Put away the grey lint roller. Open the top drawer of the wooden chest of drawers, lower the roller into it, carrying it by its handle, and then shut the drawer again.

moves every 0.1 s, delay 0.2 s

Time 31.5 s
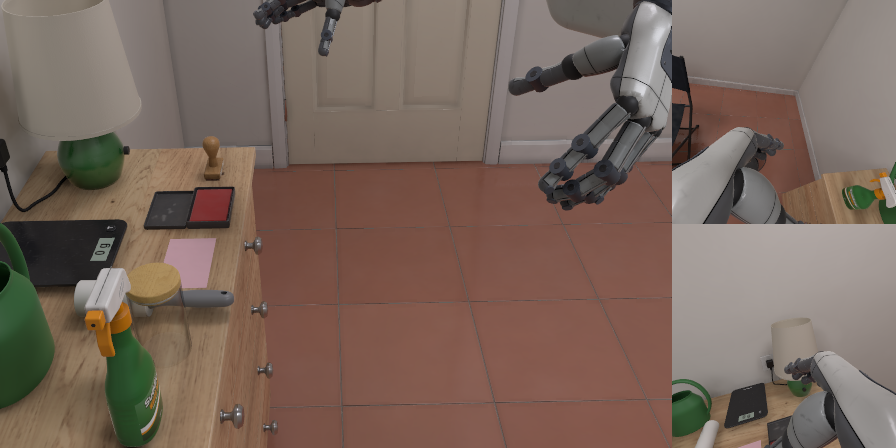C534 R482599520443561445420474553096t515488623i521606624m504606625r487607622l472604602e585575572 L540577396423562516493467594096t515512623i521394624m504394625r487393622l472396602e633574403

hold
R500502500 L500502500
R500506500e500506500 L500506500e500506500
R500512500e500512501 L500512500e500512500
R500517500e500518501 L500517500e499518500
R500522500e501521499 L500522500e500521500
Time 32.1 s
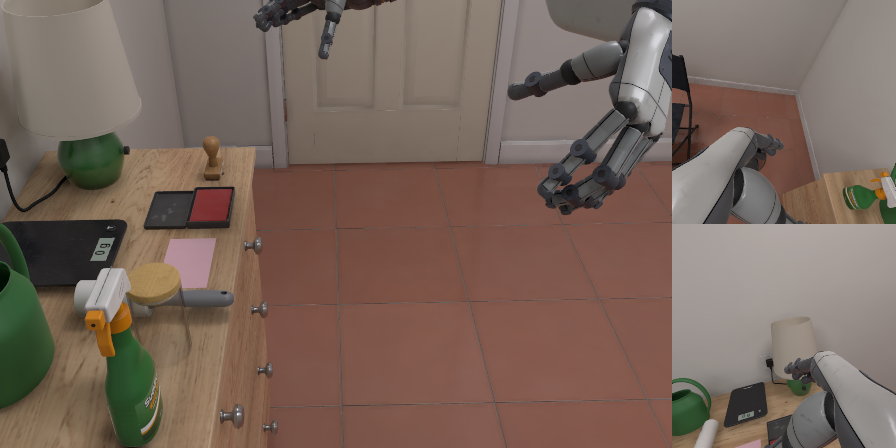C534 R482601520443561445420474553096t515488623i521606624m504606625r487607622l472604602e585576572 L540579396423562516493467594096t515512623i521394624m504394625r487393622l472396602e634575403

R500526500e502524497 L500526500e502523502
R500524500e501523498 L500525500e502522501
R500522500e500521499 L500522500e501521500
R500522500e500521500 L500521500e500521500
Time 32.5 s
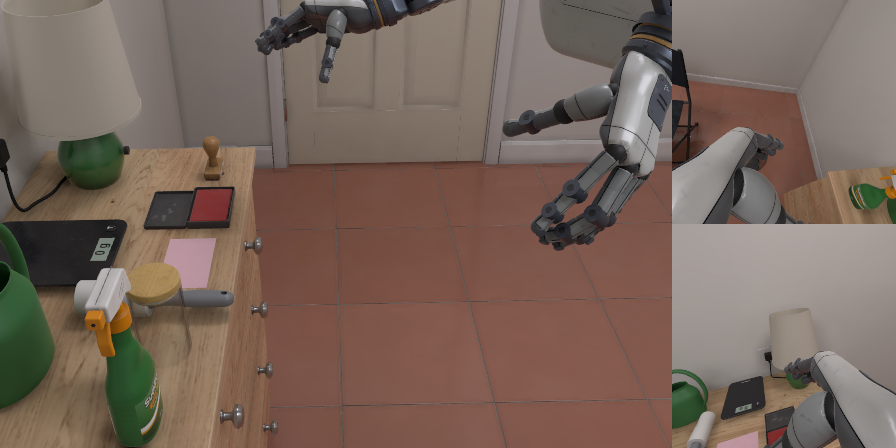C534 R482611520443561445420474553096t515488623i521606624m504606625r487607622l472604602e586585571 L540589396423562516493467594096t515512623i521394624m504394625r487393622l472396602e634584403

R500520500e500520501 L500520500e499521500
R500519500e500520500 L500520500e499521500
R500520500e500521500 L500520500e500521500
R500521500e500521500 L500521500e500521500
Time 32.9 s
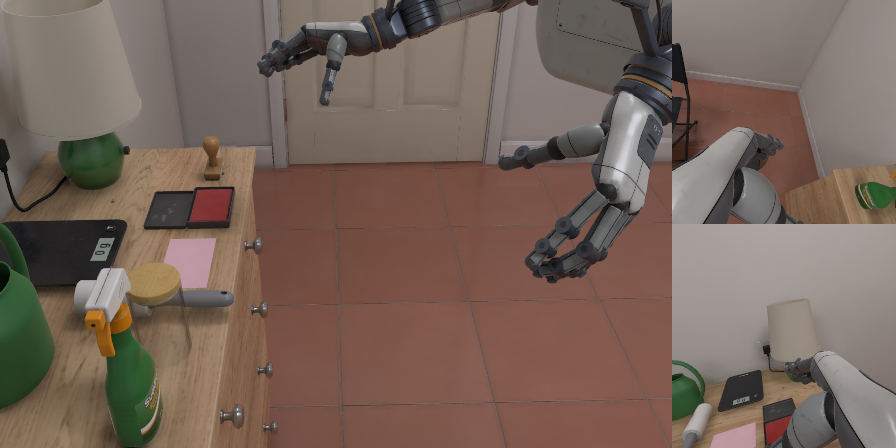C534 R482620520443561445420474553096t515488623i521606624m504606625r487607622l472604602e586594571 L540598396423562516493467594096t515512623i521394624m504394625r487393622l472396602e634593403

R500521500e500521500 L500521500e500521500
R500521500e500521500 L500521500e500520500
R500520500e499520501 L500519500e500520499
R500520500e499520501 L500520500e499520499
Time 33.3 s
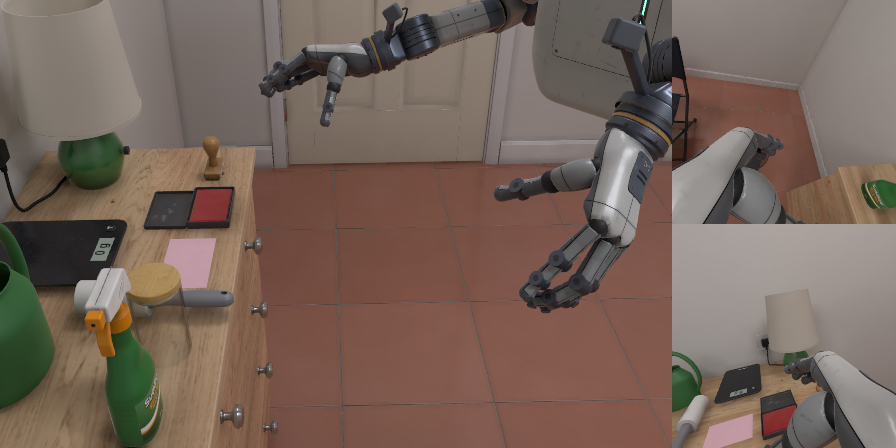C534 R482629520443561445420474553096t515488623i521606624m504606625r487607622l472604602e586603571 L540607396423562516493467594096t515512623i521394624m504394625r487393622l472396602e634602403

R500521500e500521500 L500521500e500521500
R500521500e500521500 L500521500e500521500
R500520500e500521501 L500520500e499521500
R500516500e498518503 L500516500e498520498
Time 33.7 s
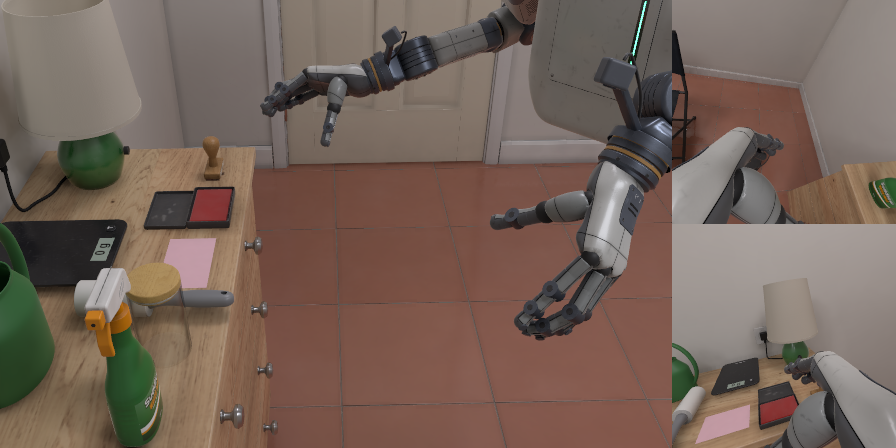C534 R482638520443561445420474553096t515488623i521606624m504606625r487607622l472604602e586612571 L540616396423562516493467594096t515512623i521394624m504394625r487393622l472396602e634611403

R500510500e498513504 L500510501e497514498
Le498507499
R500501500 L500501500
hold
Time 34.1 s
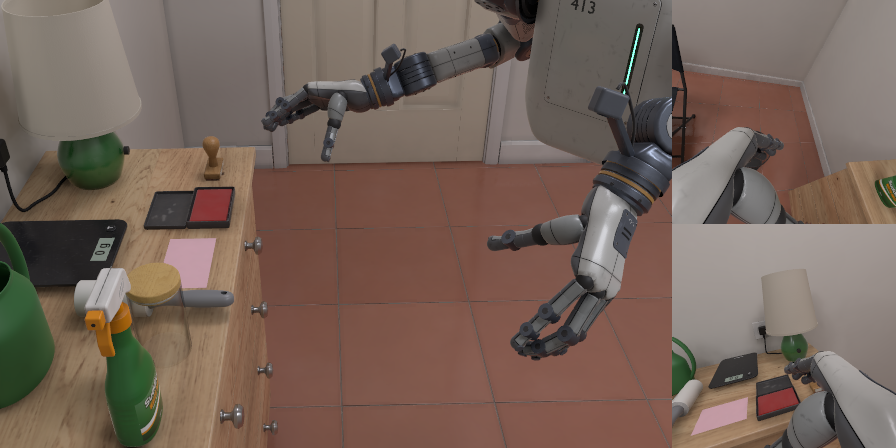C534 R482644520443561445420474553096t515488623i521606624m504606625r487607622l472604602e585620572 L540622396423562516493467594096t515512623i521394624m504394625r487393622l472396602e633619403

hold
hold
R500504501497501499500t500504501i500496501m500495500r500495500l500497502
R499508502494502497500t500512501i500488501m500488500r500488500l500491505
R498512504492502495500i500486501m500488500r500488500
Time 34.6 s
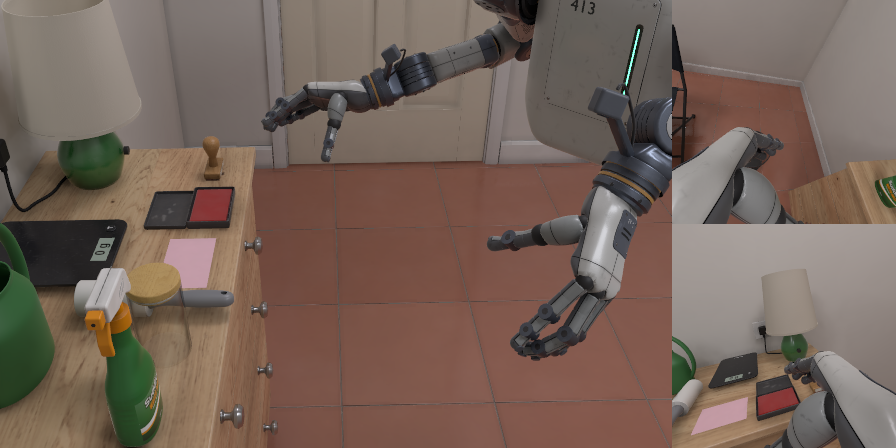C534 R482644520443561445420474553096t515488623i521606624m504606625r487607622l472604602e585620572 L540622396423562516493467594096t515512623i521394624m504394625r487393622l472396602e633620403

R497515505490503494500t500512500i500489500m500488500r500488500l501491504
R497518506487504493500t500504500i500499500m500499500r500494500
R497520506486505492500t500515500i500494500m500495500r500495500l500495502
R496522507485505492500t500505500i500499500m500499500l500497501
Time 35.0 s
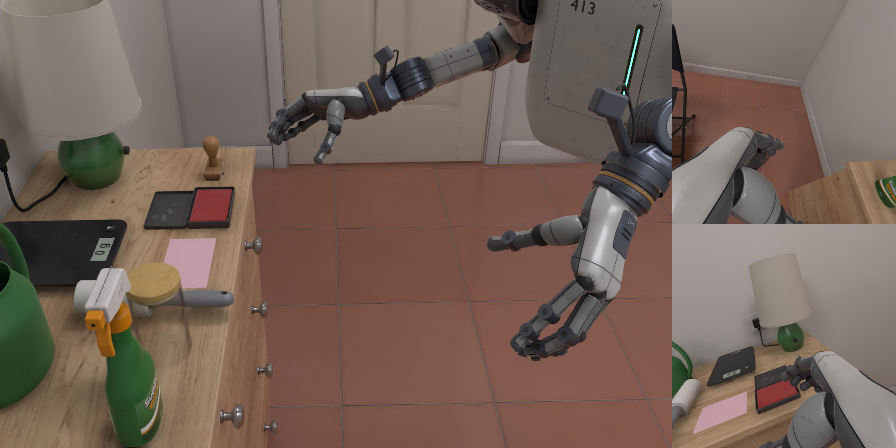C534 R482649522445558440420485558076t515501624i521591626m504593625r488593622l472595607e585621571 L540622396423562516493467594096t515512623i521394624m504394625r487393622l472396602e633620403

R496523507485506491500t501515500i500493500m500495500r500498500
R497523507485507491500t500496500i500499500
R497523507485507490500e493502502
R497523507485507490500e492501503
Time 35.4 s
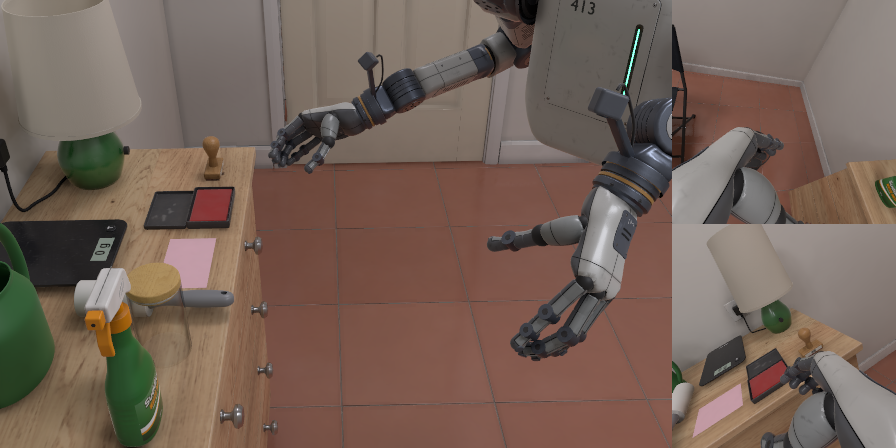C534 R480657524446549432425508565062t515512625i521587626m504589625r488588622l472590609e585623570 L540622396423562516493467594096t515512623i521394624m504394625r487393622l472396602e633620403

R497523507485507491500e493502501
R497523506485508491500
R497523506486508490500
R497522506487508490500
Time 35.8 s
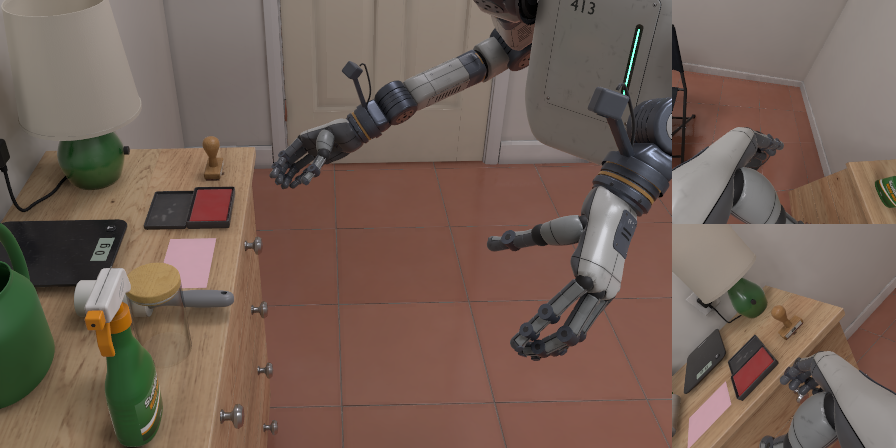C534 R479667527445540427435533568065t515507625i521586626m504587625r488588622l472590609e582624570 L540622396423562516493467594096t515512623i521394624m504394625r487393622l472396602e633620403

R497522506487509490500
R498523506487509490500
R498523507487509490500
R497522506487510490500
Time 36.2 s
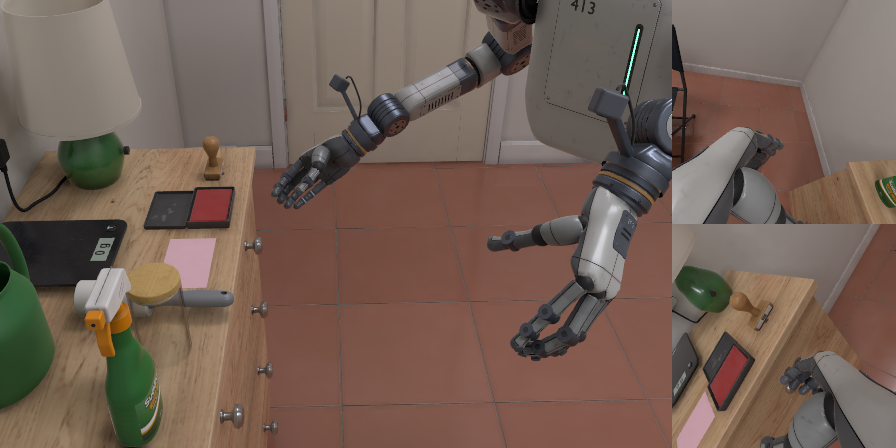C534 R477676530440532427450556566065t515507625i521586626m504587625r488588622l472590609e579626570 L540622396423562516493467594096t515512623i521394624m504394625r487393622l472396602e633620403

R497522506487510489500
R497522506488510489500
R497522506489510490500
R498522505489511490500
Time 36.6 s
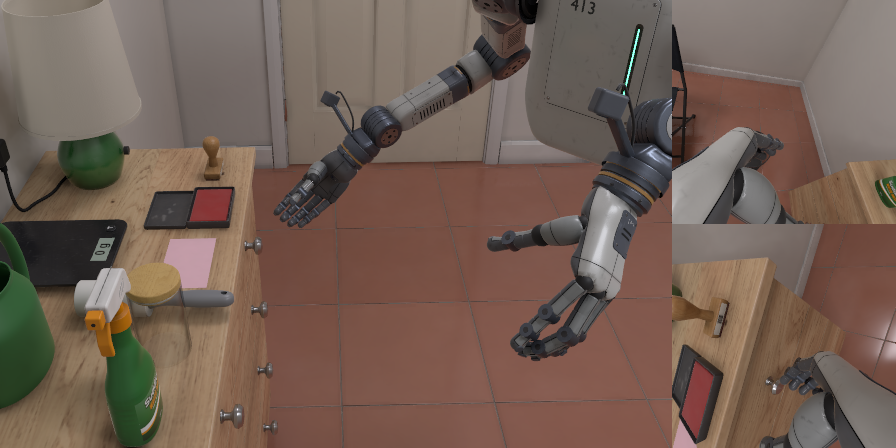C534 R476686533434527430469575558065t515507625i521586626m504587625r488588622l472590609e574628570 L540622396423562516493467594096t515512623i521394624m504394625r487393622l472396602e633620403

R498520505490510490500
R498517504492509492500
R498514504493507493500
R499512503495505495500
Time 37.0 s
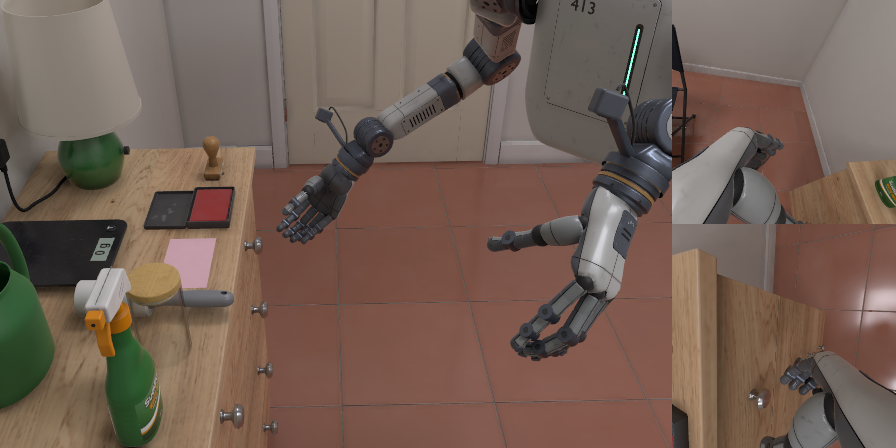C534 R475695536427526436489587548065t515507625i521586626m504587625r488588622l472590609e570630569 L540622396423562516493467594096t515512623i521394624m504394625r487393622l472396602e633620403

R498510503497504497500
hold
hold
hold
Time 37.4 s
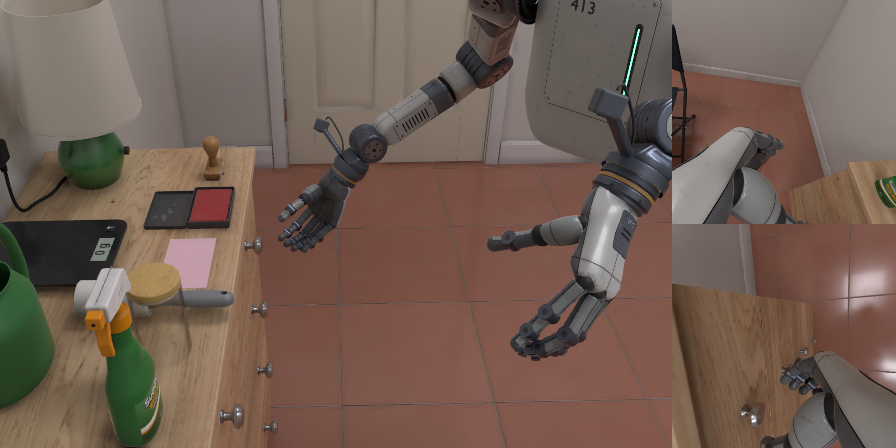C534 R474701537424526441499591541065t515507625i521586626m504587625r488588622l472590609e567631568 L540622396423562516493467594096t515512623i521394624m504394625r487393622l472396602e633620403

R495501497t500504500i500496500m500495500r500495500l500495500
R488503493
R482504489t500504500i500496500m500495500r500495500l500495500
R480504488t500504500i500495500m500495500r500495500l500495500
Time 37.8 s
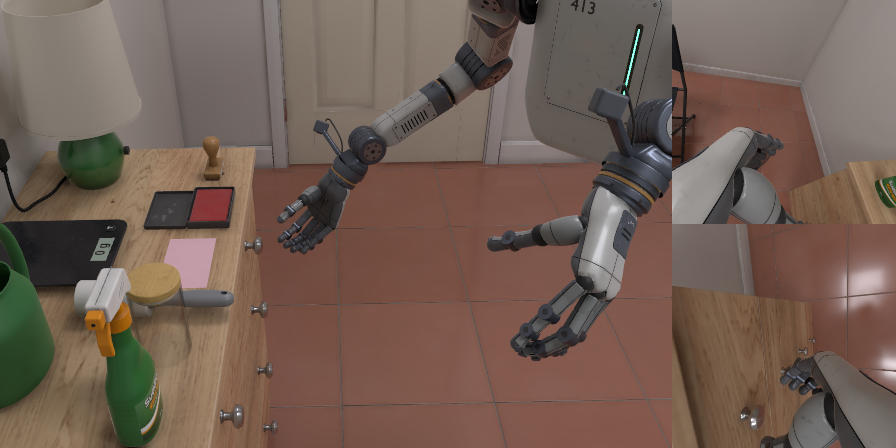C534 R473701537423526441500591541063t515507625i521585626m504586625r488586622l473588609e566632567 L540622396423562516493467594096t515512623i521394624m504394625r487393622l472396602e633620403

R480504488t500504500m500495500r500495500l500495500
R480504488t500504500i500495500m500495500r500495500l500495500
R484503490t500504500i500495500m500495500r500495500l500495500
R489502493t500504500i500494500m500495500r500495500l500495500
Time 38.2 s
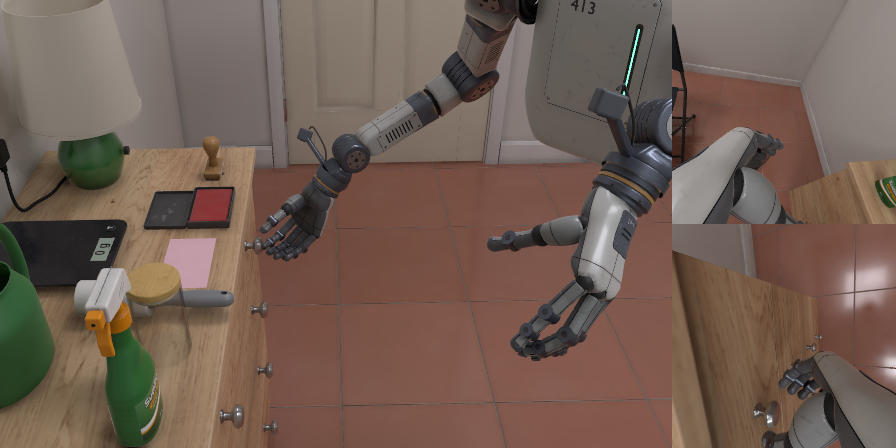C534 R465703532423526441500591541052t515513625i521579626m504579625r488579622l473580609e559636562 L540622396423562516493467594096t515512623i521394624m504394625r487393622l472396602e633620403

R495501497t500504500i500494500m500495500r500495500l500495500
Rt500505500i500494500m500495500r500495500l500495500
Rt500505500i500494500m500495500r500495500l500495500
Rt500505500i500493500m500495500r500495500l500495500
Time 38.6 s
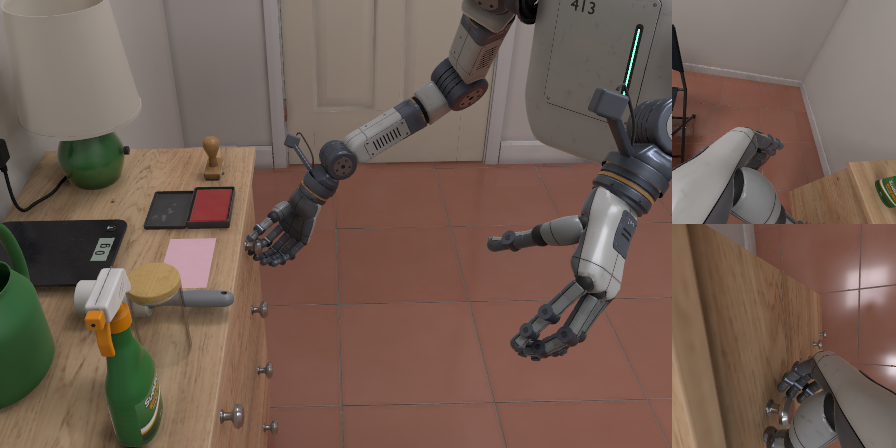C534 R460704529424526441500591541040t515517625i521573626m504573625r488573622l472574609e555638559 L540622396423562516493467594096t515512623i521394624m504394625r487393622l472396602e633620403

Rt500505500i500493500m500495500r500495500l500495500
Rt500505500i500493500m500495500r500495500l500495500
Rt500500499i501492500m500499500r500495500l500495500
Ri501492499r500495500l500495500
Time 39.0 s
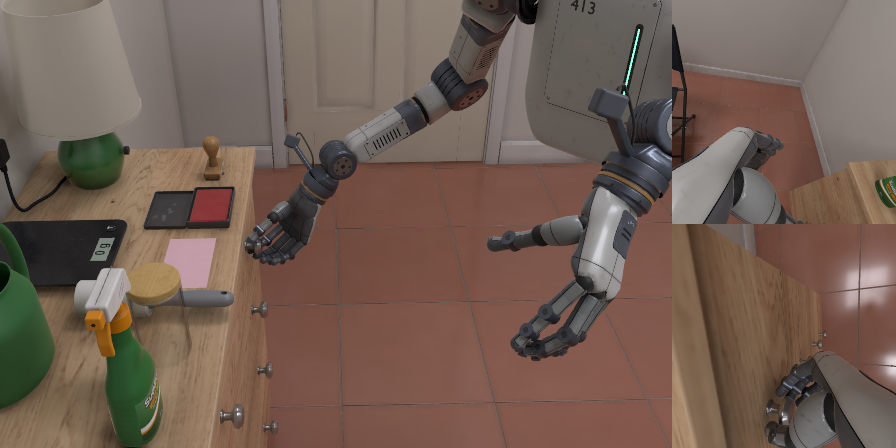C534 R460704529424526441500591541029t515523625i520566626m504567626r488567622l472568609e555638559 L540622396423562516493467594096t515512623i521394624m504394625r487393622l472396602e633620403

Ri500491499r500495500l500495500
Rt499501500r500495500l500495500
Rt500513498i500493497m500496498r500495500
R498499499t502525494i499488495m500493498
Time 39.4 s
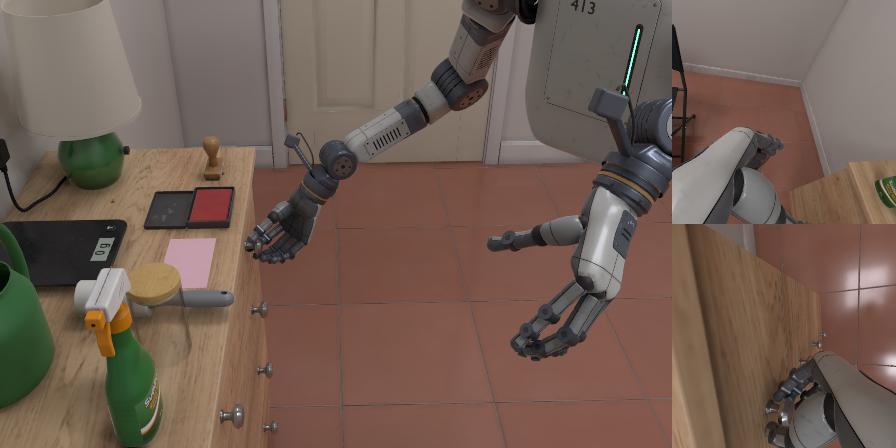C534 R460704529424527441500591541026t515522624i521559626m504566626r488560622l472561609e555638559 L540622396423562516493467594096t515512623i521394624m504394625r487393622l472396602e633620403

Rt503533489i499484493m500491497
Rt503530490m500491497r501495498
R501500499t500528490i500483493m501488496r501493497l500498500
R507500499t496525491
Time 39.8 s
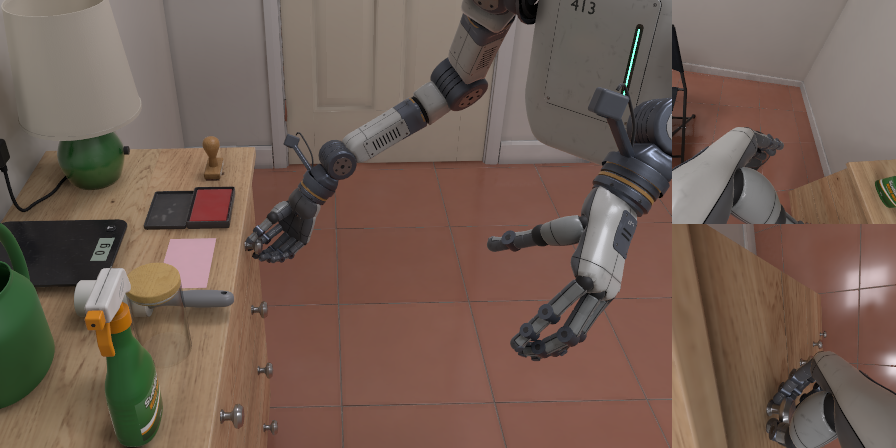C534 R460704529423526441500591541019t518527624i520556625m504565625r487557622l472558609e555638559 L540622396423562516493467594096t515512623i521394624m504394625r487393622l472396602e633620403

R514500500t494525491
R523500501
R533500501t491525490m500487494r500499500
R541500501t496526489m500489495
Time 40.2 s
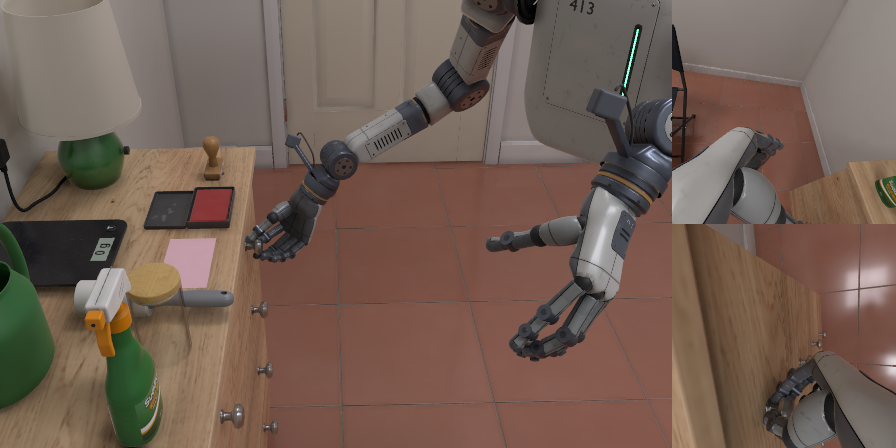C534 R461704529423526441500591541015t523530624i524555625m504565626r488552620l472556609e556638559 L540623396423562516493467594096t515512623i521394624m504394625r487393622l472396602e633620403

R546500501
R549501501
R552501502
R553501502
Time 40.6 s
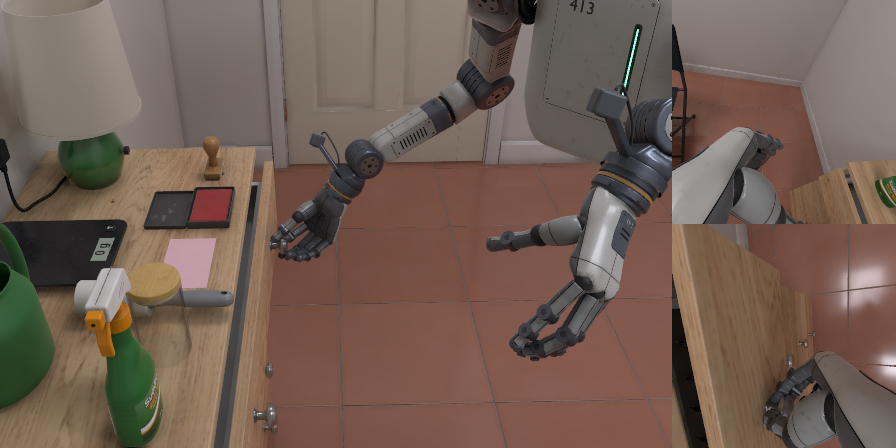C534 R474704529424527441500591541014t524531623i524555625m504565626r488552620l472556609e569637559 L540622396423562516493467594096t515512623i521394624m504394625r487393622l472396602e633620403

R552501502
R548500502
R544500502499501500500
R538501502t494525490r500498499
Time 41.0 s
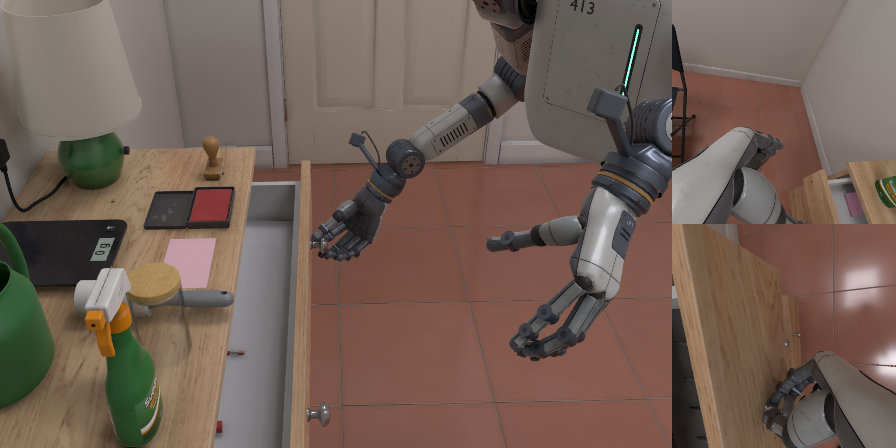C534 R493704529424527441500591541014t524531623i524555625m504565626r488552620l472556609e585633558 L540622396423562516493467594096t515512623i521394624m504394625r487393622l472396602e633620403

R532501502e518485504
R525500501e512487505
R520500501
R514501501
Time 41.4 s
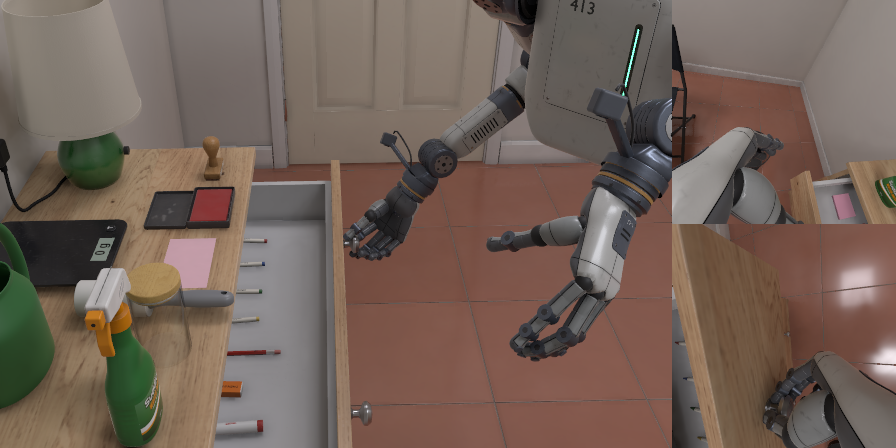C534 R507704529423526441500591541014t524531623i524555625m504565626r488551620l472556609e595627558 L540623396423562516493467594096t515512623i521394624m504394625r487393622l472396602e633620403

hold
hold
hold
hold
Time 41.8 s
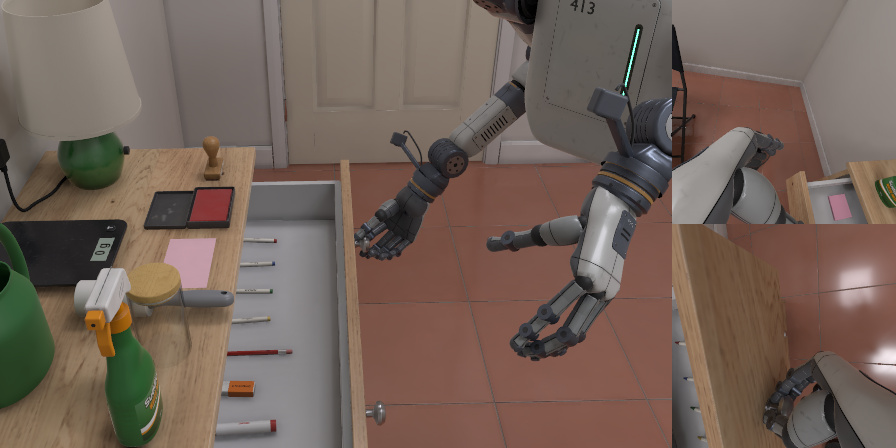C534 R511704529423526441500591541014t524531623i524555625m504565626r488550620l472556609e597625559 L540622396423562516493467594096t515512623i521394624m504394625r487393622l472396602e633620403

Re500496506
hold
Rt495520494i496486495m501491497r500500501e499495507
R506501502t497508498i498495498m500496499r500500501
R505501501t500499500i501501500m500501500r500501500l500501500
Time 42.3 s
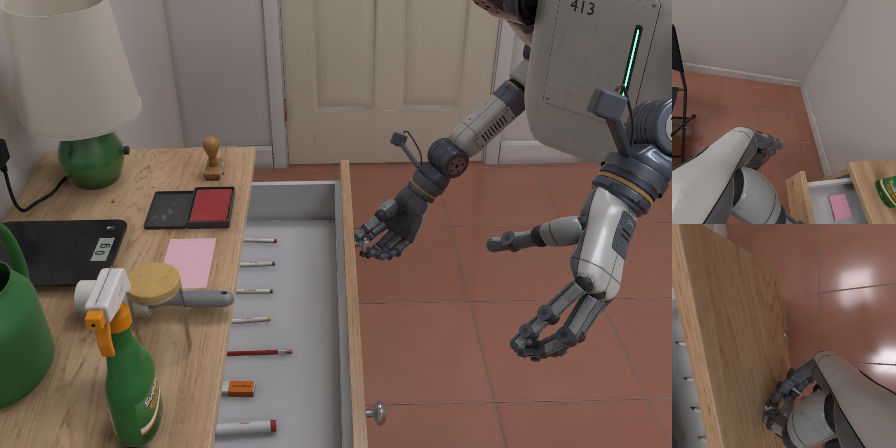C534 R511704529423526441500591541014t524531623i524555625m504565626r488550620l472556609e596625560 L540623396423562516493467594096t515512623i521394624m504394625r487393622l472396602e633620403

R504501501t500497500i501502500m500503500r500504500l500503500
R503501501t500496499i501504499m500504499r500503499l500506500
R501501501t495485500i500518500m500512499r499524501l500519500
R500501501t492475500i500528499m500514499r500530502l499523501
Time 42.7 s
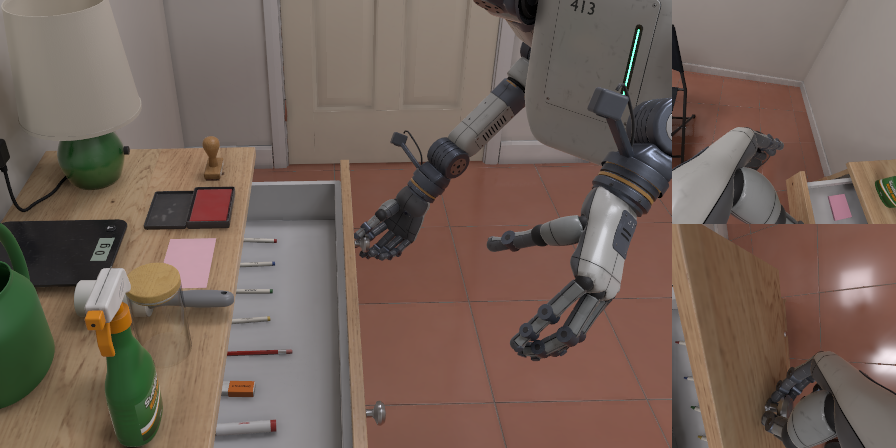C534 R511704529424526441500591540019t525529624i524558626m504567627r488552620l472557609e595624562 L540622396423562516493467594096t515512623i521394624m504394625r487393622l472396602e633620403

Rt492481500i498524499m500514499r500523501l501520500
Rt496493500i497511500m500507500r501513500l501512499
R506498502t498501500i497501500l501506499
R513496504r500503500
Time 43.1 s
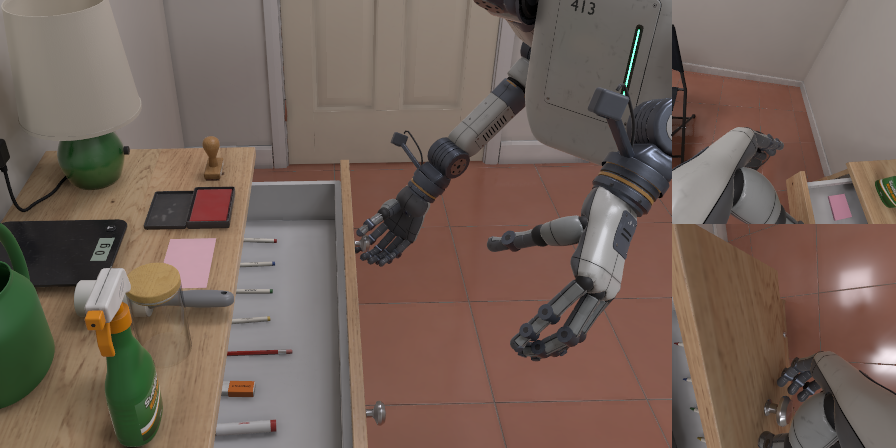C534 R511704529423526441500591540061t517507624i524584625m504582625r487580622l471581610e595624562 L540622396423562516493467594096t515512623i521394624m504394625r487393622l472396602e633620403

R520492504501500500500t499502500
R523486501502499500500l500501500e518481501
R516475489504498499500e516481502
R504466476507496498500e512487499
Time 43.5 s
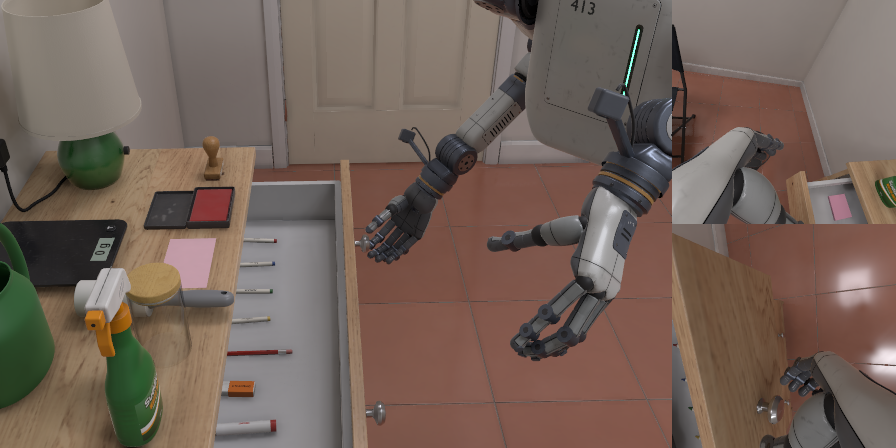C534 R516702530423527441500591541062t515508624i521585625m504585626r488585621l472587609e599621561 L540622396423562516493467594096t515512623i521394624m504394625r487393622l472396602e633620403

R496461468510495498500e507494498
R494461466510495498500e498501501
R488462466510495498500e487513503
R480464467511494498500e476527498
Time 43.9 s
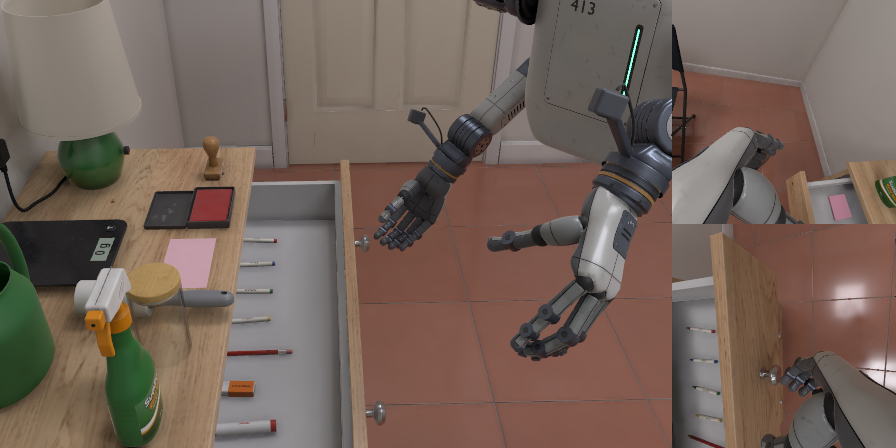C534 R519689521428535441500587550061t515509624i521585625m504585626r488585621l472588609e604615561 L540622396423562516493467594096t515512623i521394624m504394625r487393622l472396602e633620403

R472469469512493497500e463541491
R465475472511493496500e446548487
R460481475510493496500e434547481
R456484477511493496500e430540473
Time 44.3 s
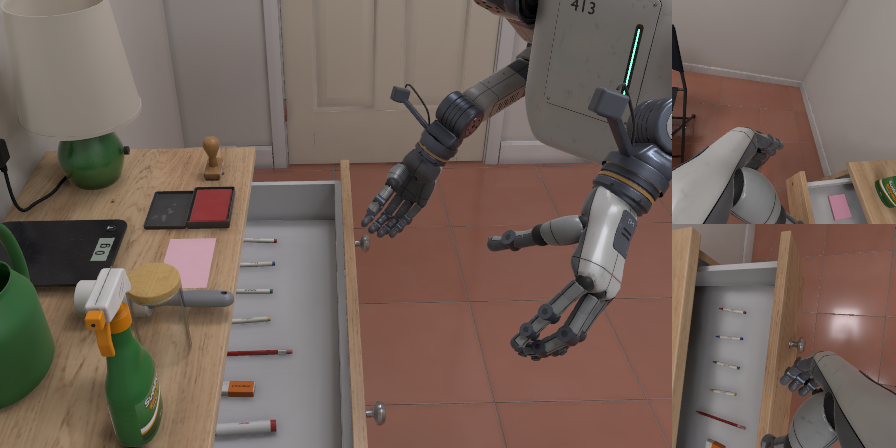C534 R511674507434547442499577564061t515509624i521585625m504585626r488585621l472588609e594626560 L540622396423562516493467594096t515512623i521394624m504394625r487393622l472396602e633620403

R455485477511494496500e433531462
R455484477510494496500e437521458
R455485476509494496500e437511460
R455486474509494496500e437501462
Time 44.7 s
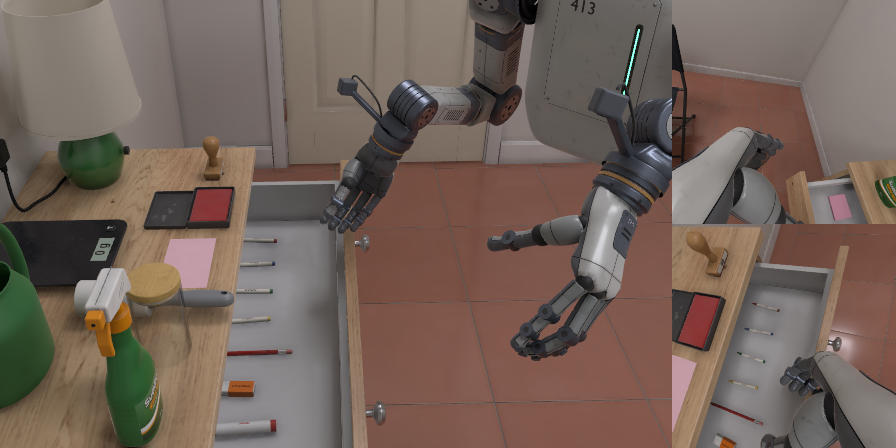C534 R493667497443560444497567574061t515509624i521585625m504585626r488585621l472588609e565643549 L540622396423562516493467594096t515512623i521394624m504394625r487393622l472396602e633620403

R455487472509494495500e440493462
R455488471509493495500
R456489470509493495500
R457491469509494495500
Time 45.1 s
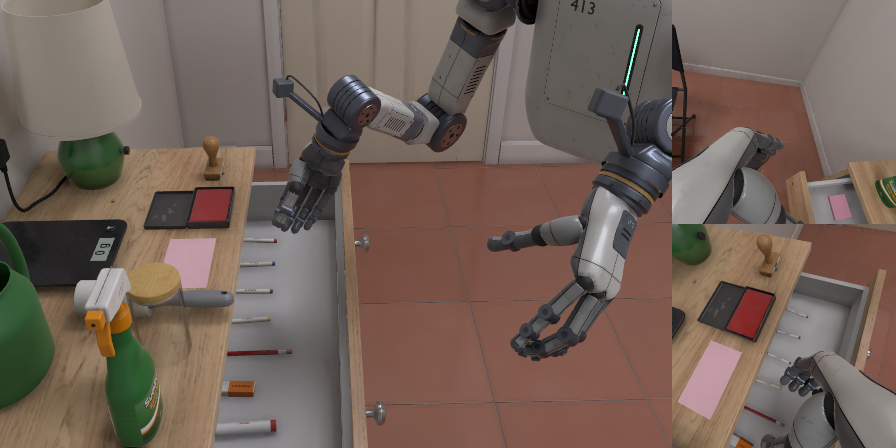C534 R473662486453571448494556582061t515509624i521585625m504585626r488585621l472588609e539645532 L540622396423562516493467594096t515512623i521394624m504394625r487393622l472396602e633620403

R460493469508494496500
R462494470507494496500
R468495473505496497500
R474497478503497498500
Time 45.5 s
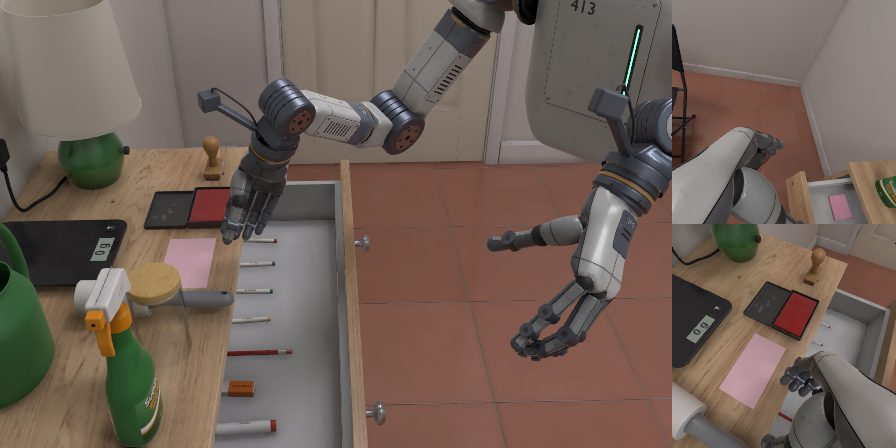C534 R455659473464581454490546588061t515509624i521585625m504585626r488585621l472588609e520635516 L540622396423562516493467594096t515512623i521394624m504394625r487393622l472396602e633620403

R481498483
R487499489
R493500494500500500500
hold
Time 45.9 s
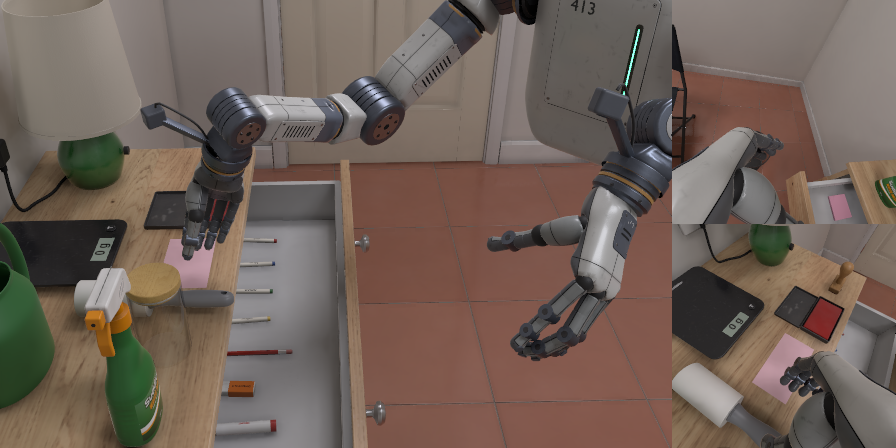C534 R444657464470585457488541590061t515509624i521585625m504585626r488585621l472588609e511624504 L540622396423562516493467594096t515512623i521394624m504394625r487393622l472396602e633620403

R500500499
hold
Rt500506501i500494501m500495500r500495500l500495500
R498505497
R496512493t500505500i500495500m500495499r500495500l500496500
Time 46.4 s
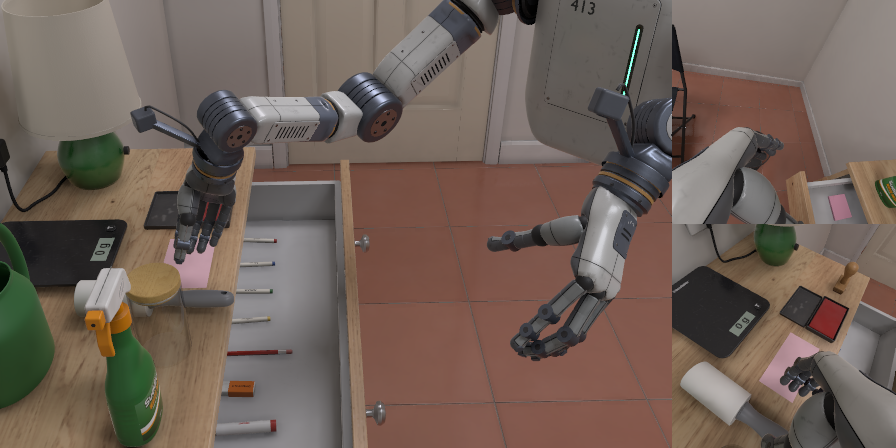C534 R442657463470585457488541590061t515509624i521585625m504585626r488585621l472588609e510622502 L540622396423562516493467594096t515512623i521394624m504394625r487393622l472396602e633620403

R495517490501500500500t500504500i500495500m500495500r500495500l500496500
R493520489t500503500i500495500m500495500r500495500l500495500
R492521487501501500500t500504500i500495500m500495500r500495500
R493521488t500504500i500494500m500495500r500495500l500496500
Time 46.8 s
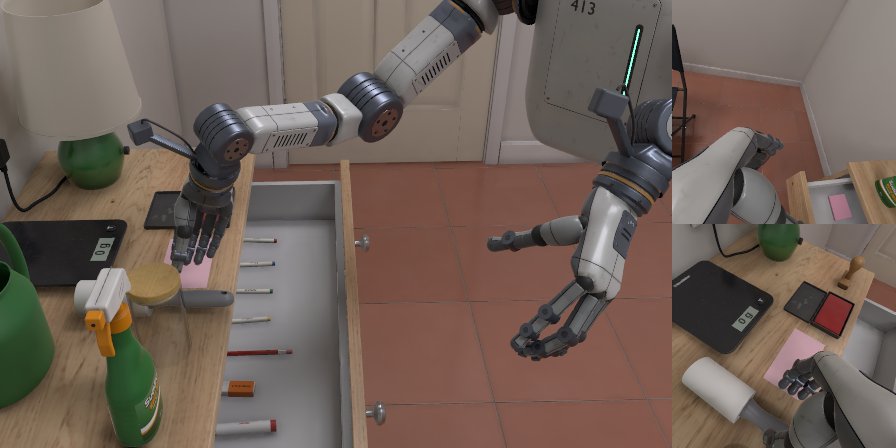C534 R441662460470586458488540591048t515515625i521578625m504578625r488579622l472582609e510621499 L540622396423562516493467594096t515512623i521394624m504394625r487393622l472396602e633620403

R494516490t500504500i500494500m500495500r500495500l500495500
R496511493500500499500t500504500i500494500m500495500r500495500l500495500
R498506497t500505500i500494500m500495500r500495500l500495500
Rt500505500i500494500m500495500r500495500l500495500
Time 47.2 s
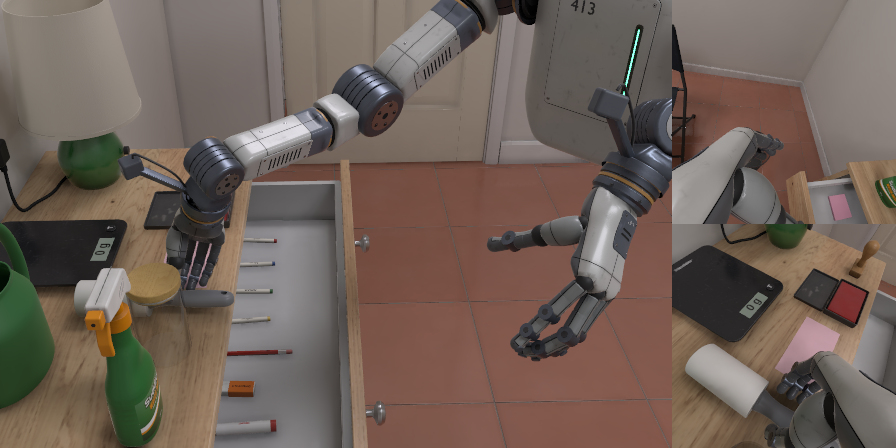C534 R438670455470586459488539591037t515520625i521571626m504572625r488572622l472575609e509614492 L540622396423562516493467594096t515512623i521394624m504394625r487393622l472396602e633620403

Rt500505500i500494500m500495500r500495500l500495500
Rt500505500i500494500m500495500r500495500l500495500
R500500500t500501500i500498500m500495500r500495500l501494500
Ri500499499m500495500r500495500l501494500
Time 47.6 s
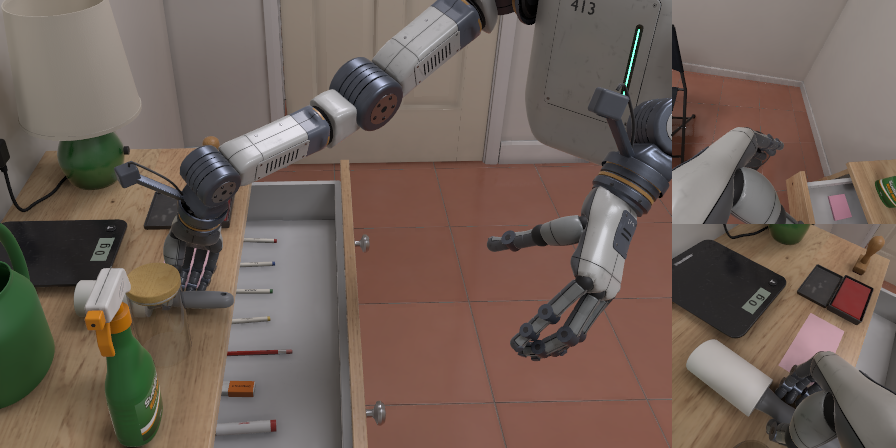C534 R438672454471586459488540591025t515525625i521564626m504566625r488566622l472569609e509611490 L540622396423562516493467594096t515512623i521394624m504394625r487393622l472396602e633620403

Rm500495500r500495500l500494500
Rm500495500r500495500l500495500
Rt500507498i500497499m500499499r500496500l500496500
Rt501516496i500493498m500498498
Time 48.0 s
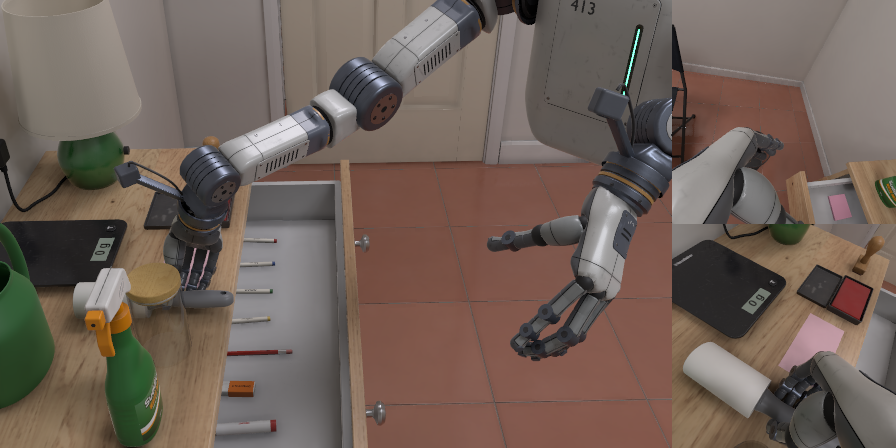C534 R438672454471586459488540591022t515525625i521563626m504560626r488559622l473561609e509611490 L540622396423562516493467594096t515512623i521394624m504394625r487393622l472396602e633620403

Rt502523493i499490497m501496497r500497499
Rt501524493i499488496m501494497r500496498
R500499500r501495498l500499500
R501493502t501522493
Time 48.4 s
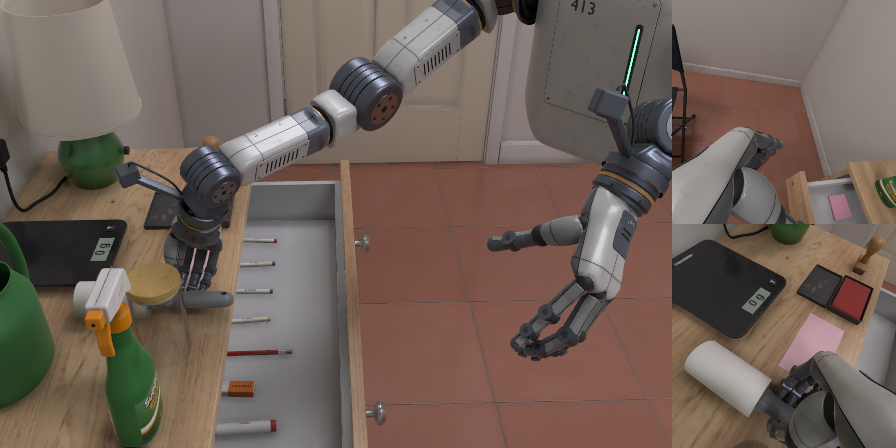C534 R438672454471586459488540591019t516527624i521562625m504560625r487557622l472558609e509611490 L540622396423562516493467594096t515512623i521394624m504394625r487393622l472396602e633620403

R504486505
R508479509500498500500
R511475512500496500500e501520524
R511479515501490501500
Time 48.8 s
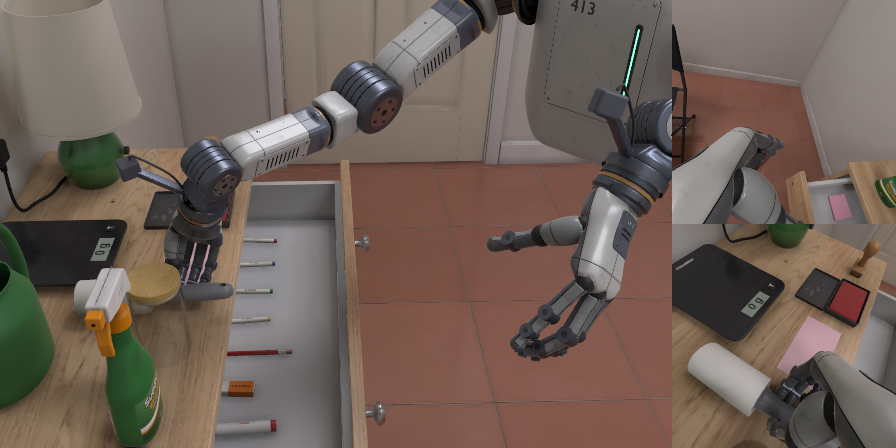C534 R438669455471586459488539591018t516528624i521562625m504559625r488556622l472557610e509614493 L540622396423562516493467594096t515512623i521394624m504394625r487393622l472396602e633620403

R511487515501484502500t500521494i500487496r500499500
R513493516501481502500
R514495517501481502500
R515497518501481503500
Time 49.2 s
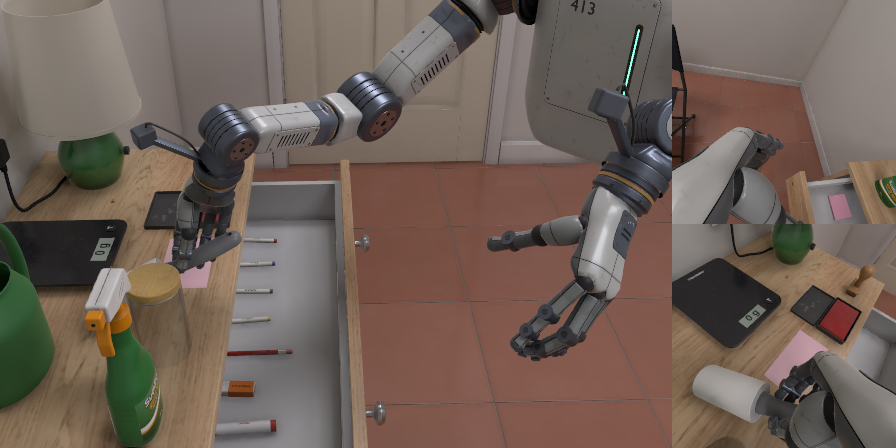C534 R443660461476586456475538589016t516530624i521561625m504560625r488553621l472557609e510623504 L540622396423562516493467594096t515512623i521394624m504394625r487393622l472396602e633620403

R515499519501481503500
R515500519502482504500
R515501519502482504500
R516501519502481504500t503519494i499489496m500492497r500499500
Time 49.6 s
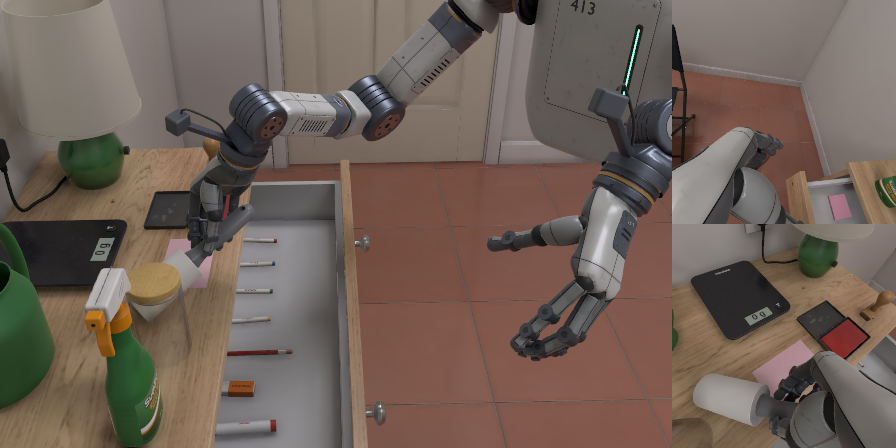C534 R450659469485586452450535579016t514530624i521560625m504560625r488554621l472557609e514630519 L540622396423562516493467594096t515512623i521394624m504394625r487393622l472396602e633620403

R516501519503481505500
R515501519503482505500
R514502518503483505500
R515504518504483506500e510493538
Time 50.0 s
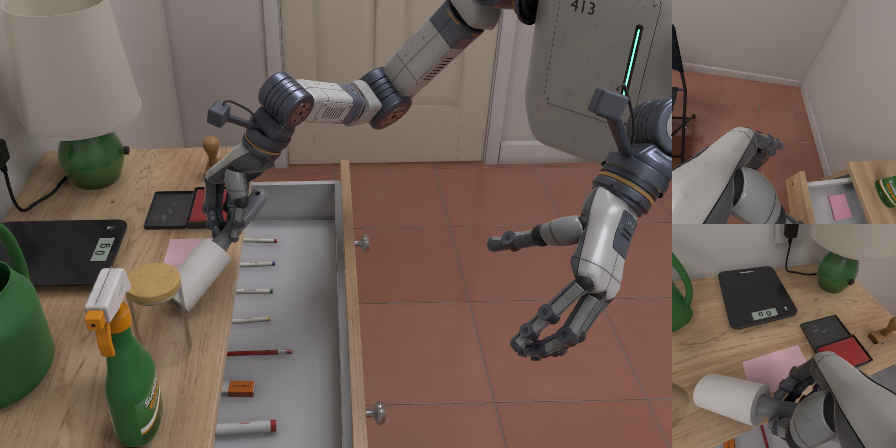C534 R457659477493588452428528563015t515530624i521560625m504560625r488553621l472557609e518633535 L540622396423562516493467594096t515512623i521394624m504394625r487393622l472396602e633620403

R515505518504483506500r500501500
R514506518504483506500
R513507518504483507500
R513509517505483507500t502516495i499490497m500493497r500499499
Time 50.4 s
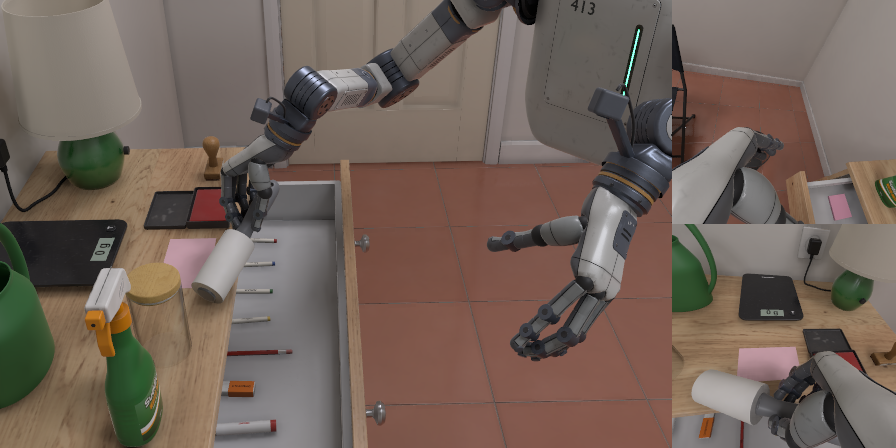C534 R463661485497590456412518543016t515530624i521560625m504560625r488553621l472557609e523631551 L540622396423562516493467594096t515512623i521394624m504394625r487393622l472396602e633620403

R513510517505483507500t501512496i499492497m500494497
R513512517505484508500t501514496r500498499
R512512517505485509500t502516495i500491497r500499500
R511512516505486509500t501517495m501492497
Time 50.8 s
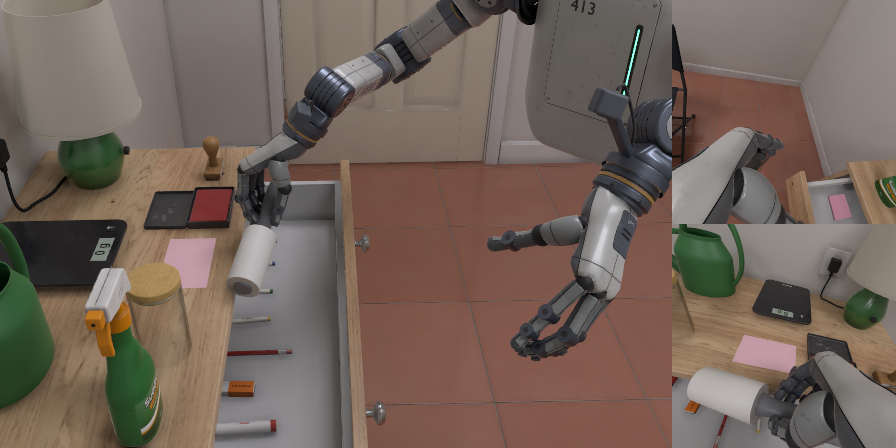C534 R469664493498592462402506520016t515529624i521560625m504560625r488554621l472557609e530625565 L540622396423562516493467594096t515512623i521394624m504394625r487393622l472396602e633620403

R510512516505486509500t501512495m500497499
R509512513505488508500t501509497i500496499m500498500r500499500l500498499
R508511511504490506500t501508497i499494498m500498500
R507510509503493504500t499494504i500501502m500500502r500498501l500497500
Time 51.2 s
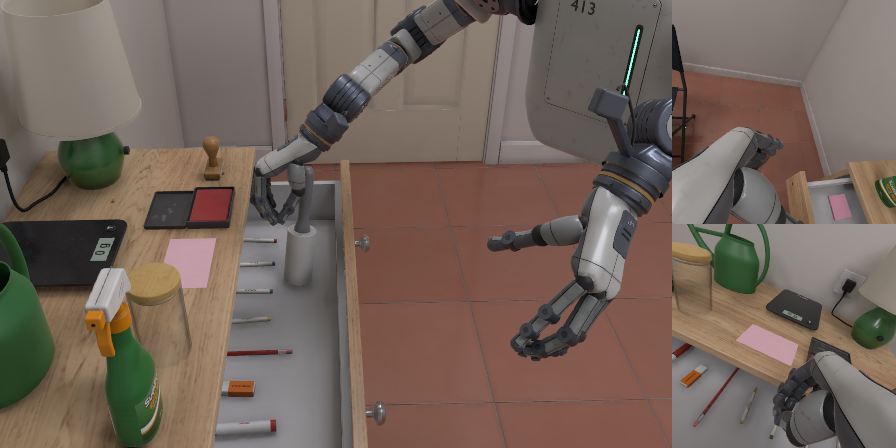C534 R474670500493595468400491497000t516543620i521553623m504553622r488553621l472557609e538620574 L540622396423562516493467594096t515512623i521394624m504394625r487393622l472396602e633620403

R506508508502496503500t499495504m500500502
R503504505t499497503i500499501m500499502
Rt500502501i500496501m500497501l500499500
R500500500500500500500t500504500
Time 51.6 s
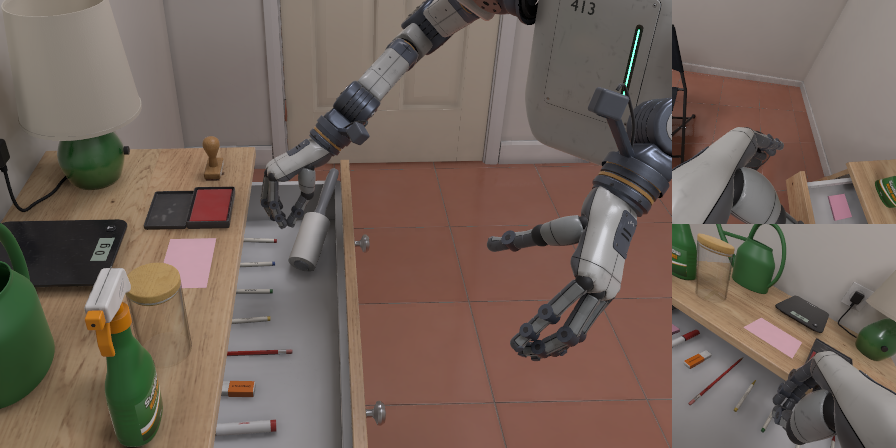C534 R477674504489595472402485485000t515540623i521555625m504553624r488552622l472554609e543618577 L540622396423562516493467594096t515512623i521394624m504394625r487393622l472396602e633620403

Rt501508498i500496498m500498499
R500500500t501515495i499492496m500496498
R500500502501501499500t501508496i500500499m500501499r499504500l499504501
R500501504503502497500t500490501i500513502m500514502r499511500l498514502
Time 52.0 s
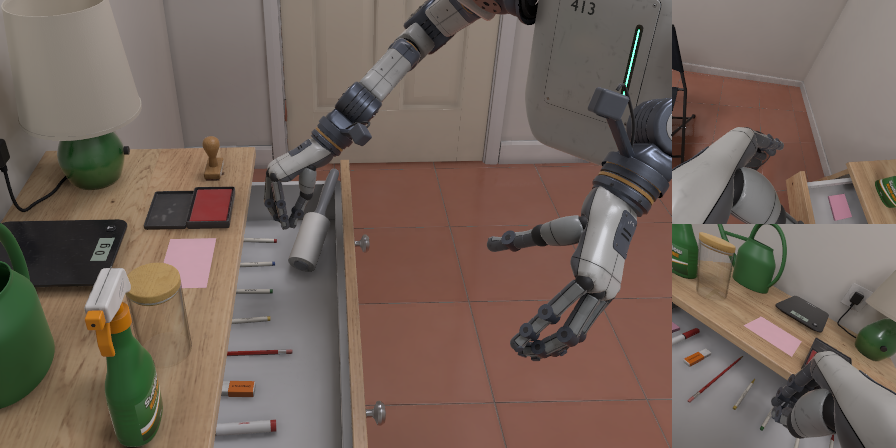C534 R477674505489596473402484485000t515542624i521552626m504550625r488551622l472553609e544618578 L540622396423562516493467594096t515512623i521394624m504394625r487393622l472396602e633620403

R500502507506504495500t501477502i500519501m499525502r500522501l499523501
R500503509507505493500t500471502i500523500m500527501r501524500l501520500
R500503512509506492500t500479500i500516499m500517499l501512499
R500504515511507490500i500509499r500509499l501508498
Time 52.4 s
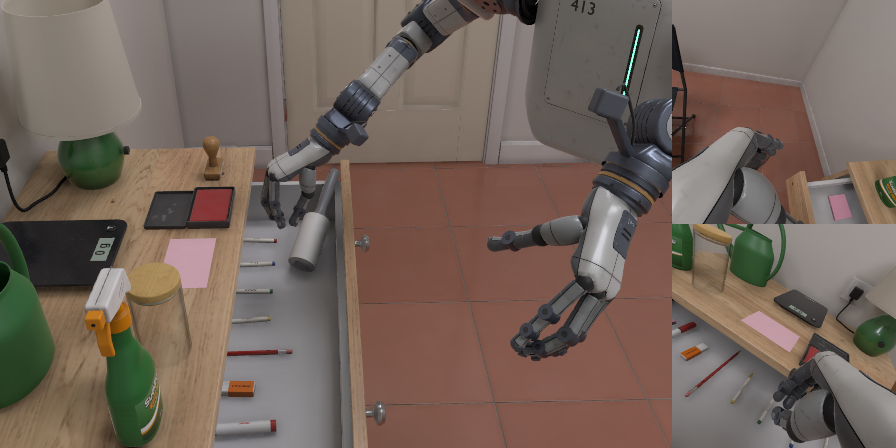C534 R477675507492597477401489488014t515535625i521564627m504564627r487563622l471567611e542617577 L540622396423562516493467594096t515512623i521394624m504394625r487393622l472396602e633620403

R500505516512508489500
R500505516513508489500
R499505516513508489500t500499500e477493492
R499505517513508488500
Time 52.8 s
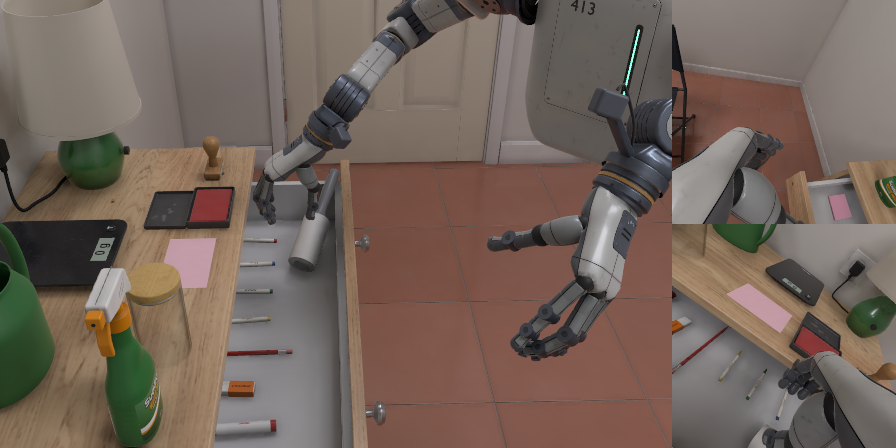C534 R478676513505600492400504498051t515514625i521580626m504580626r488580622l472581609e535615576 L540622396423562516493467594096t515512623i521394624m504394625r487393622l472396602e633620403

R499505517513508488500
R499505517513508489500
R499505517513508489500
R499505517512508489500
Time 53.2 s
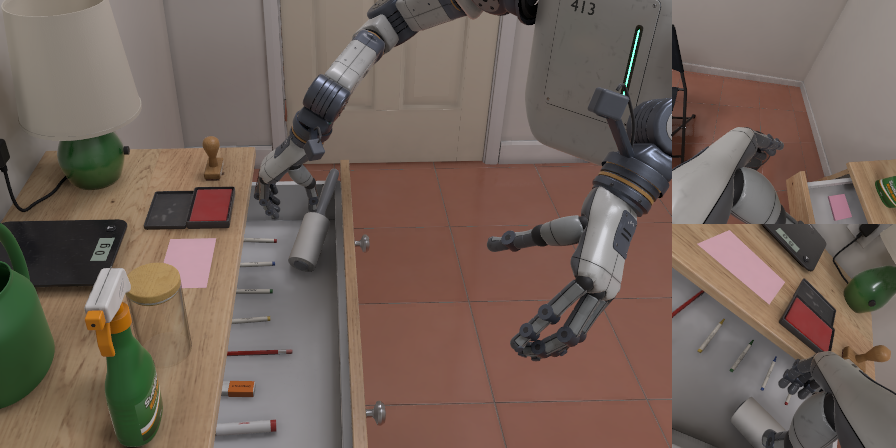C534 R478679521522597508403521513052t515513625i521580626m504580626r487581622l472582609e526613572 L540622396423562516493467594096t515512623i521394624m504394625r487393622l472396602e633620403

R499505516512508489500
R499506516512508489500
R499506516512508489500
R499506516512508490500
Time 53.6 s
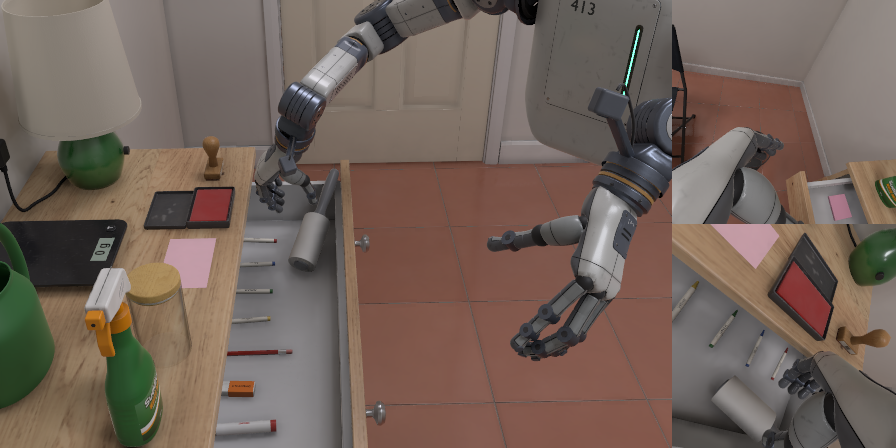C534 R479681529540589522410533529052t515513625i521580626m504580626r487581622l472582609e520614566 L540622396423562516493467594096t515512623i521394624m504394625r487393622l472396602e633620403

R499505513510506492500
R500504511508505493500
R499503509506504495500
R499502506505503496500
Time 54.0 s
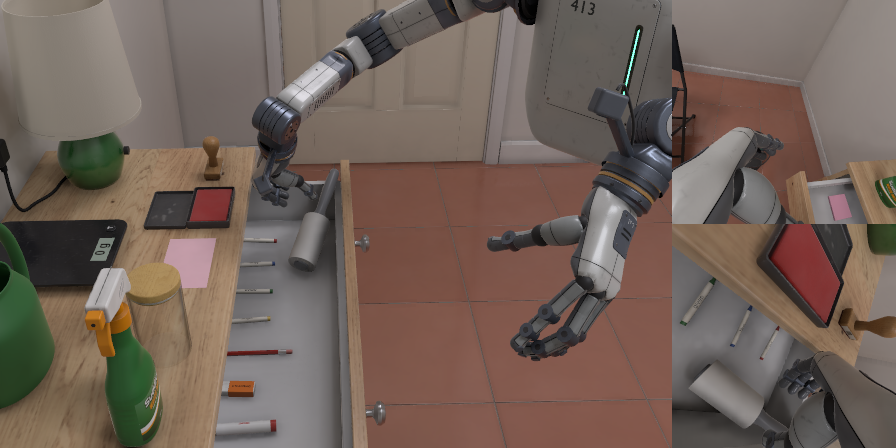C534 R479683536556577530420540545052t515513625i521580626m504580626r487581622l472582609e516618560 L540622396423562516493467594096t515512623i521394624m504394625r487393622l472396602e633620403

R500501503
hold
hold
hold
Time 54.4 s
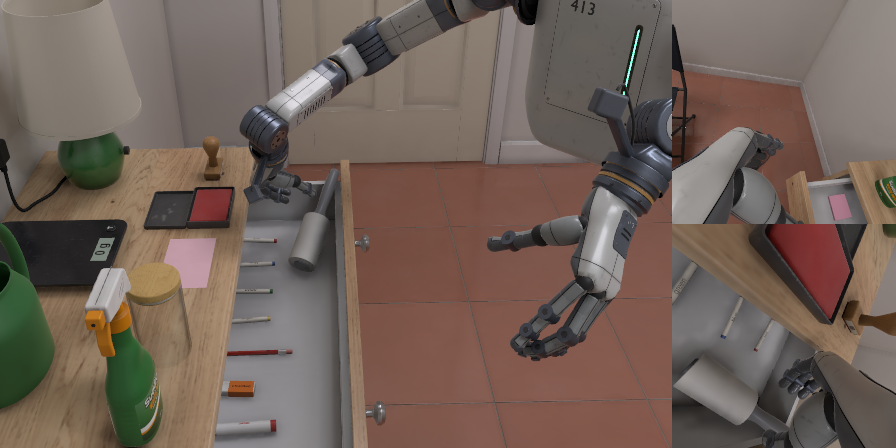C534 R480683539562571532425542552052t515513625i521580626m504580626r487581622l472582609e515619556 L540622396423562516493467594096t515512623i521394624m504394625r487393622l472396602e633620403

R504504502500499502500t500509500i500495500m500494500r500492500l500493500
R509509505500497504500t500510500r500490500
R514514507500496506500t500505500i500495500m500494500r500495500l500494500
R516517508500496506500t500504500i500494500m500494500r500496500l500495500
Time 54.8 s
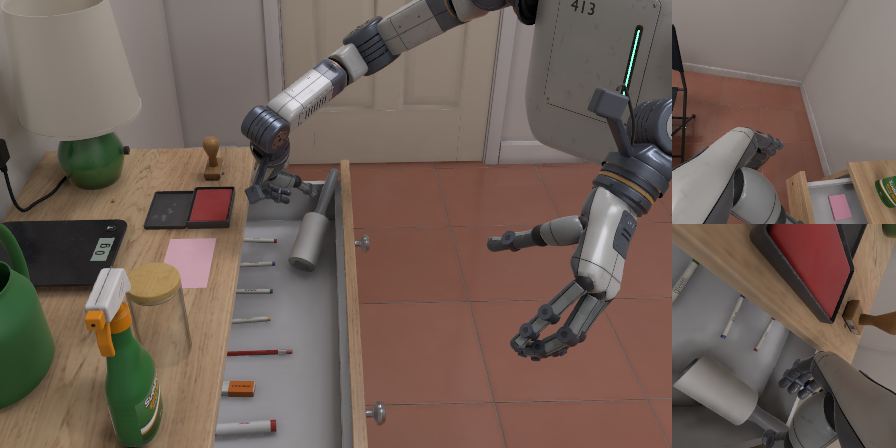C534 R480684539561572533424541551049t515515625i521579626m504579626r487579622l472581609e515619557 L540622396423562516493467594096t515512623i521394624m504394625r487393622l472396602e633620403

R516518509500497504500t500503499i500497499m500499499
R513517509t501510498i500494499m500497499
R511515507500500501500t500503499i500497499
R508511505t500508498i500494499m500496499
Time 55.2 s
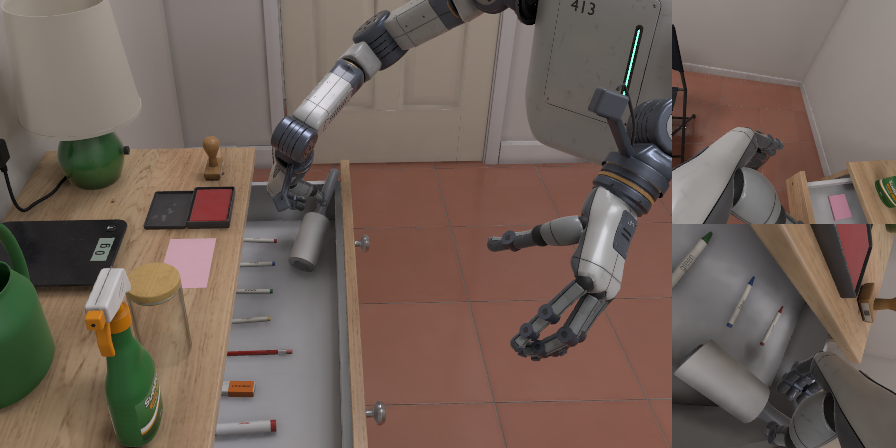C534 R486691542554576536419535547034t515523624i521572626m504572625r487571622l472573609e520619563 L540622396423562516493467594096t515512623i521394624m504394625r487393622l472396602e633620403

R504505502t499500500i500500501m501500500r500497500l500497500
R501502501t499495501i500502501m500500501r500500499l501500500
Rr500501500l500501500
R500500500t500496501
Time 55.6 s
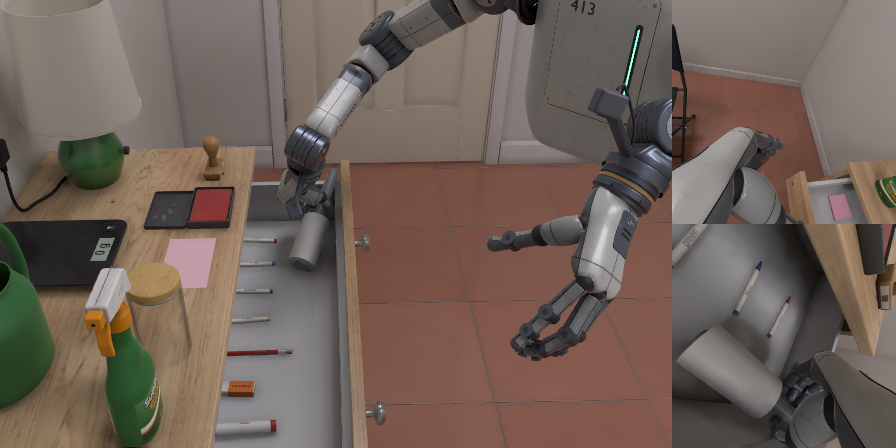C534 R490696545553577536418534547023t515530623i521567625m504569624r487570622l472571609e523620564 L540622396423562516493467594096t515512623i521394624m504394625r487393622l472396602e633620403

Rt500502501i500496500m500496500r500497500l500496500
Rt500504500i500495500m500495500r500495500l500495500
R500500500t500505500i500494500m500495500r500495500l500495500
Rt500505500i500494500m500495500r500495500l500495500
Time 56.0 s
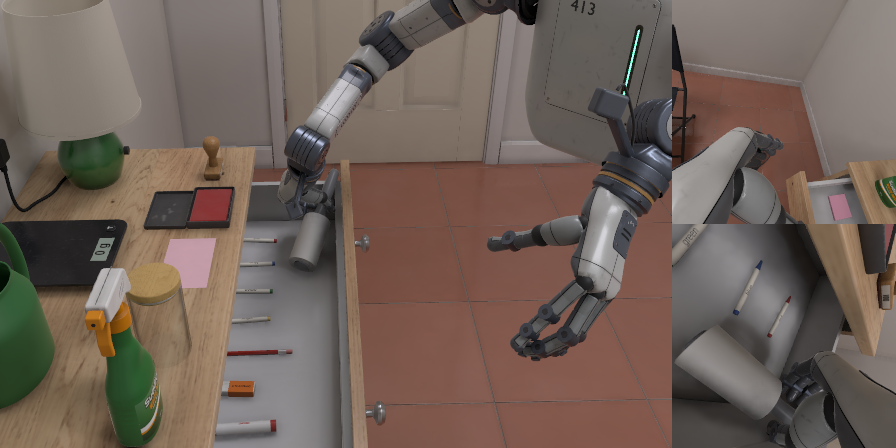C534 R490696545553577536418534547030t515524624i521569626m504569625r487570622l472571609e523620564 L540622396423562516493467594096t515512623i521394624m504394625r487393622l472396602e633620403

Rt500504500i500494500m500495500r500495500l500495500
Rt500499500i500499500m500494500r500495500l500495500
Rt501507498i500496499m500498499r500494500l500495500
Rt502516495i499493497m500498498l500496500
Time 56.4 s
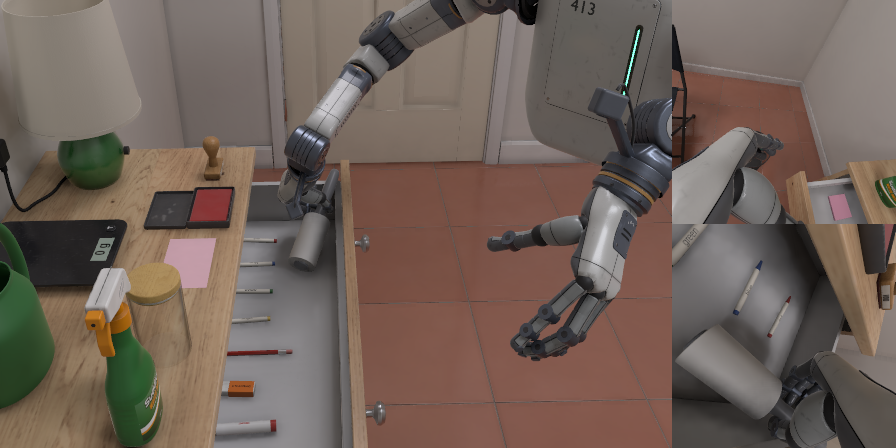C534 R490696545553577536418534547019t515528625i521562626m504563626r487563622l472564609e523620564 L540622396423562516493467594096t515512623i521394624m504394625r487393622l472396602e633620403

Rt502523492i499489496m501496497
Rt502522493r501496498
R500501500i500488496m500494498r501495498
hold
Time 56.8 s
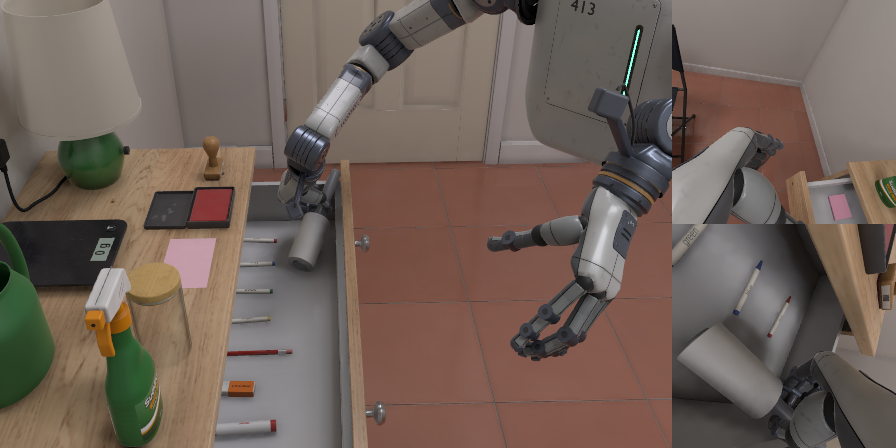C534 R490696545553577536418534547017t515530624i521562625m504562625r487559622l472559609e523620564 L540622396423562516493467594096t515512623i521394624m504394625r487393622l472396602e633620403

Rr500496499l500499500
R501500500t501518494i499488496m500494498
hold
hold
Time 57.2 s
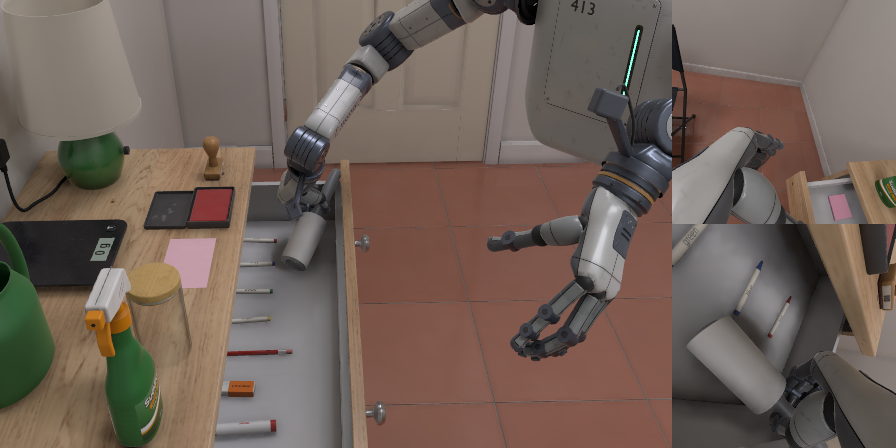C534 R490696545553577537418534547013t516533623i521560625m504561625r488559622l472558609e523620564 L540622396423562516493467594096t515512623i521394624m504394625r487393622l472396602e633620403

R497495497500499500500
R494490494499498501500
R493489492497497503500
R494489492496495505500
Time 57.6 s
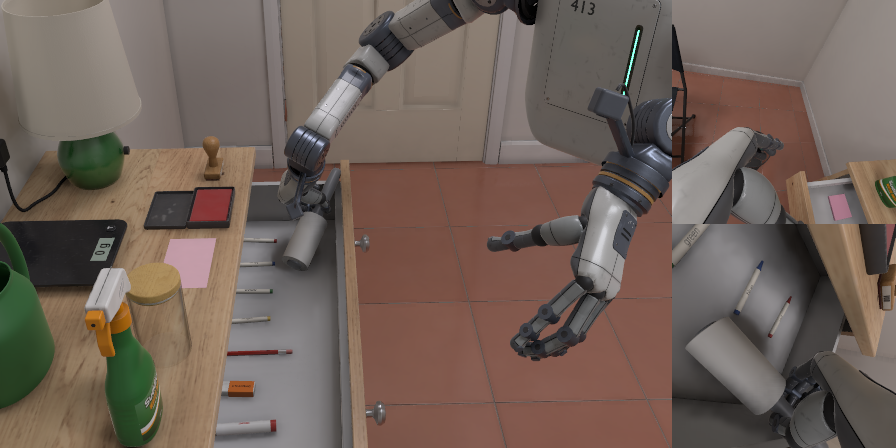C534 R489695544553576537418534546012t516533624i521560625m503560625r487558622l472558609e522620564 L540622396423562516493467594096t515512623i521394624m504394625r487393622l472396602e633620403

R494490490495493507500
R493490487494491509500t499518494m501496498r500497499
R494492483493490510500
R495495479492489510500
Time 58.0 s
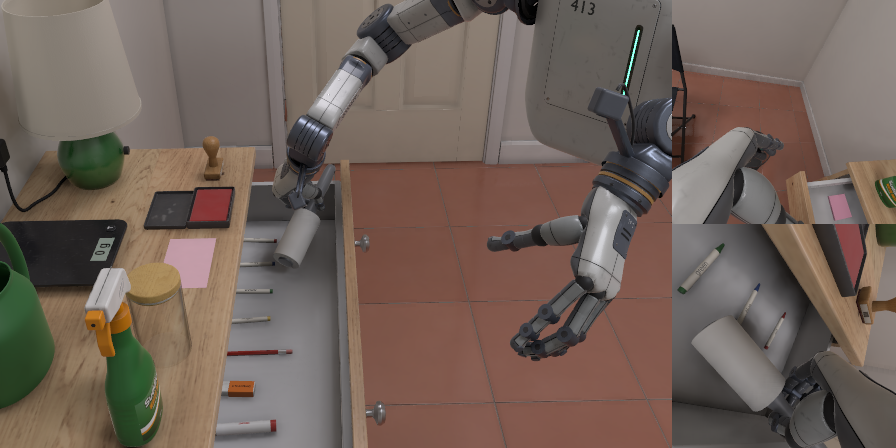C534 R486691540545582536413531538012t516533624i520561625m503560625r487557621l472558609e522617566 L540622396423562516493467594096t515512623i521394624m504394625r487393622l472396602e633620403

R495497477492488511500
R495498476492488511500
R496499477493489511500t498518494
R496499477493489511500e502501501
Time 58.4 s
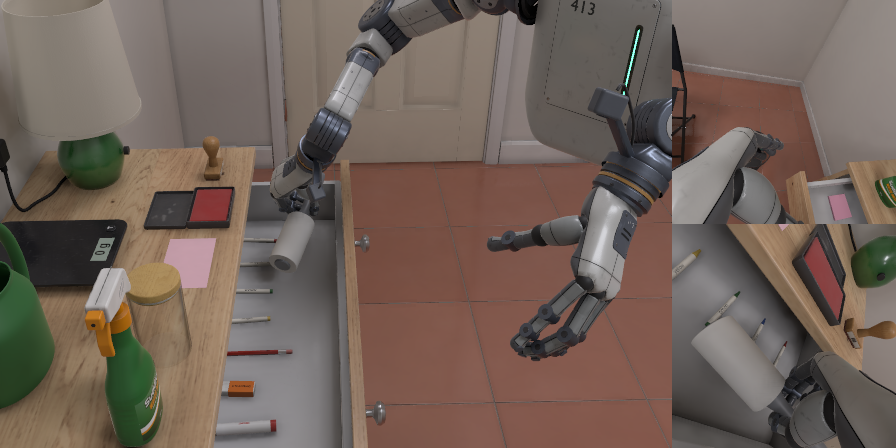C534 R483689532525591533404519520012t516533624i520561625m504560625r487557621l472558609e523615569 L540622396423562516493467594096t515512623i521394624m504394625r487393622l472396602e633620403

R496499479493490510500e502501501
R497499482494491509500e503502500
R498500486496493507500
R498500489497495505500
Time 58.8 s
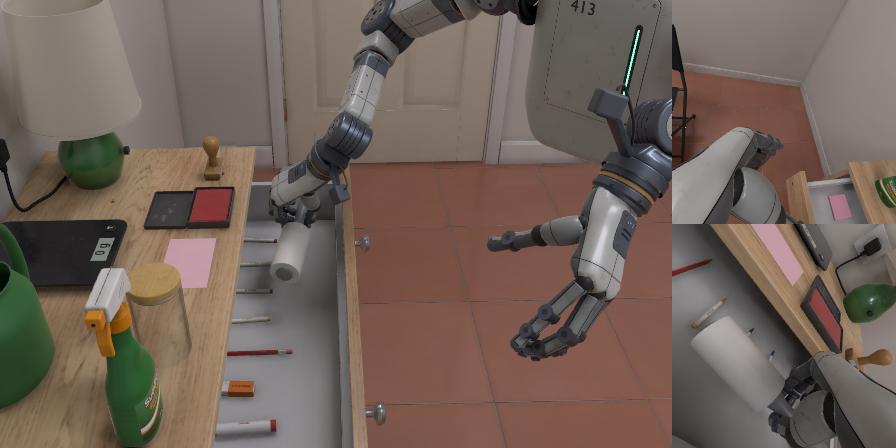C534 R480688522505596527400504502013t516533624i520560625m504560625r487557621l472558609e524616569 L540622396423562516493467594096t515512623i521394624m504394625r487393622l472396602e633620403

R498500490497496504500
R498499492497497503500t497518494r501497499
R499499495
hold
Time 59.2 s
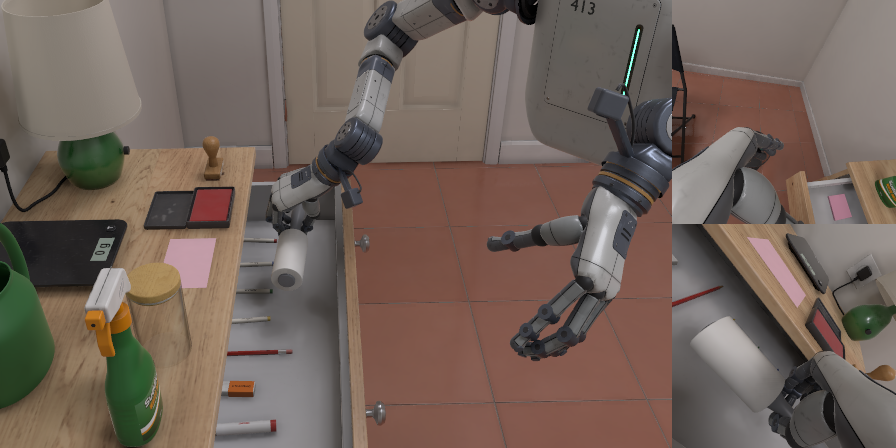C534 R479689516494597522400496494013t516533624i520560625m504560625r487557621l472558609e525617569 L540622396423562516493467594096t515512623i521394624m504394625r487393622l472396602e633620403

hold
hold
R500507500499499500500
R500516500
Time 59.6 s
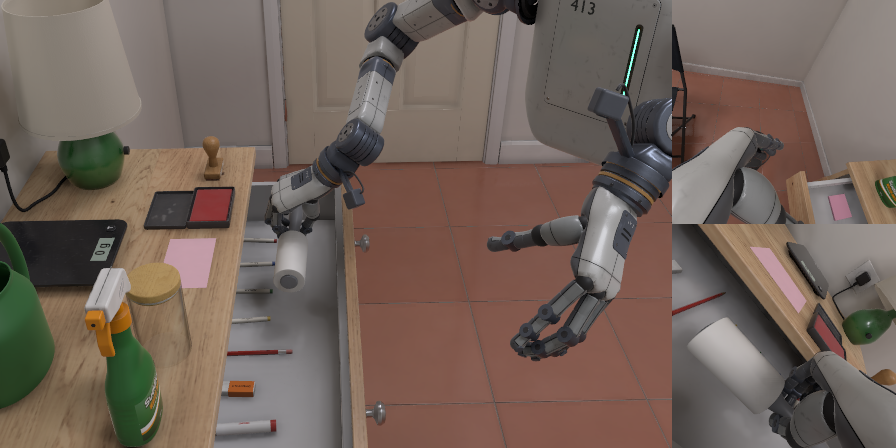C534 R478688515493598521400494492013t515532624i520560625m504560625r488557621l472558609e525618568 L540622396423562516493467594096t515512623i521394624m504394625r487393622l472396602e633620403

R500524500498498498500
R499527499497498498500
R500527500497498498500
R500525500497498499500
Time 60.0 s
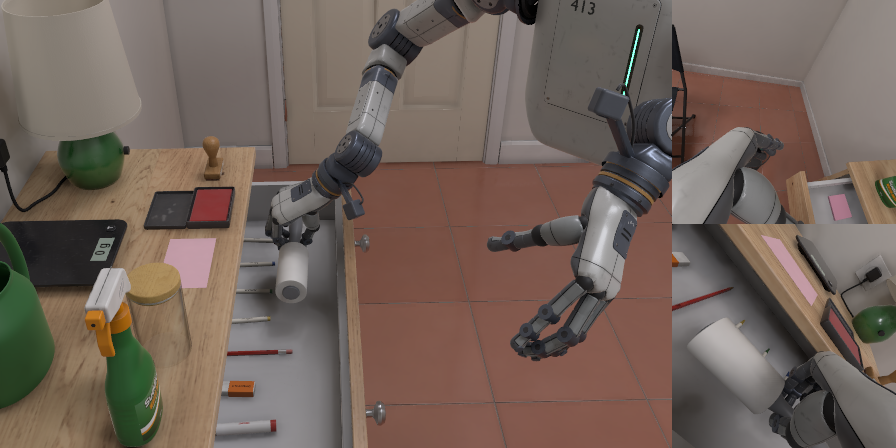C534 R478696515494598519401496490013t515532624i520560625m504560625r488557621l472558609e527620567 L540622396423562516493467594096t515512623i521394624m504394625r487393622l472396602e633620403

R500520500498499499500
R501514499
R500510499
R500509500
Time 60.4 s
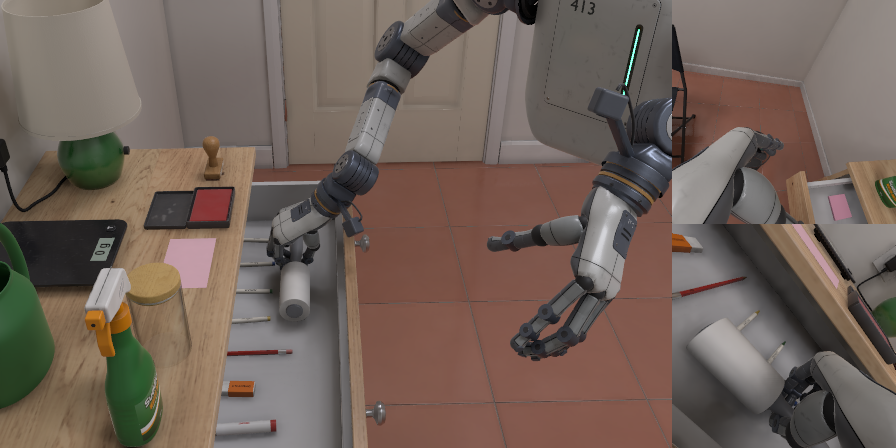C534 R478706515496599516401498488013t515532624i520560625m504560625r488557621l472558609e530625565 L540622396423562516493467594096t515512623i521394624m504394625r487393622l472396602e633620403

R500505500
Rt499520493m500496499l500499500
Rt500515495r501495498l500498500
hold
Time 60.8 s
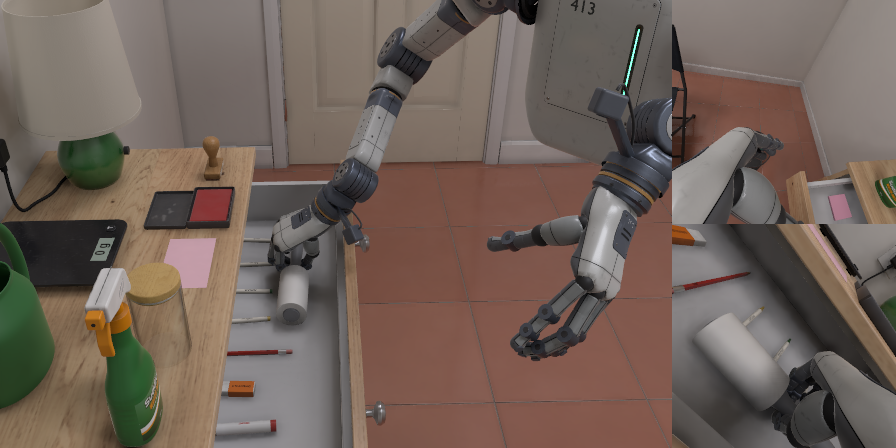C534 R478709515496599516401498488006t513536623i520556624m504557624r488557621l472558609e531627563 L540622396423562516493467594096t515512623i521394624m504394625r487393622l472396602e633620403

Rt500512496i500493498r500496498
Rt500504499i500498500m500499500r500499500l500501500
R499499500t500499500i500501500m500501500r500501500l500502500
Rt500497500i500503500m500504500r500503500l500505500
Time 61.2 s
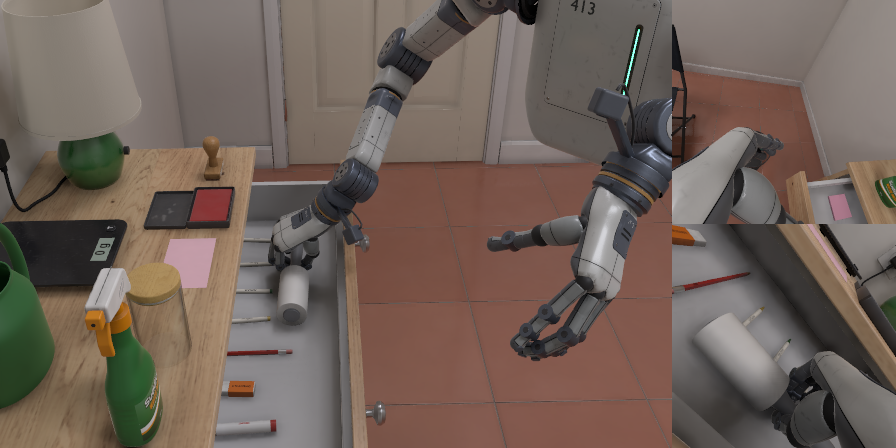C534 R478709515496599516401498488006t514536623i520557624m504557624r488557621l472556609e531627563 L540622396423562516493467594096t515512623i521394624m504394625r487393622l472396602e633620403

Rt499495500i500505500m500506500r500504500l500506500
Rt500486500i500514500m500513500r500515500l498515501
Rt501486501i500514501m500512501r500513500l500514500
Rt501491501i500509501
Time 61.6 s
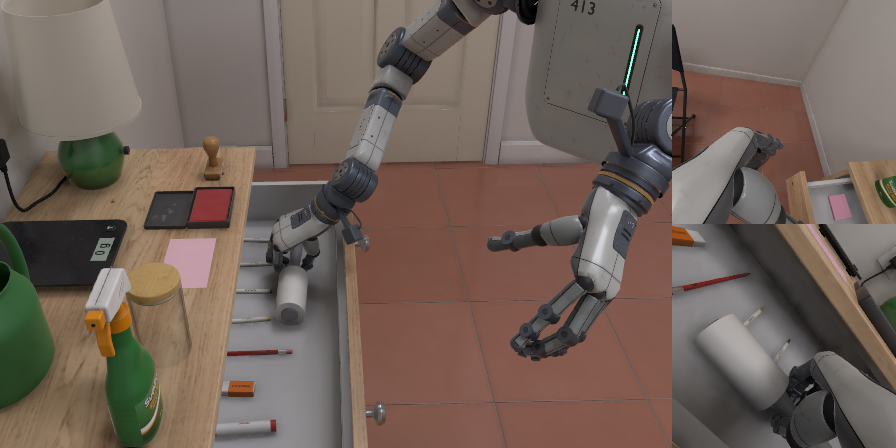C534 R478709515496599515401498488015t513531624i520561625m504562624r488561621l472562609e531627563 L540622396423562516493467594096t515512623i521394624m504394625r487393622l472396602e633620403

Rr500503500l501505500
Rt501500500
Rm500501500l500501500
hold
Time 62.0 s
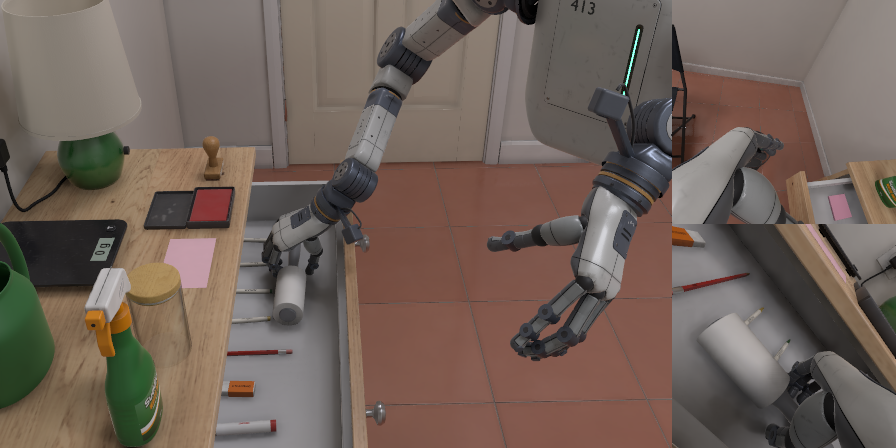C534 R478709515496599515401498488038t514520625i520573626m504573625r488573621l472575609e531627563 L540622396423562516493467594096t515512623i521394624m504394625r487393622l472396602e633620403

hold
hold
R500499500
hold
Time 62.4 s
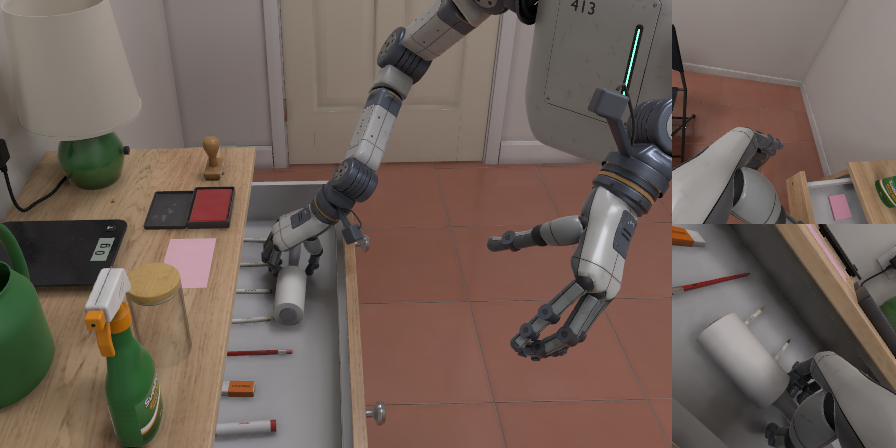C534 R478709515496599515401498488038t515520624i520573626m504573625r488574621l472576609e531627563 L540622396423562516493467594096t515512623i521394624m504394625r487393622l472396602e633620403

R500497501
R500492500e494493504
R500485500
R500476500
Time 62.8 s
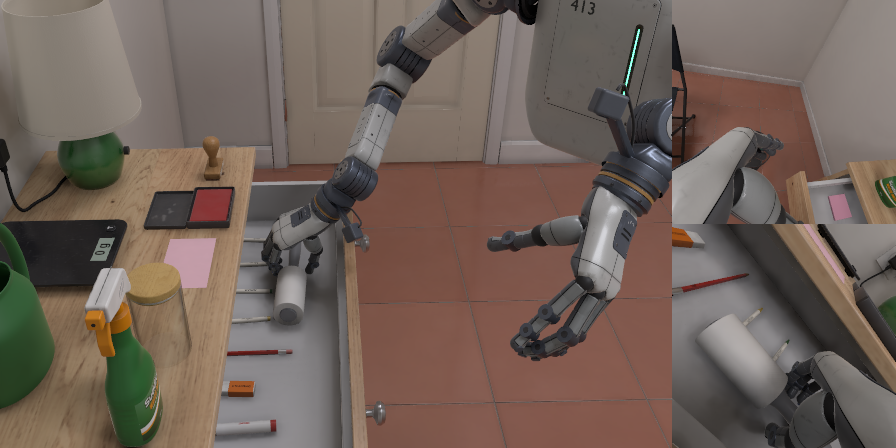C534 R478708515496599515401498489038t515520624i520573626m504573625r488574621l472576609e530626564 L540622396423562516493467594096t515512623i521394624m504394625r487393622l472396602e633620403

R499469501
R498461501
R500456501
R504452500
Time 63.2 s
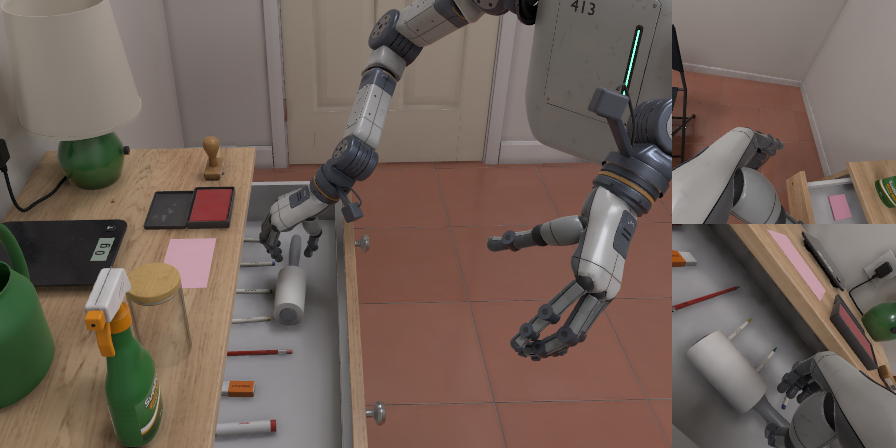C534 R478697515496599515401497489038t515520624i520573626m504573625r488574621l472576609e527620567 L540622396423562516493467594096t515512623i521394624m504394625r487393622l472396602e633620403

R510454498500500502500
R526468494498500506500e499484508
R541482492497501510500e513507506
R549494491496502512500e526528503
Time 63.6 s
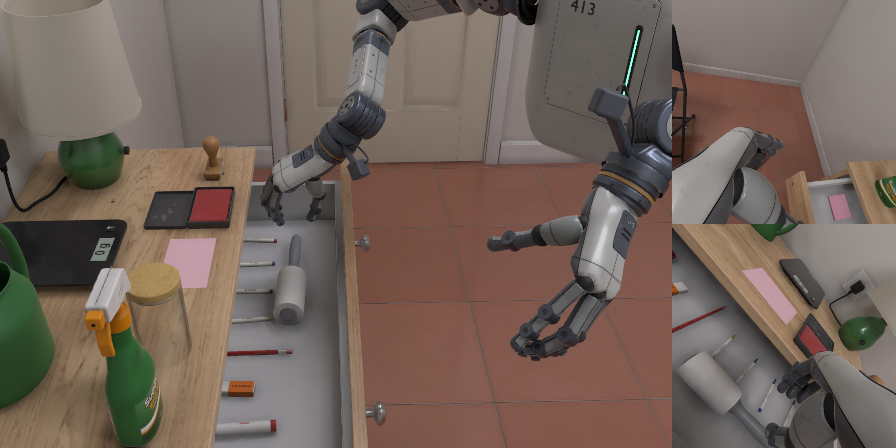C534 R481677514493599515401494488038t515520624i520573626m504573625r488574621l472576609e522607573 L540622396423562516493467594096t515512623i521394624m504394625r487393622l472396602e633620403

R551499489495502512500e536538499
R552502488495502512500e542539496
R550505489495502513500e544536492
R543518490495503514500e543532489
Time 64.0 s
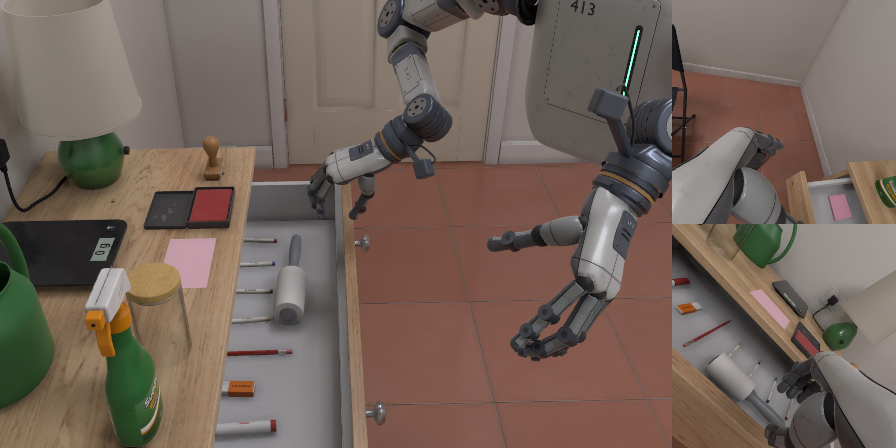C534 R501674509476597509403477491038t515520624i520573626m504574625r488574621l472576609e531615574 L540622396423562516493467594096t515512623i521394624m504394625r487393622l472396602e633620403

R534532493495503515500e539528486
R520541495495501514500
R507543497495500511500
R501538499496501509500
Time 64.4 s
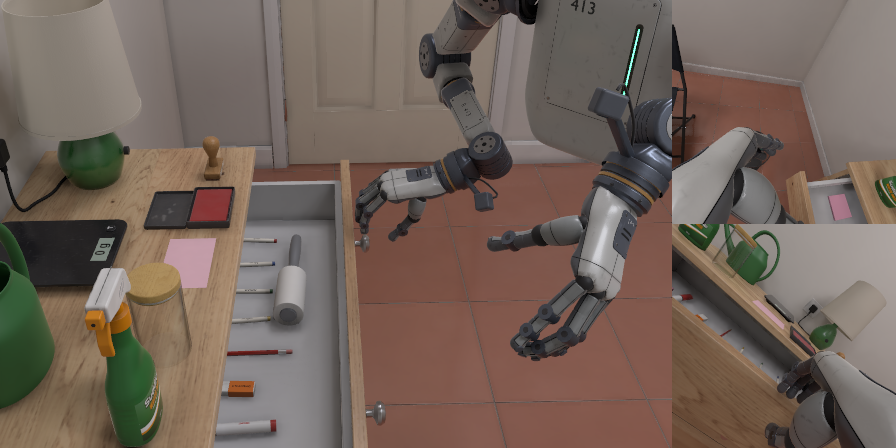C534 R517683505456590504410456497038t515520624i520573626m504573625r488574621l472576609e549629569 L540622396423562516493467594096t515512623i521394624m504394625r487393622l472396602e633620403

R500531500497501507500
R501522500498500505500
R500516500499500503500
hold
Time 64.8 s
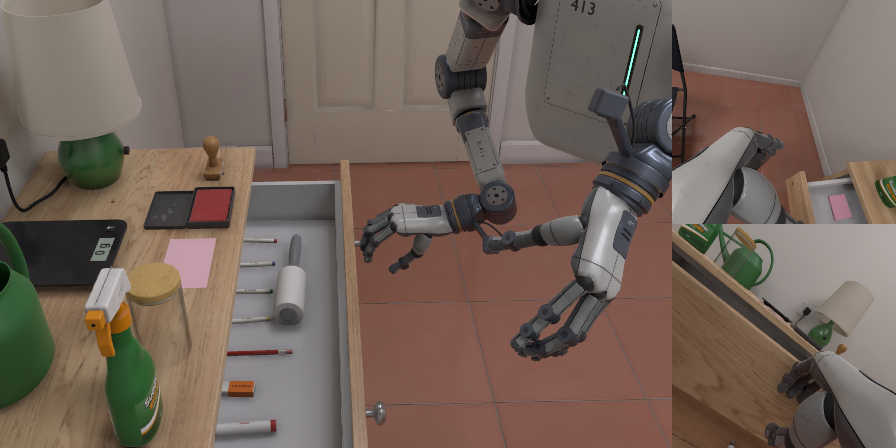C534 R518698505445583500417445500038t515520624i520573626m504573625r488574621l472576609e556636563 L540622396423562516493467594096t515512623i521394624m504394625r487393622l472396602e633620403

R500502500
hold
hold
R493501501
R487501501
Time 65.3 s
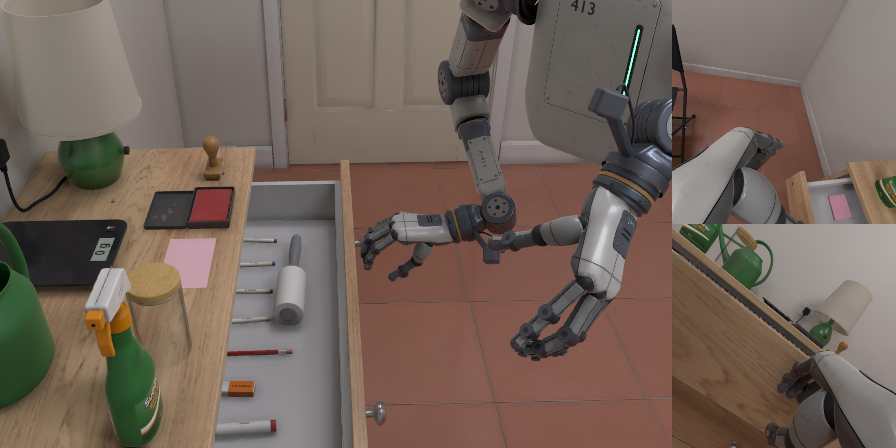C534 R518701505443582500418443500038t515520624i520573626m504573625r488574621l472576609e557638560 L540622396423562516493467594096t515512623i521394624m504394625r487393622l472396602e633620403

R483501500
R481501499
R475501499
R467502499500500500500m500509503
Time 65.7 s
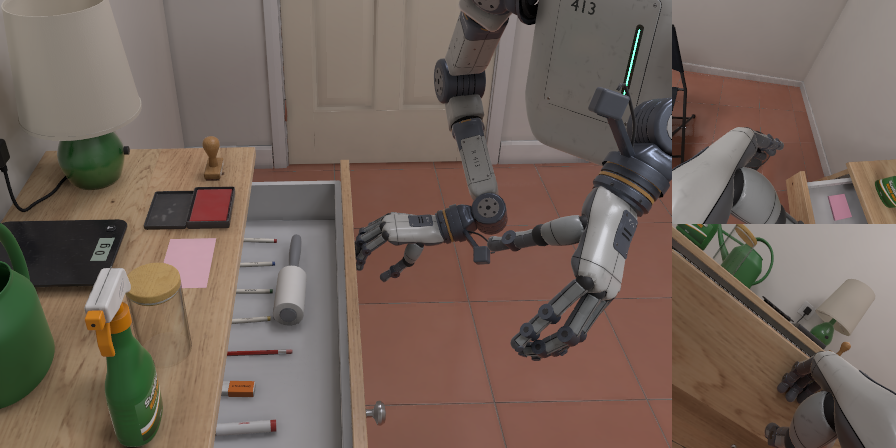C534 R514701505443582500418443500034t515520624i520573626m504566623r488573621l472576609e555637560 L541622396423562516493467594096t515512623i521394624m504394625r487393622l472396602e633620403

R461502499500500500500m500511503r500502500
R457501499m500513503r500503501
R453501499m500514503e474496497
R450501499m500515503
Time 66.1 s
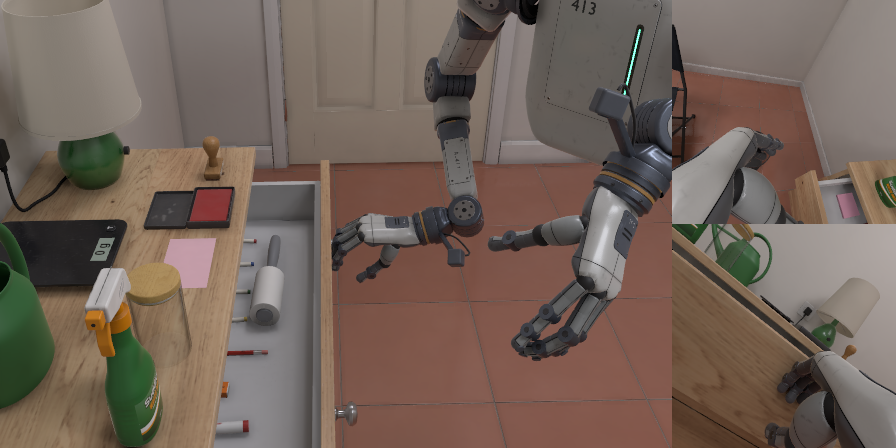C534 R502702505442582500418442501034t515520624i520573626m504566624r488573621l472576609e550637560 L541622396423562516493467594096t515512623i521394624m504394625r487393622l472396602e633620403

R449500499m500515503
R450500499m500515503
R455500499m500515503r500499499
R460499500m500515502
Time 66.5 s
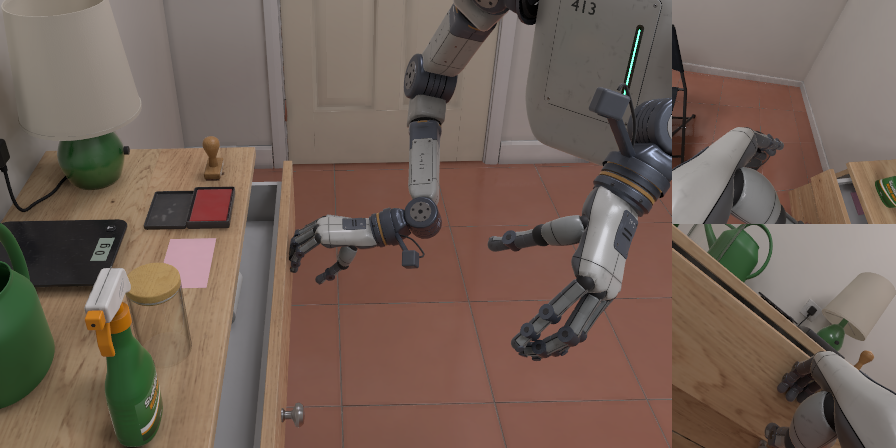C534 R483702505442582500418442501036t515520624i520573626m504569625r488575622l472576609e541636558 L541622396423562516493467594096t515512623i521394624m504394625r487393622l472396602e633620403

R468499500m500514502
R473498500m500514501
R476498500
R478498500
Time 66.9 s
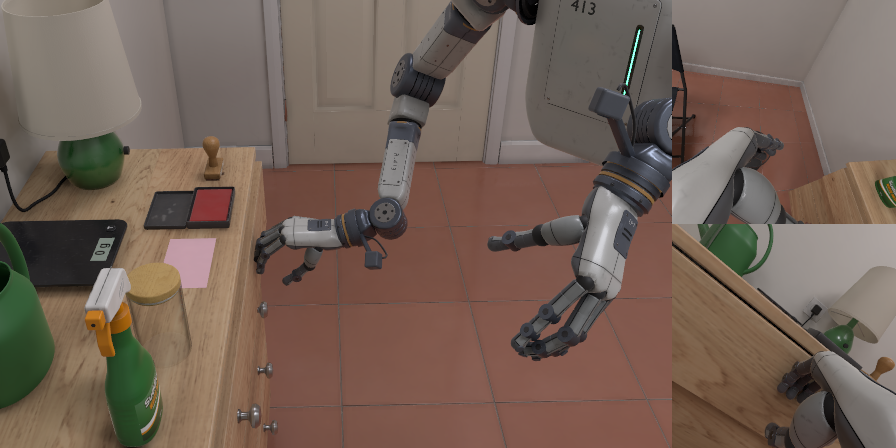C534 R470702505443582500418443501037t515520624i520573626m504573626r488574621l472576609e536635556 L541622396423562516493467594096t515512623i521394624m504394625r487393622l472396602e633620403

R481498500
R484498500
R486499500
R488500500m500519503
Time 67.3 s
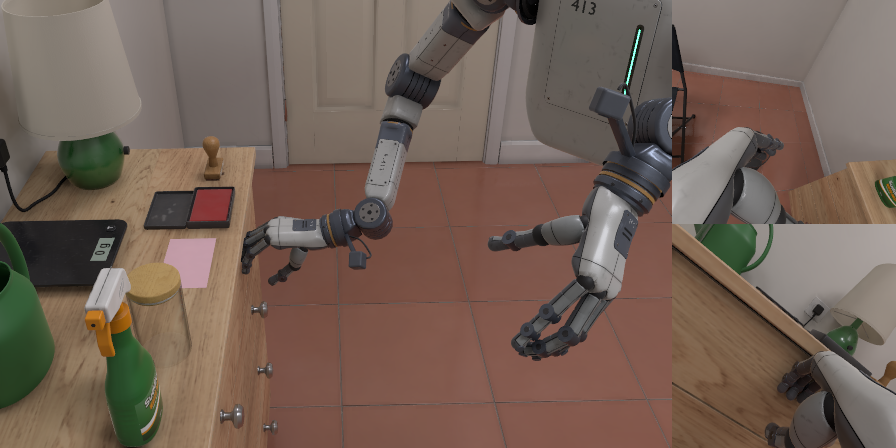C534 R464702505443582500418443501036t515520624i520573626m504570624r488574621l472576609e533635554 L541622396423562516493467594096t515512623i521394624m504394625r487393622l472396602e633620403

Rm500521504
R489500500500499499500m501522504r500501501
Rm501523504
R490499500t500495500i501505500m501530503r500506501l500505500
R496497500500499497500t500484500i501517500m501541500r500514501l501513500
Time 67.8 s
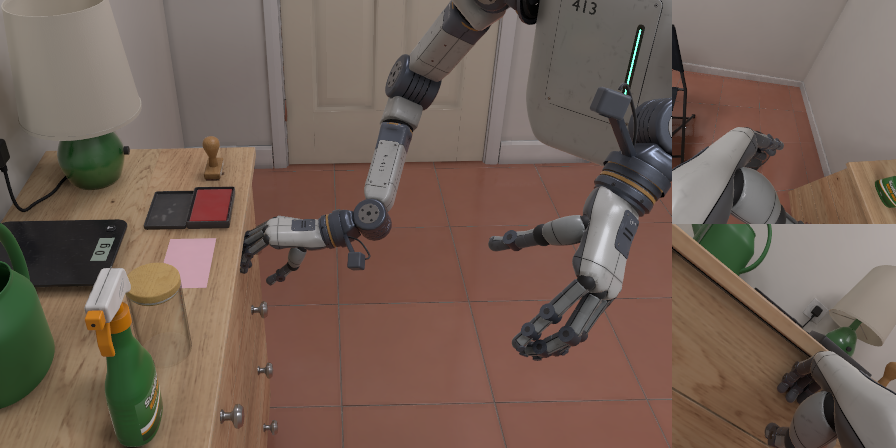C534 R464702505442581500419442501035t515520624i520573626m504568624r488573622l472576609e533635553 L541622396423562516493467594096t515512623i521394624m504394625r487393622l472396602e633620403

R503493500500499496500m502544498r500515500
R513485500501499496500m502542496r500513499
R523480501501500495500m501537494r500505499l500502500e498487519
R532480501500500493500m500523494r500501499l499503499e500485520
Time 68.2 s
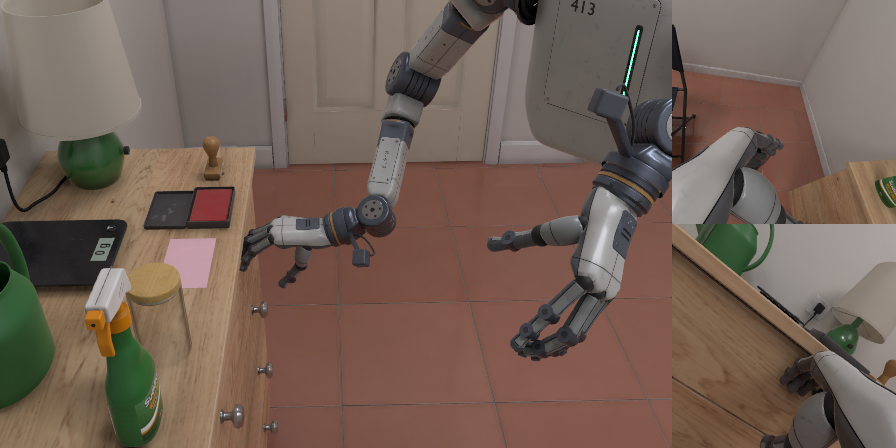C534 R467701505445583500417445501066t515507624i521588626m505587626r488588622l473588609e534635555 L540622396423562516493467594096t515512623i521394624m504394625r487393622l472396602e633620403

R539481501500499492500m499511495r500499500
R538484501501499493500m499489502
R532487501501500494500m499476505
R522490501500500496500m499476504
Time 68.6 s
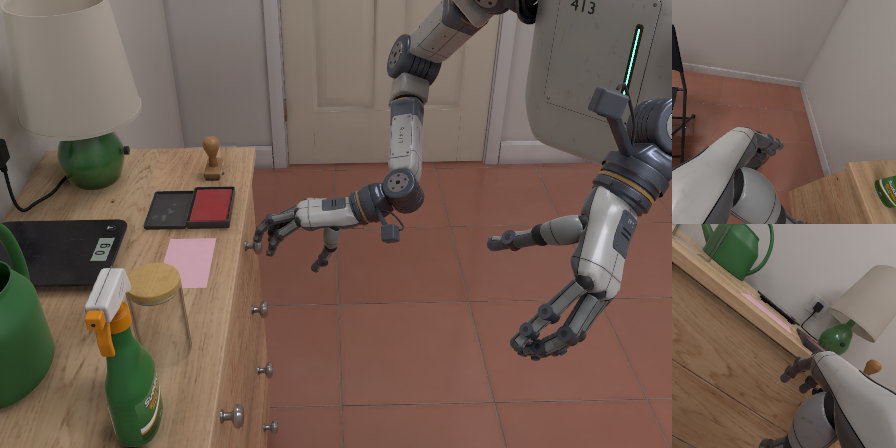C534 R482693505453588500412453500084t515504624i522590626m505617620r488590622l473589609e535629563 L540622396423562516493467594096t515512623i521394624m504394625r487393622l472396602e633620403

R515494500500500497500
R508497500m500494500
hold
hold
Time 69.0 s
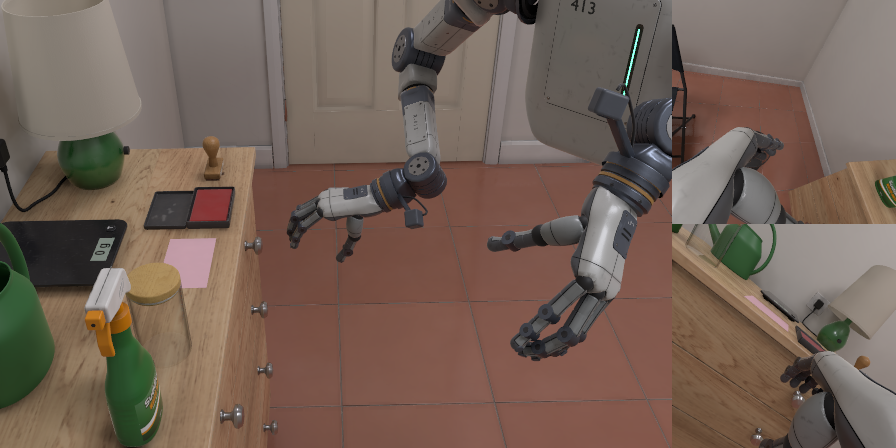C534 R490689505458591500409458500071t515504624i522590626m504591625r488590622l473589609e537627567 L540622396423562516493467594096t515512623i521394624m504394625r487393622l472396602e633620403

hold
hold
hold
hold
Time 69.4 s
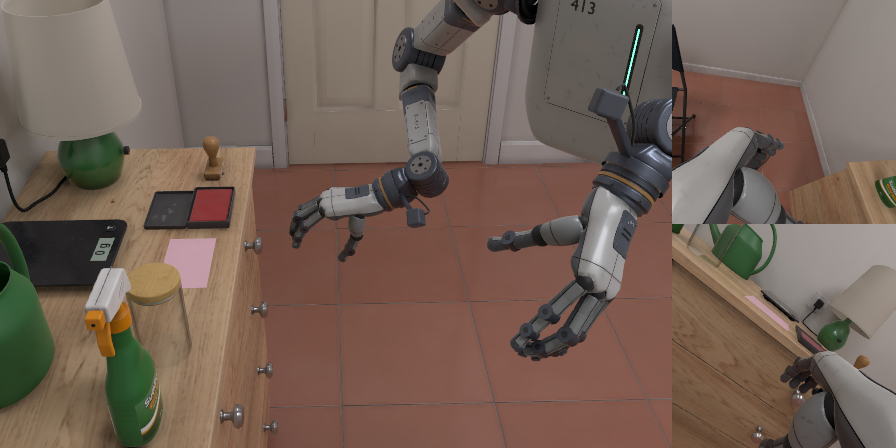C534 R491689505458591500409458500070t515504624i522590626m504590625r488590622l473589609e537627567 L540622396423562516493467594096t515512623i521394624m504394625r487393622l472396602e633620403

hold
hold
hold
hold
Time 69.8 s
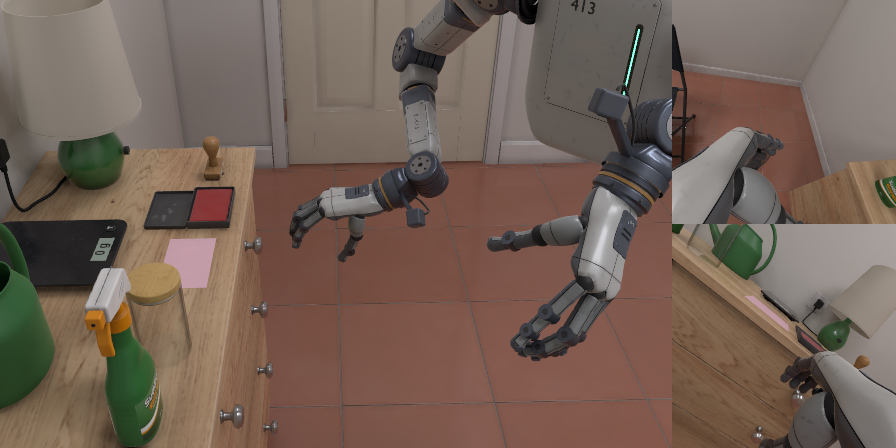C534 R491689505458591500409458500070t515504624i522590626m504590625r488590622l473589609e537627567 L540622396423562516493467594096t515512623i521394624m504394625r487393622l472396602e633620403

done
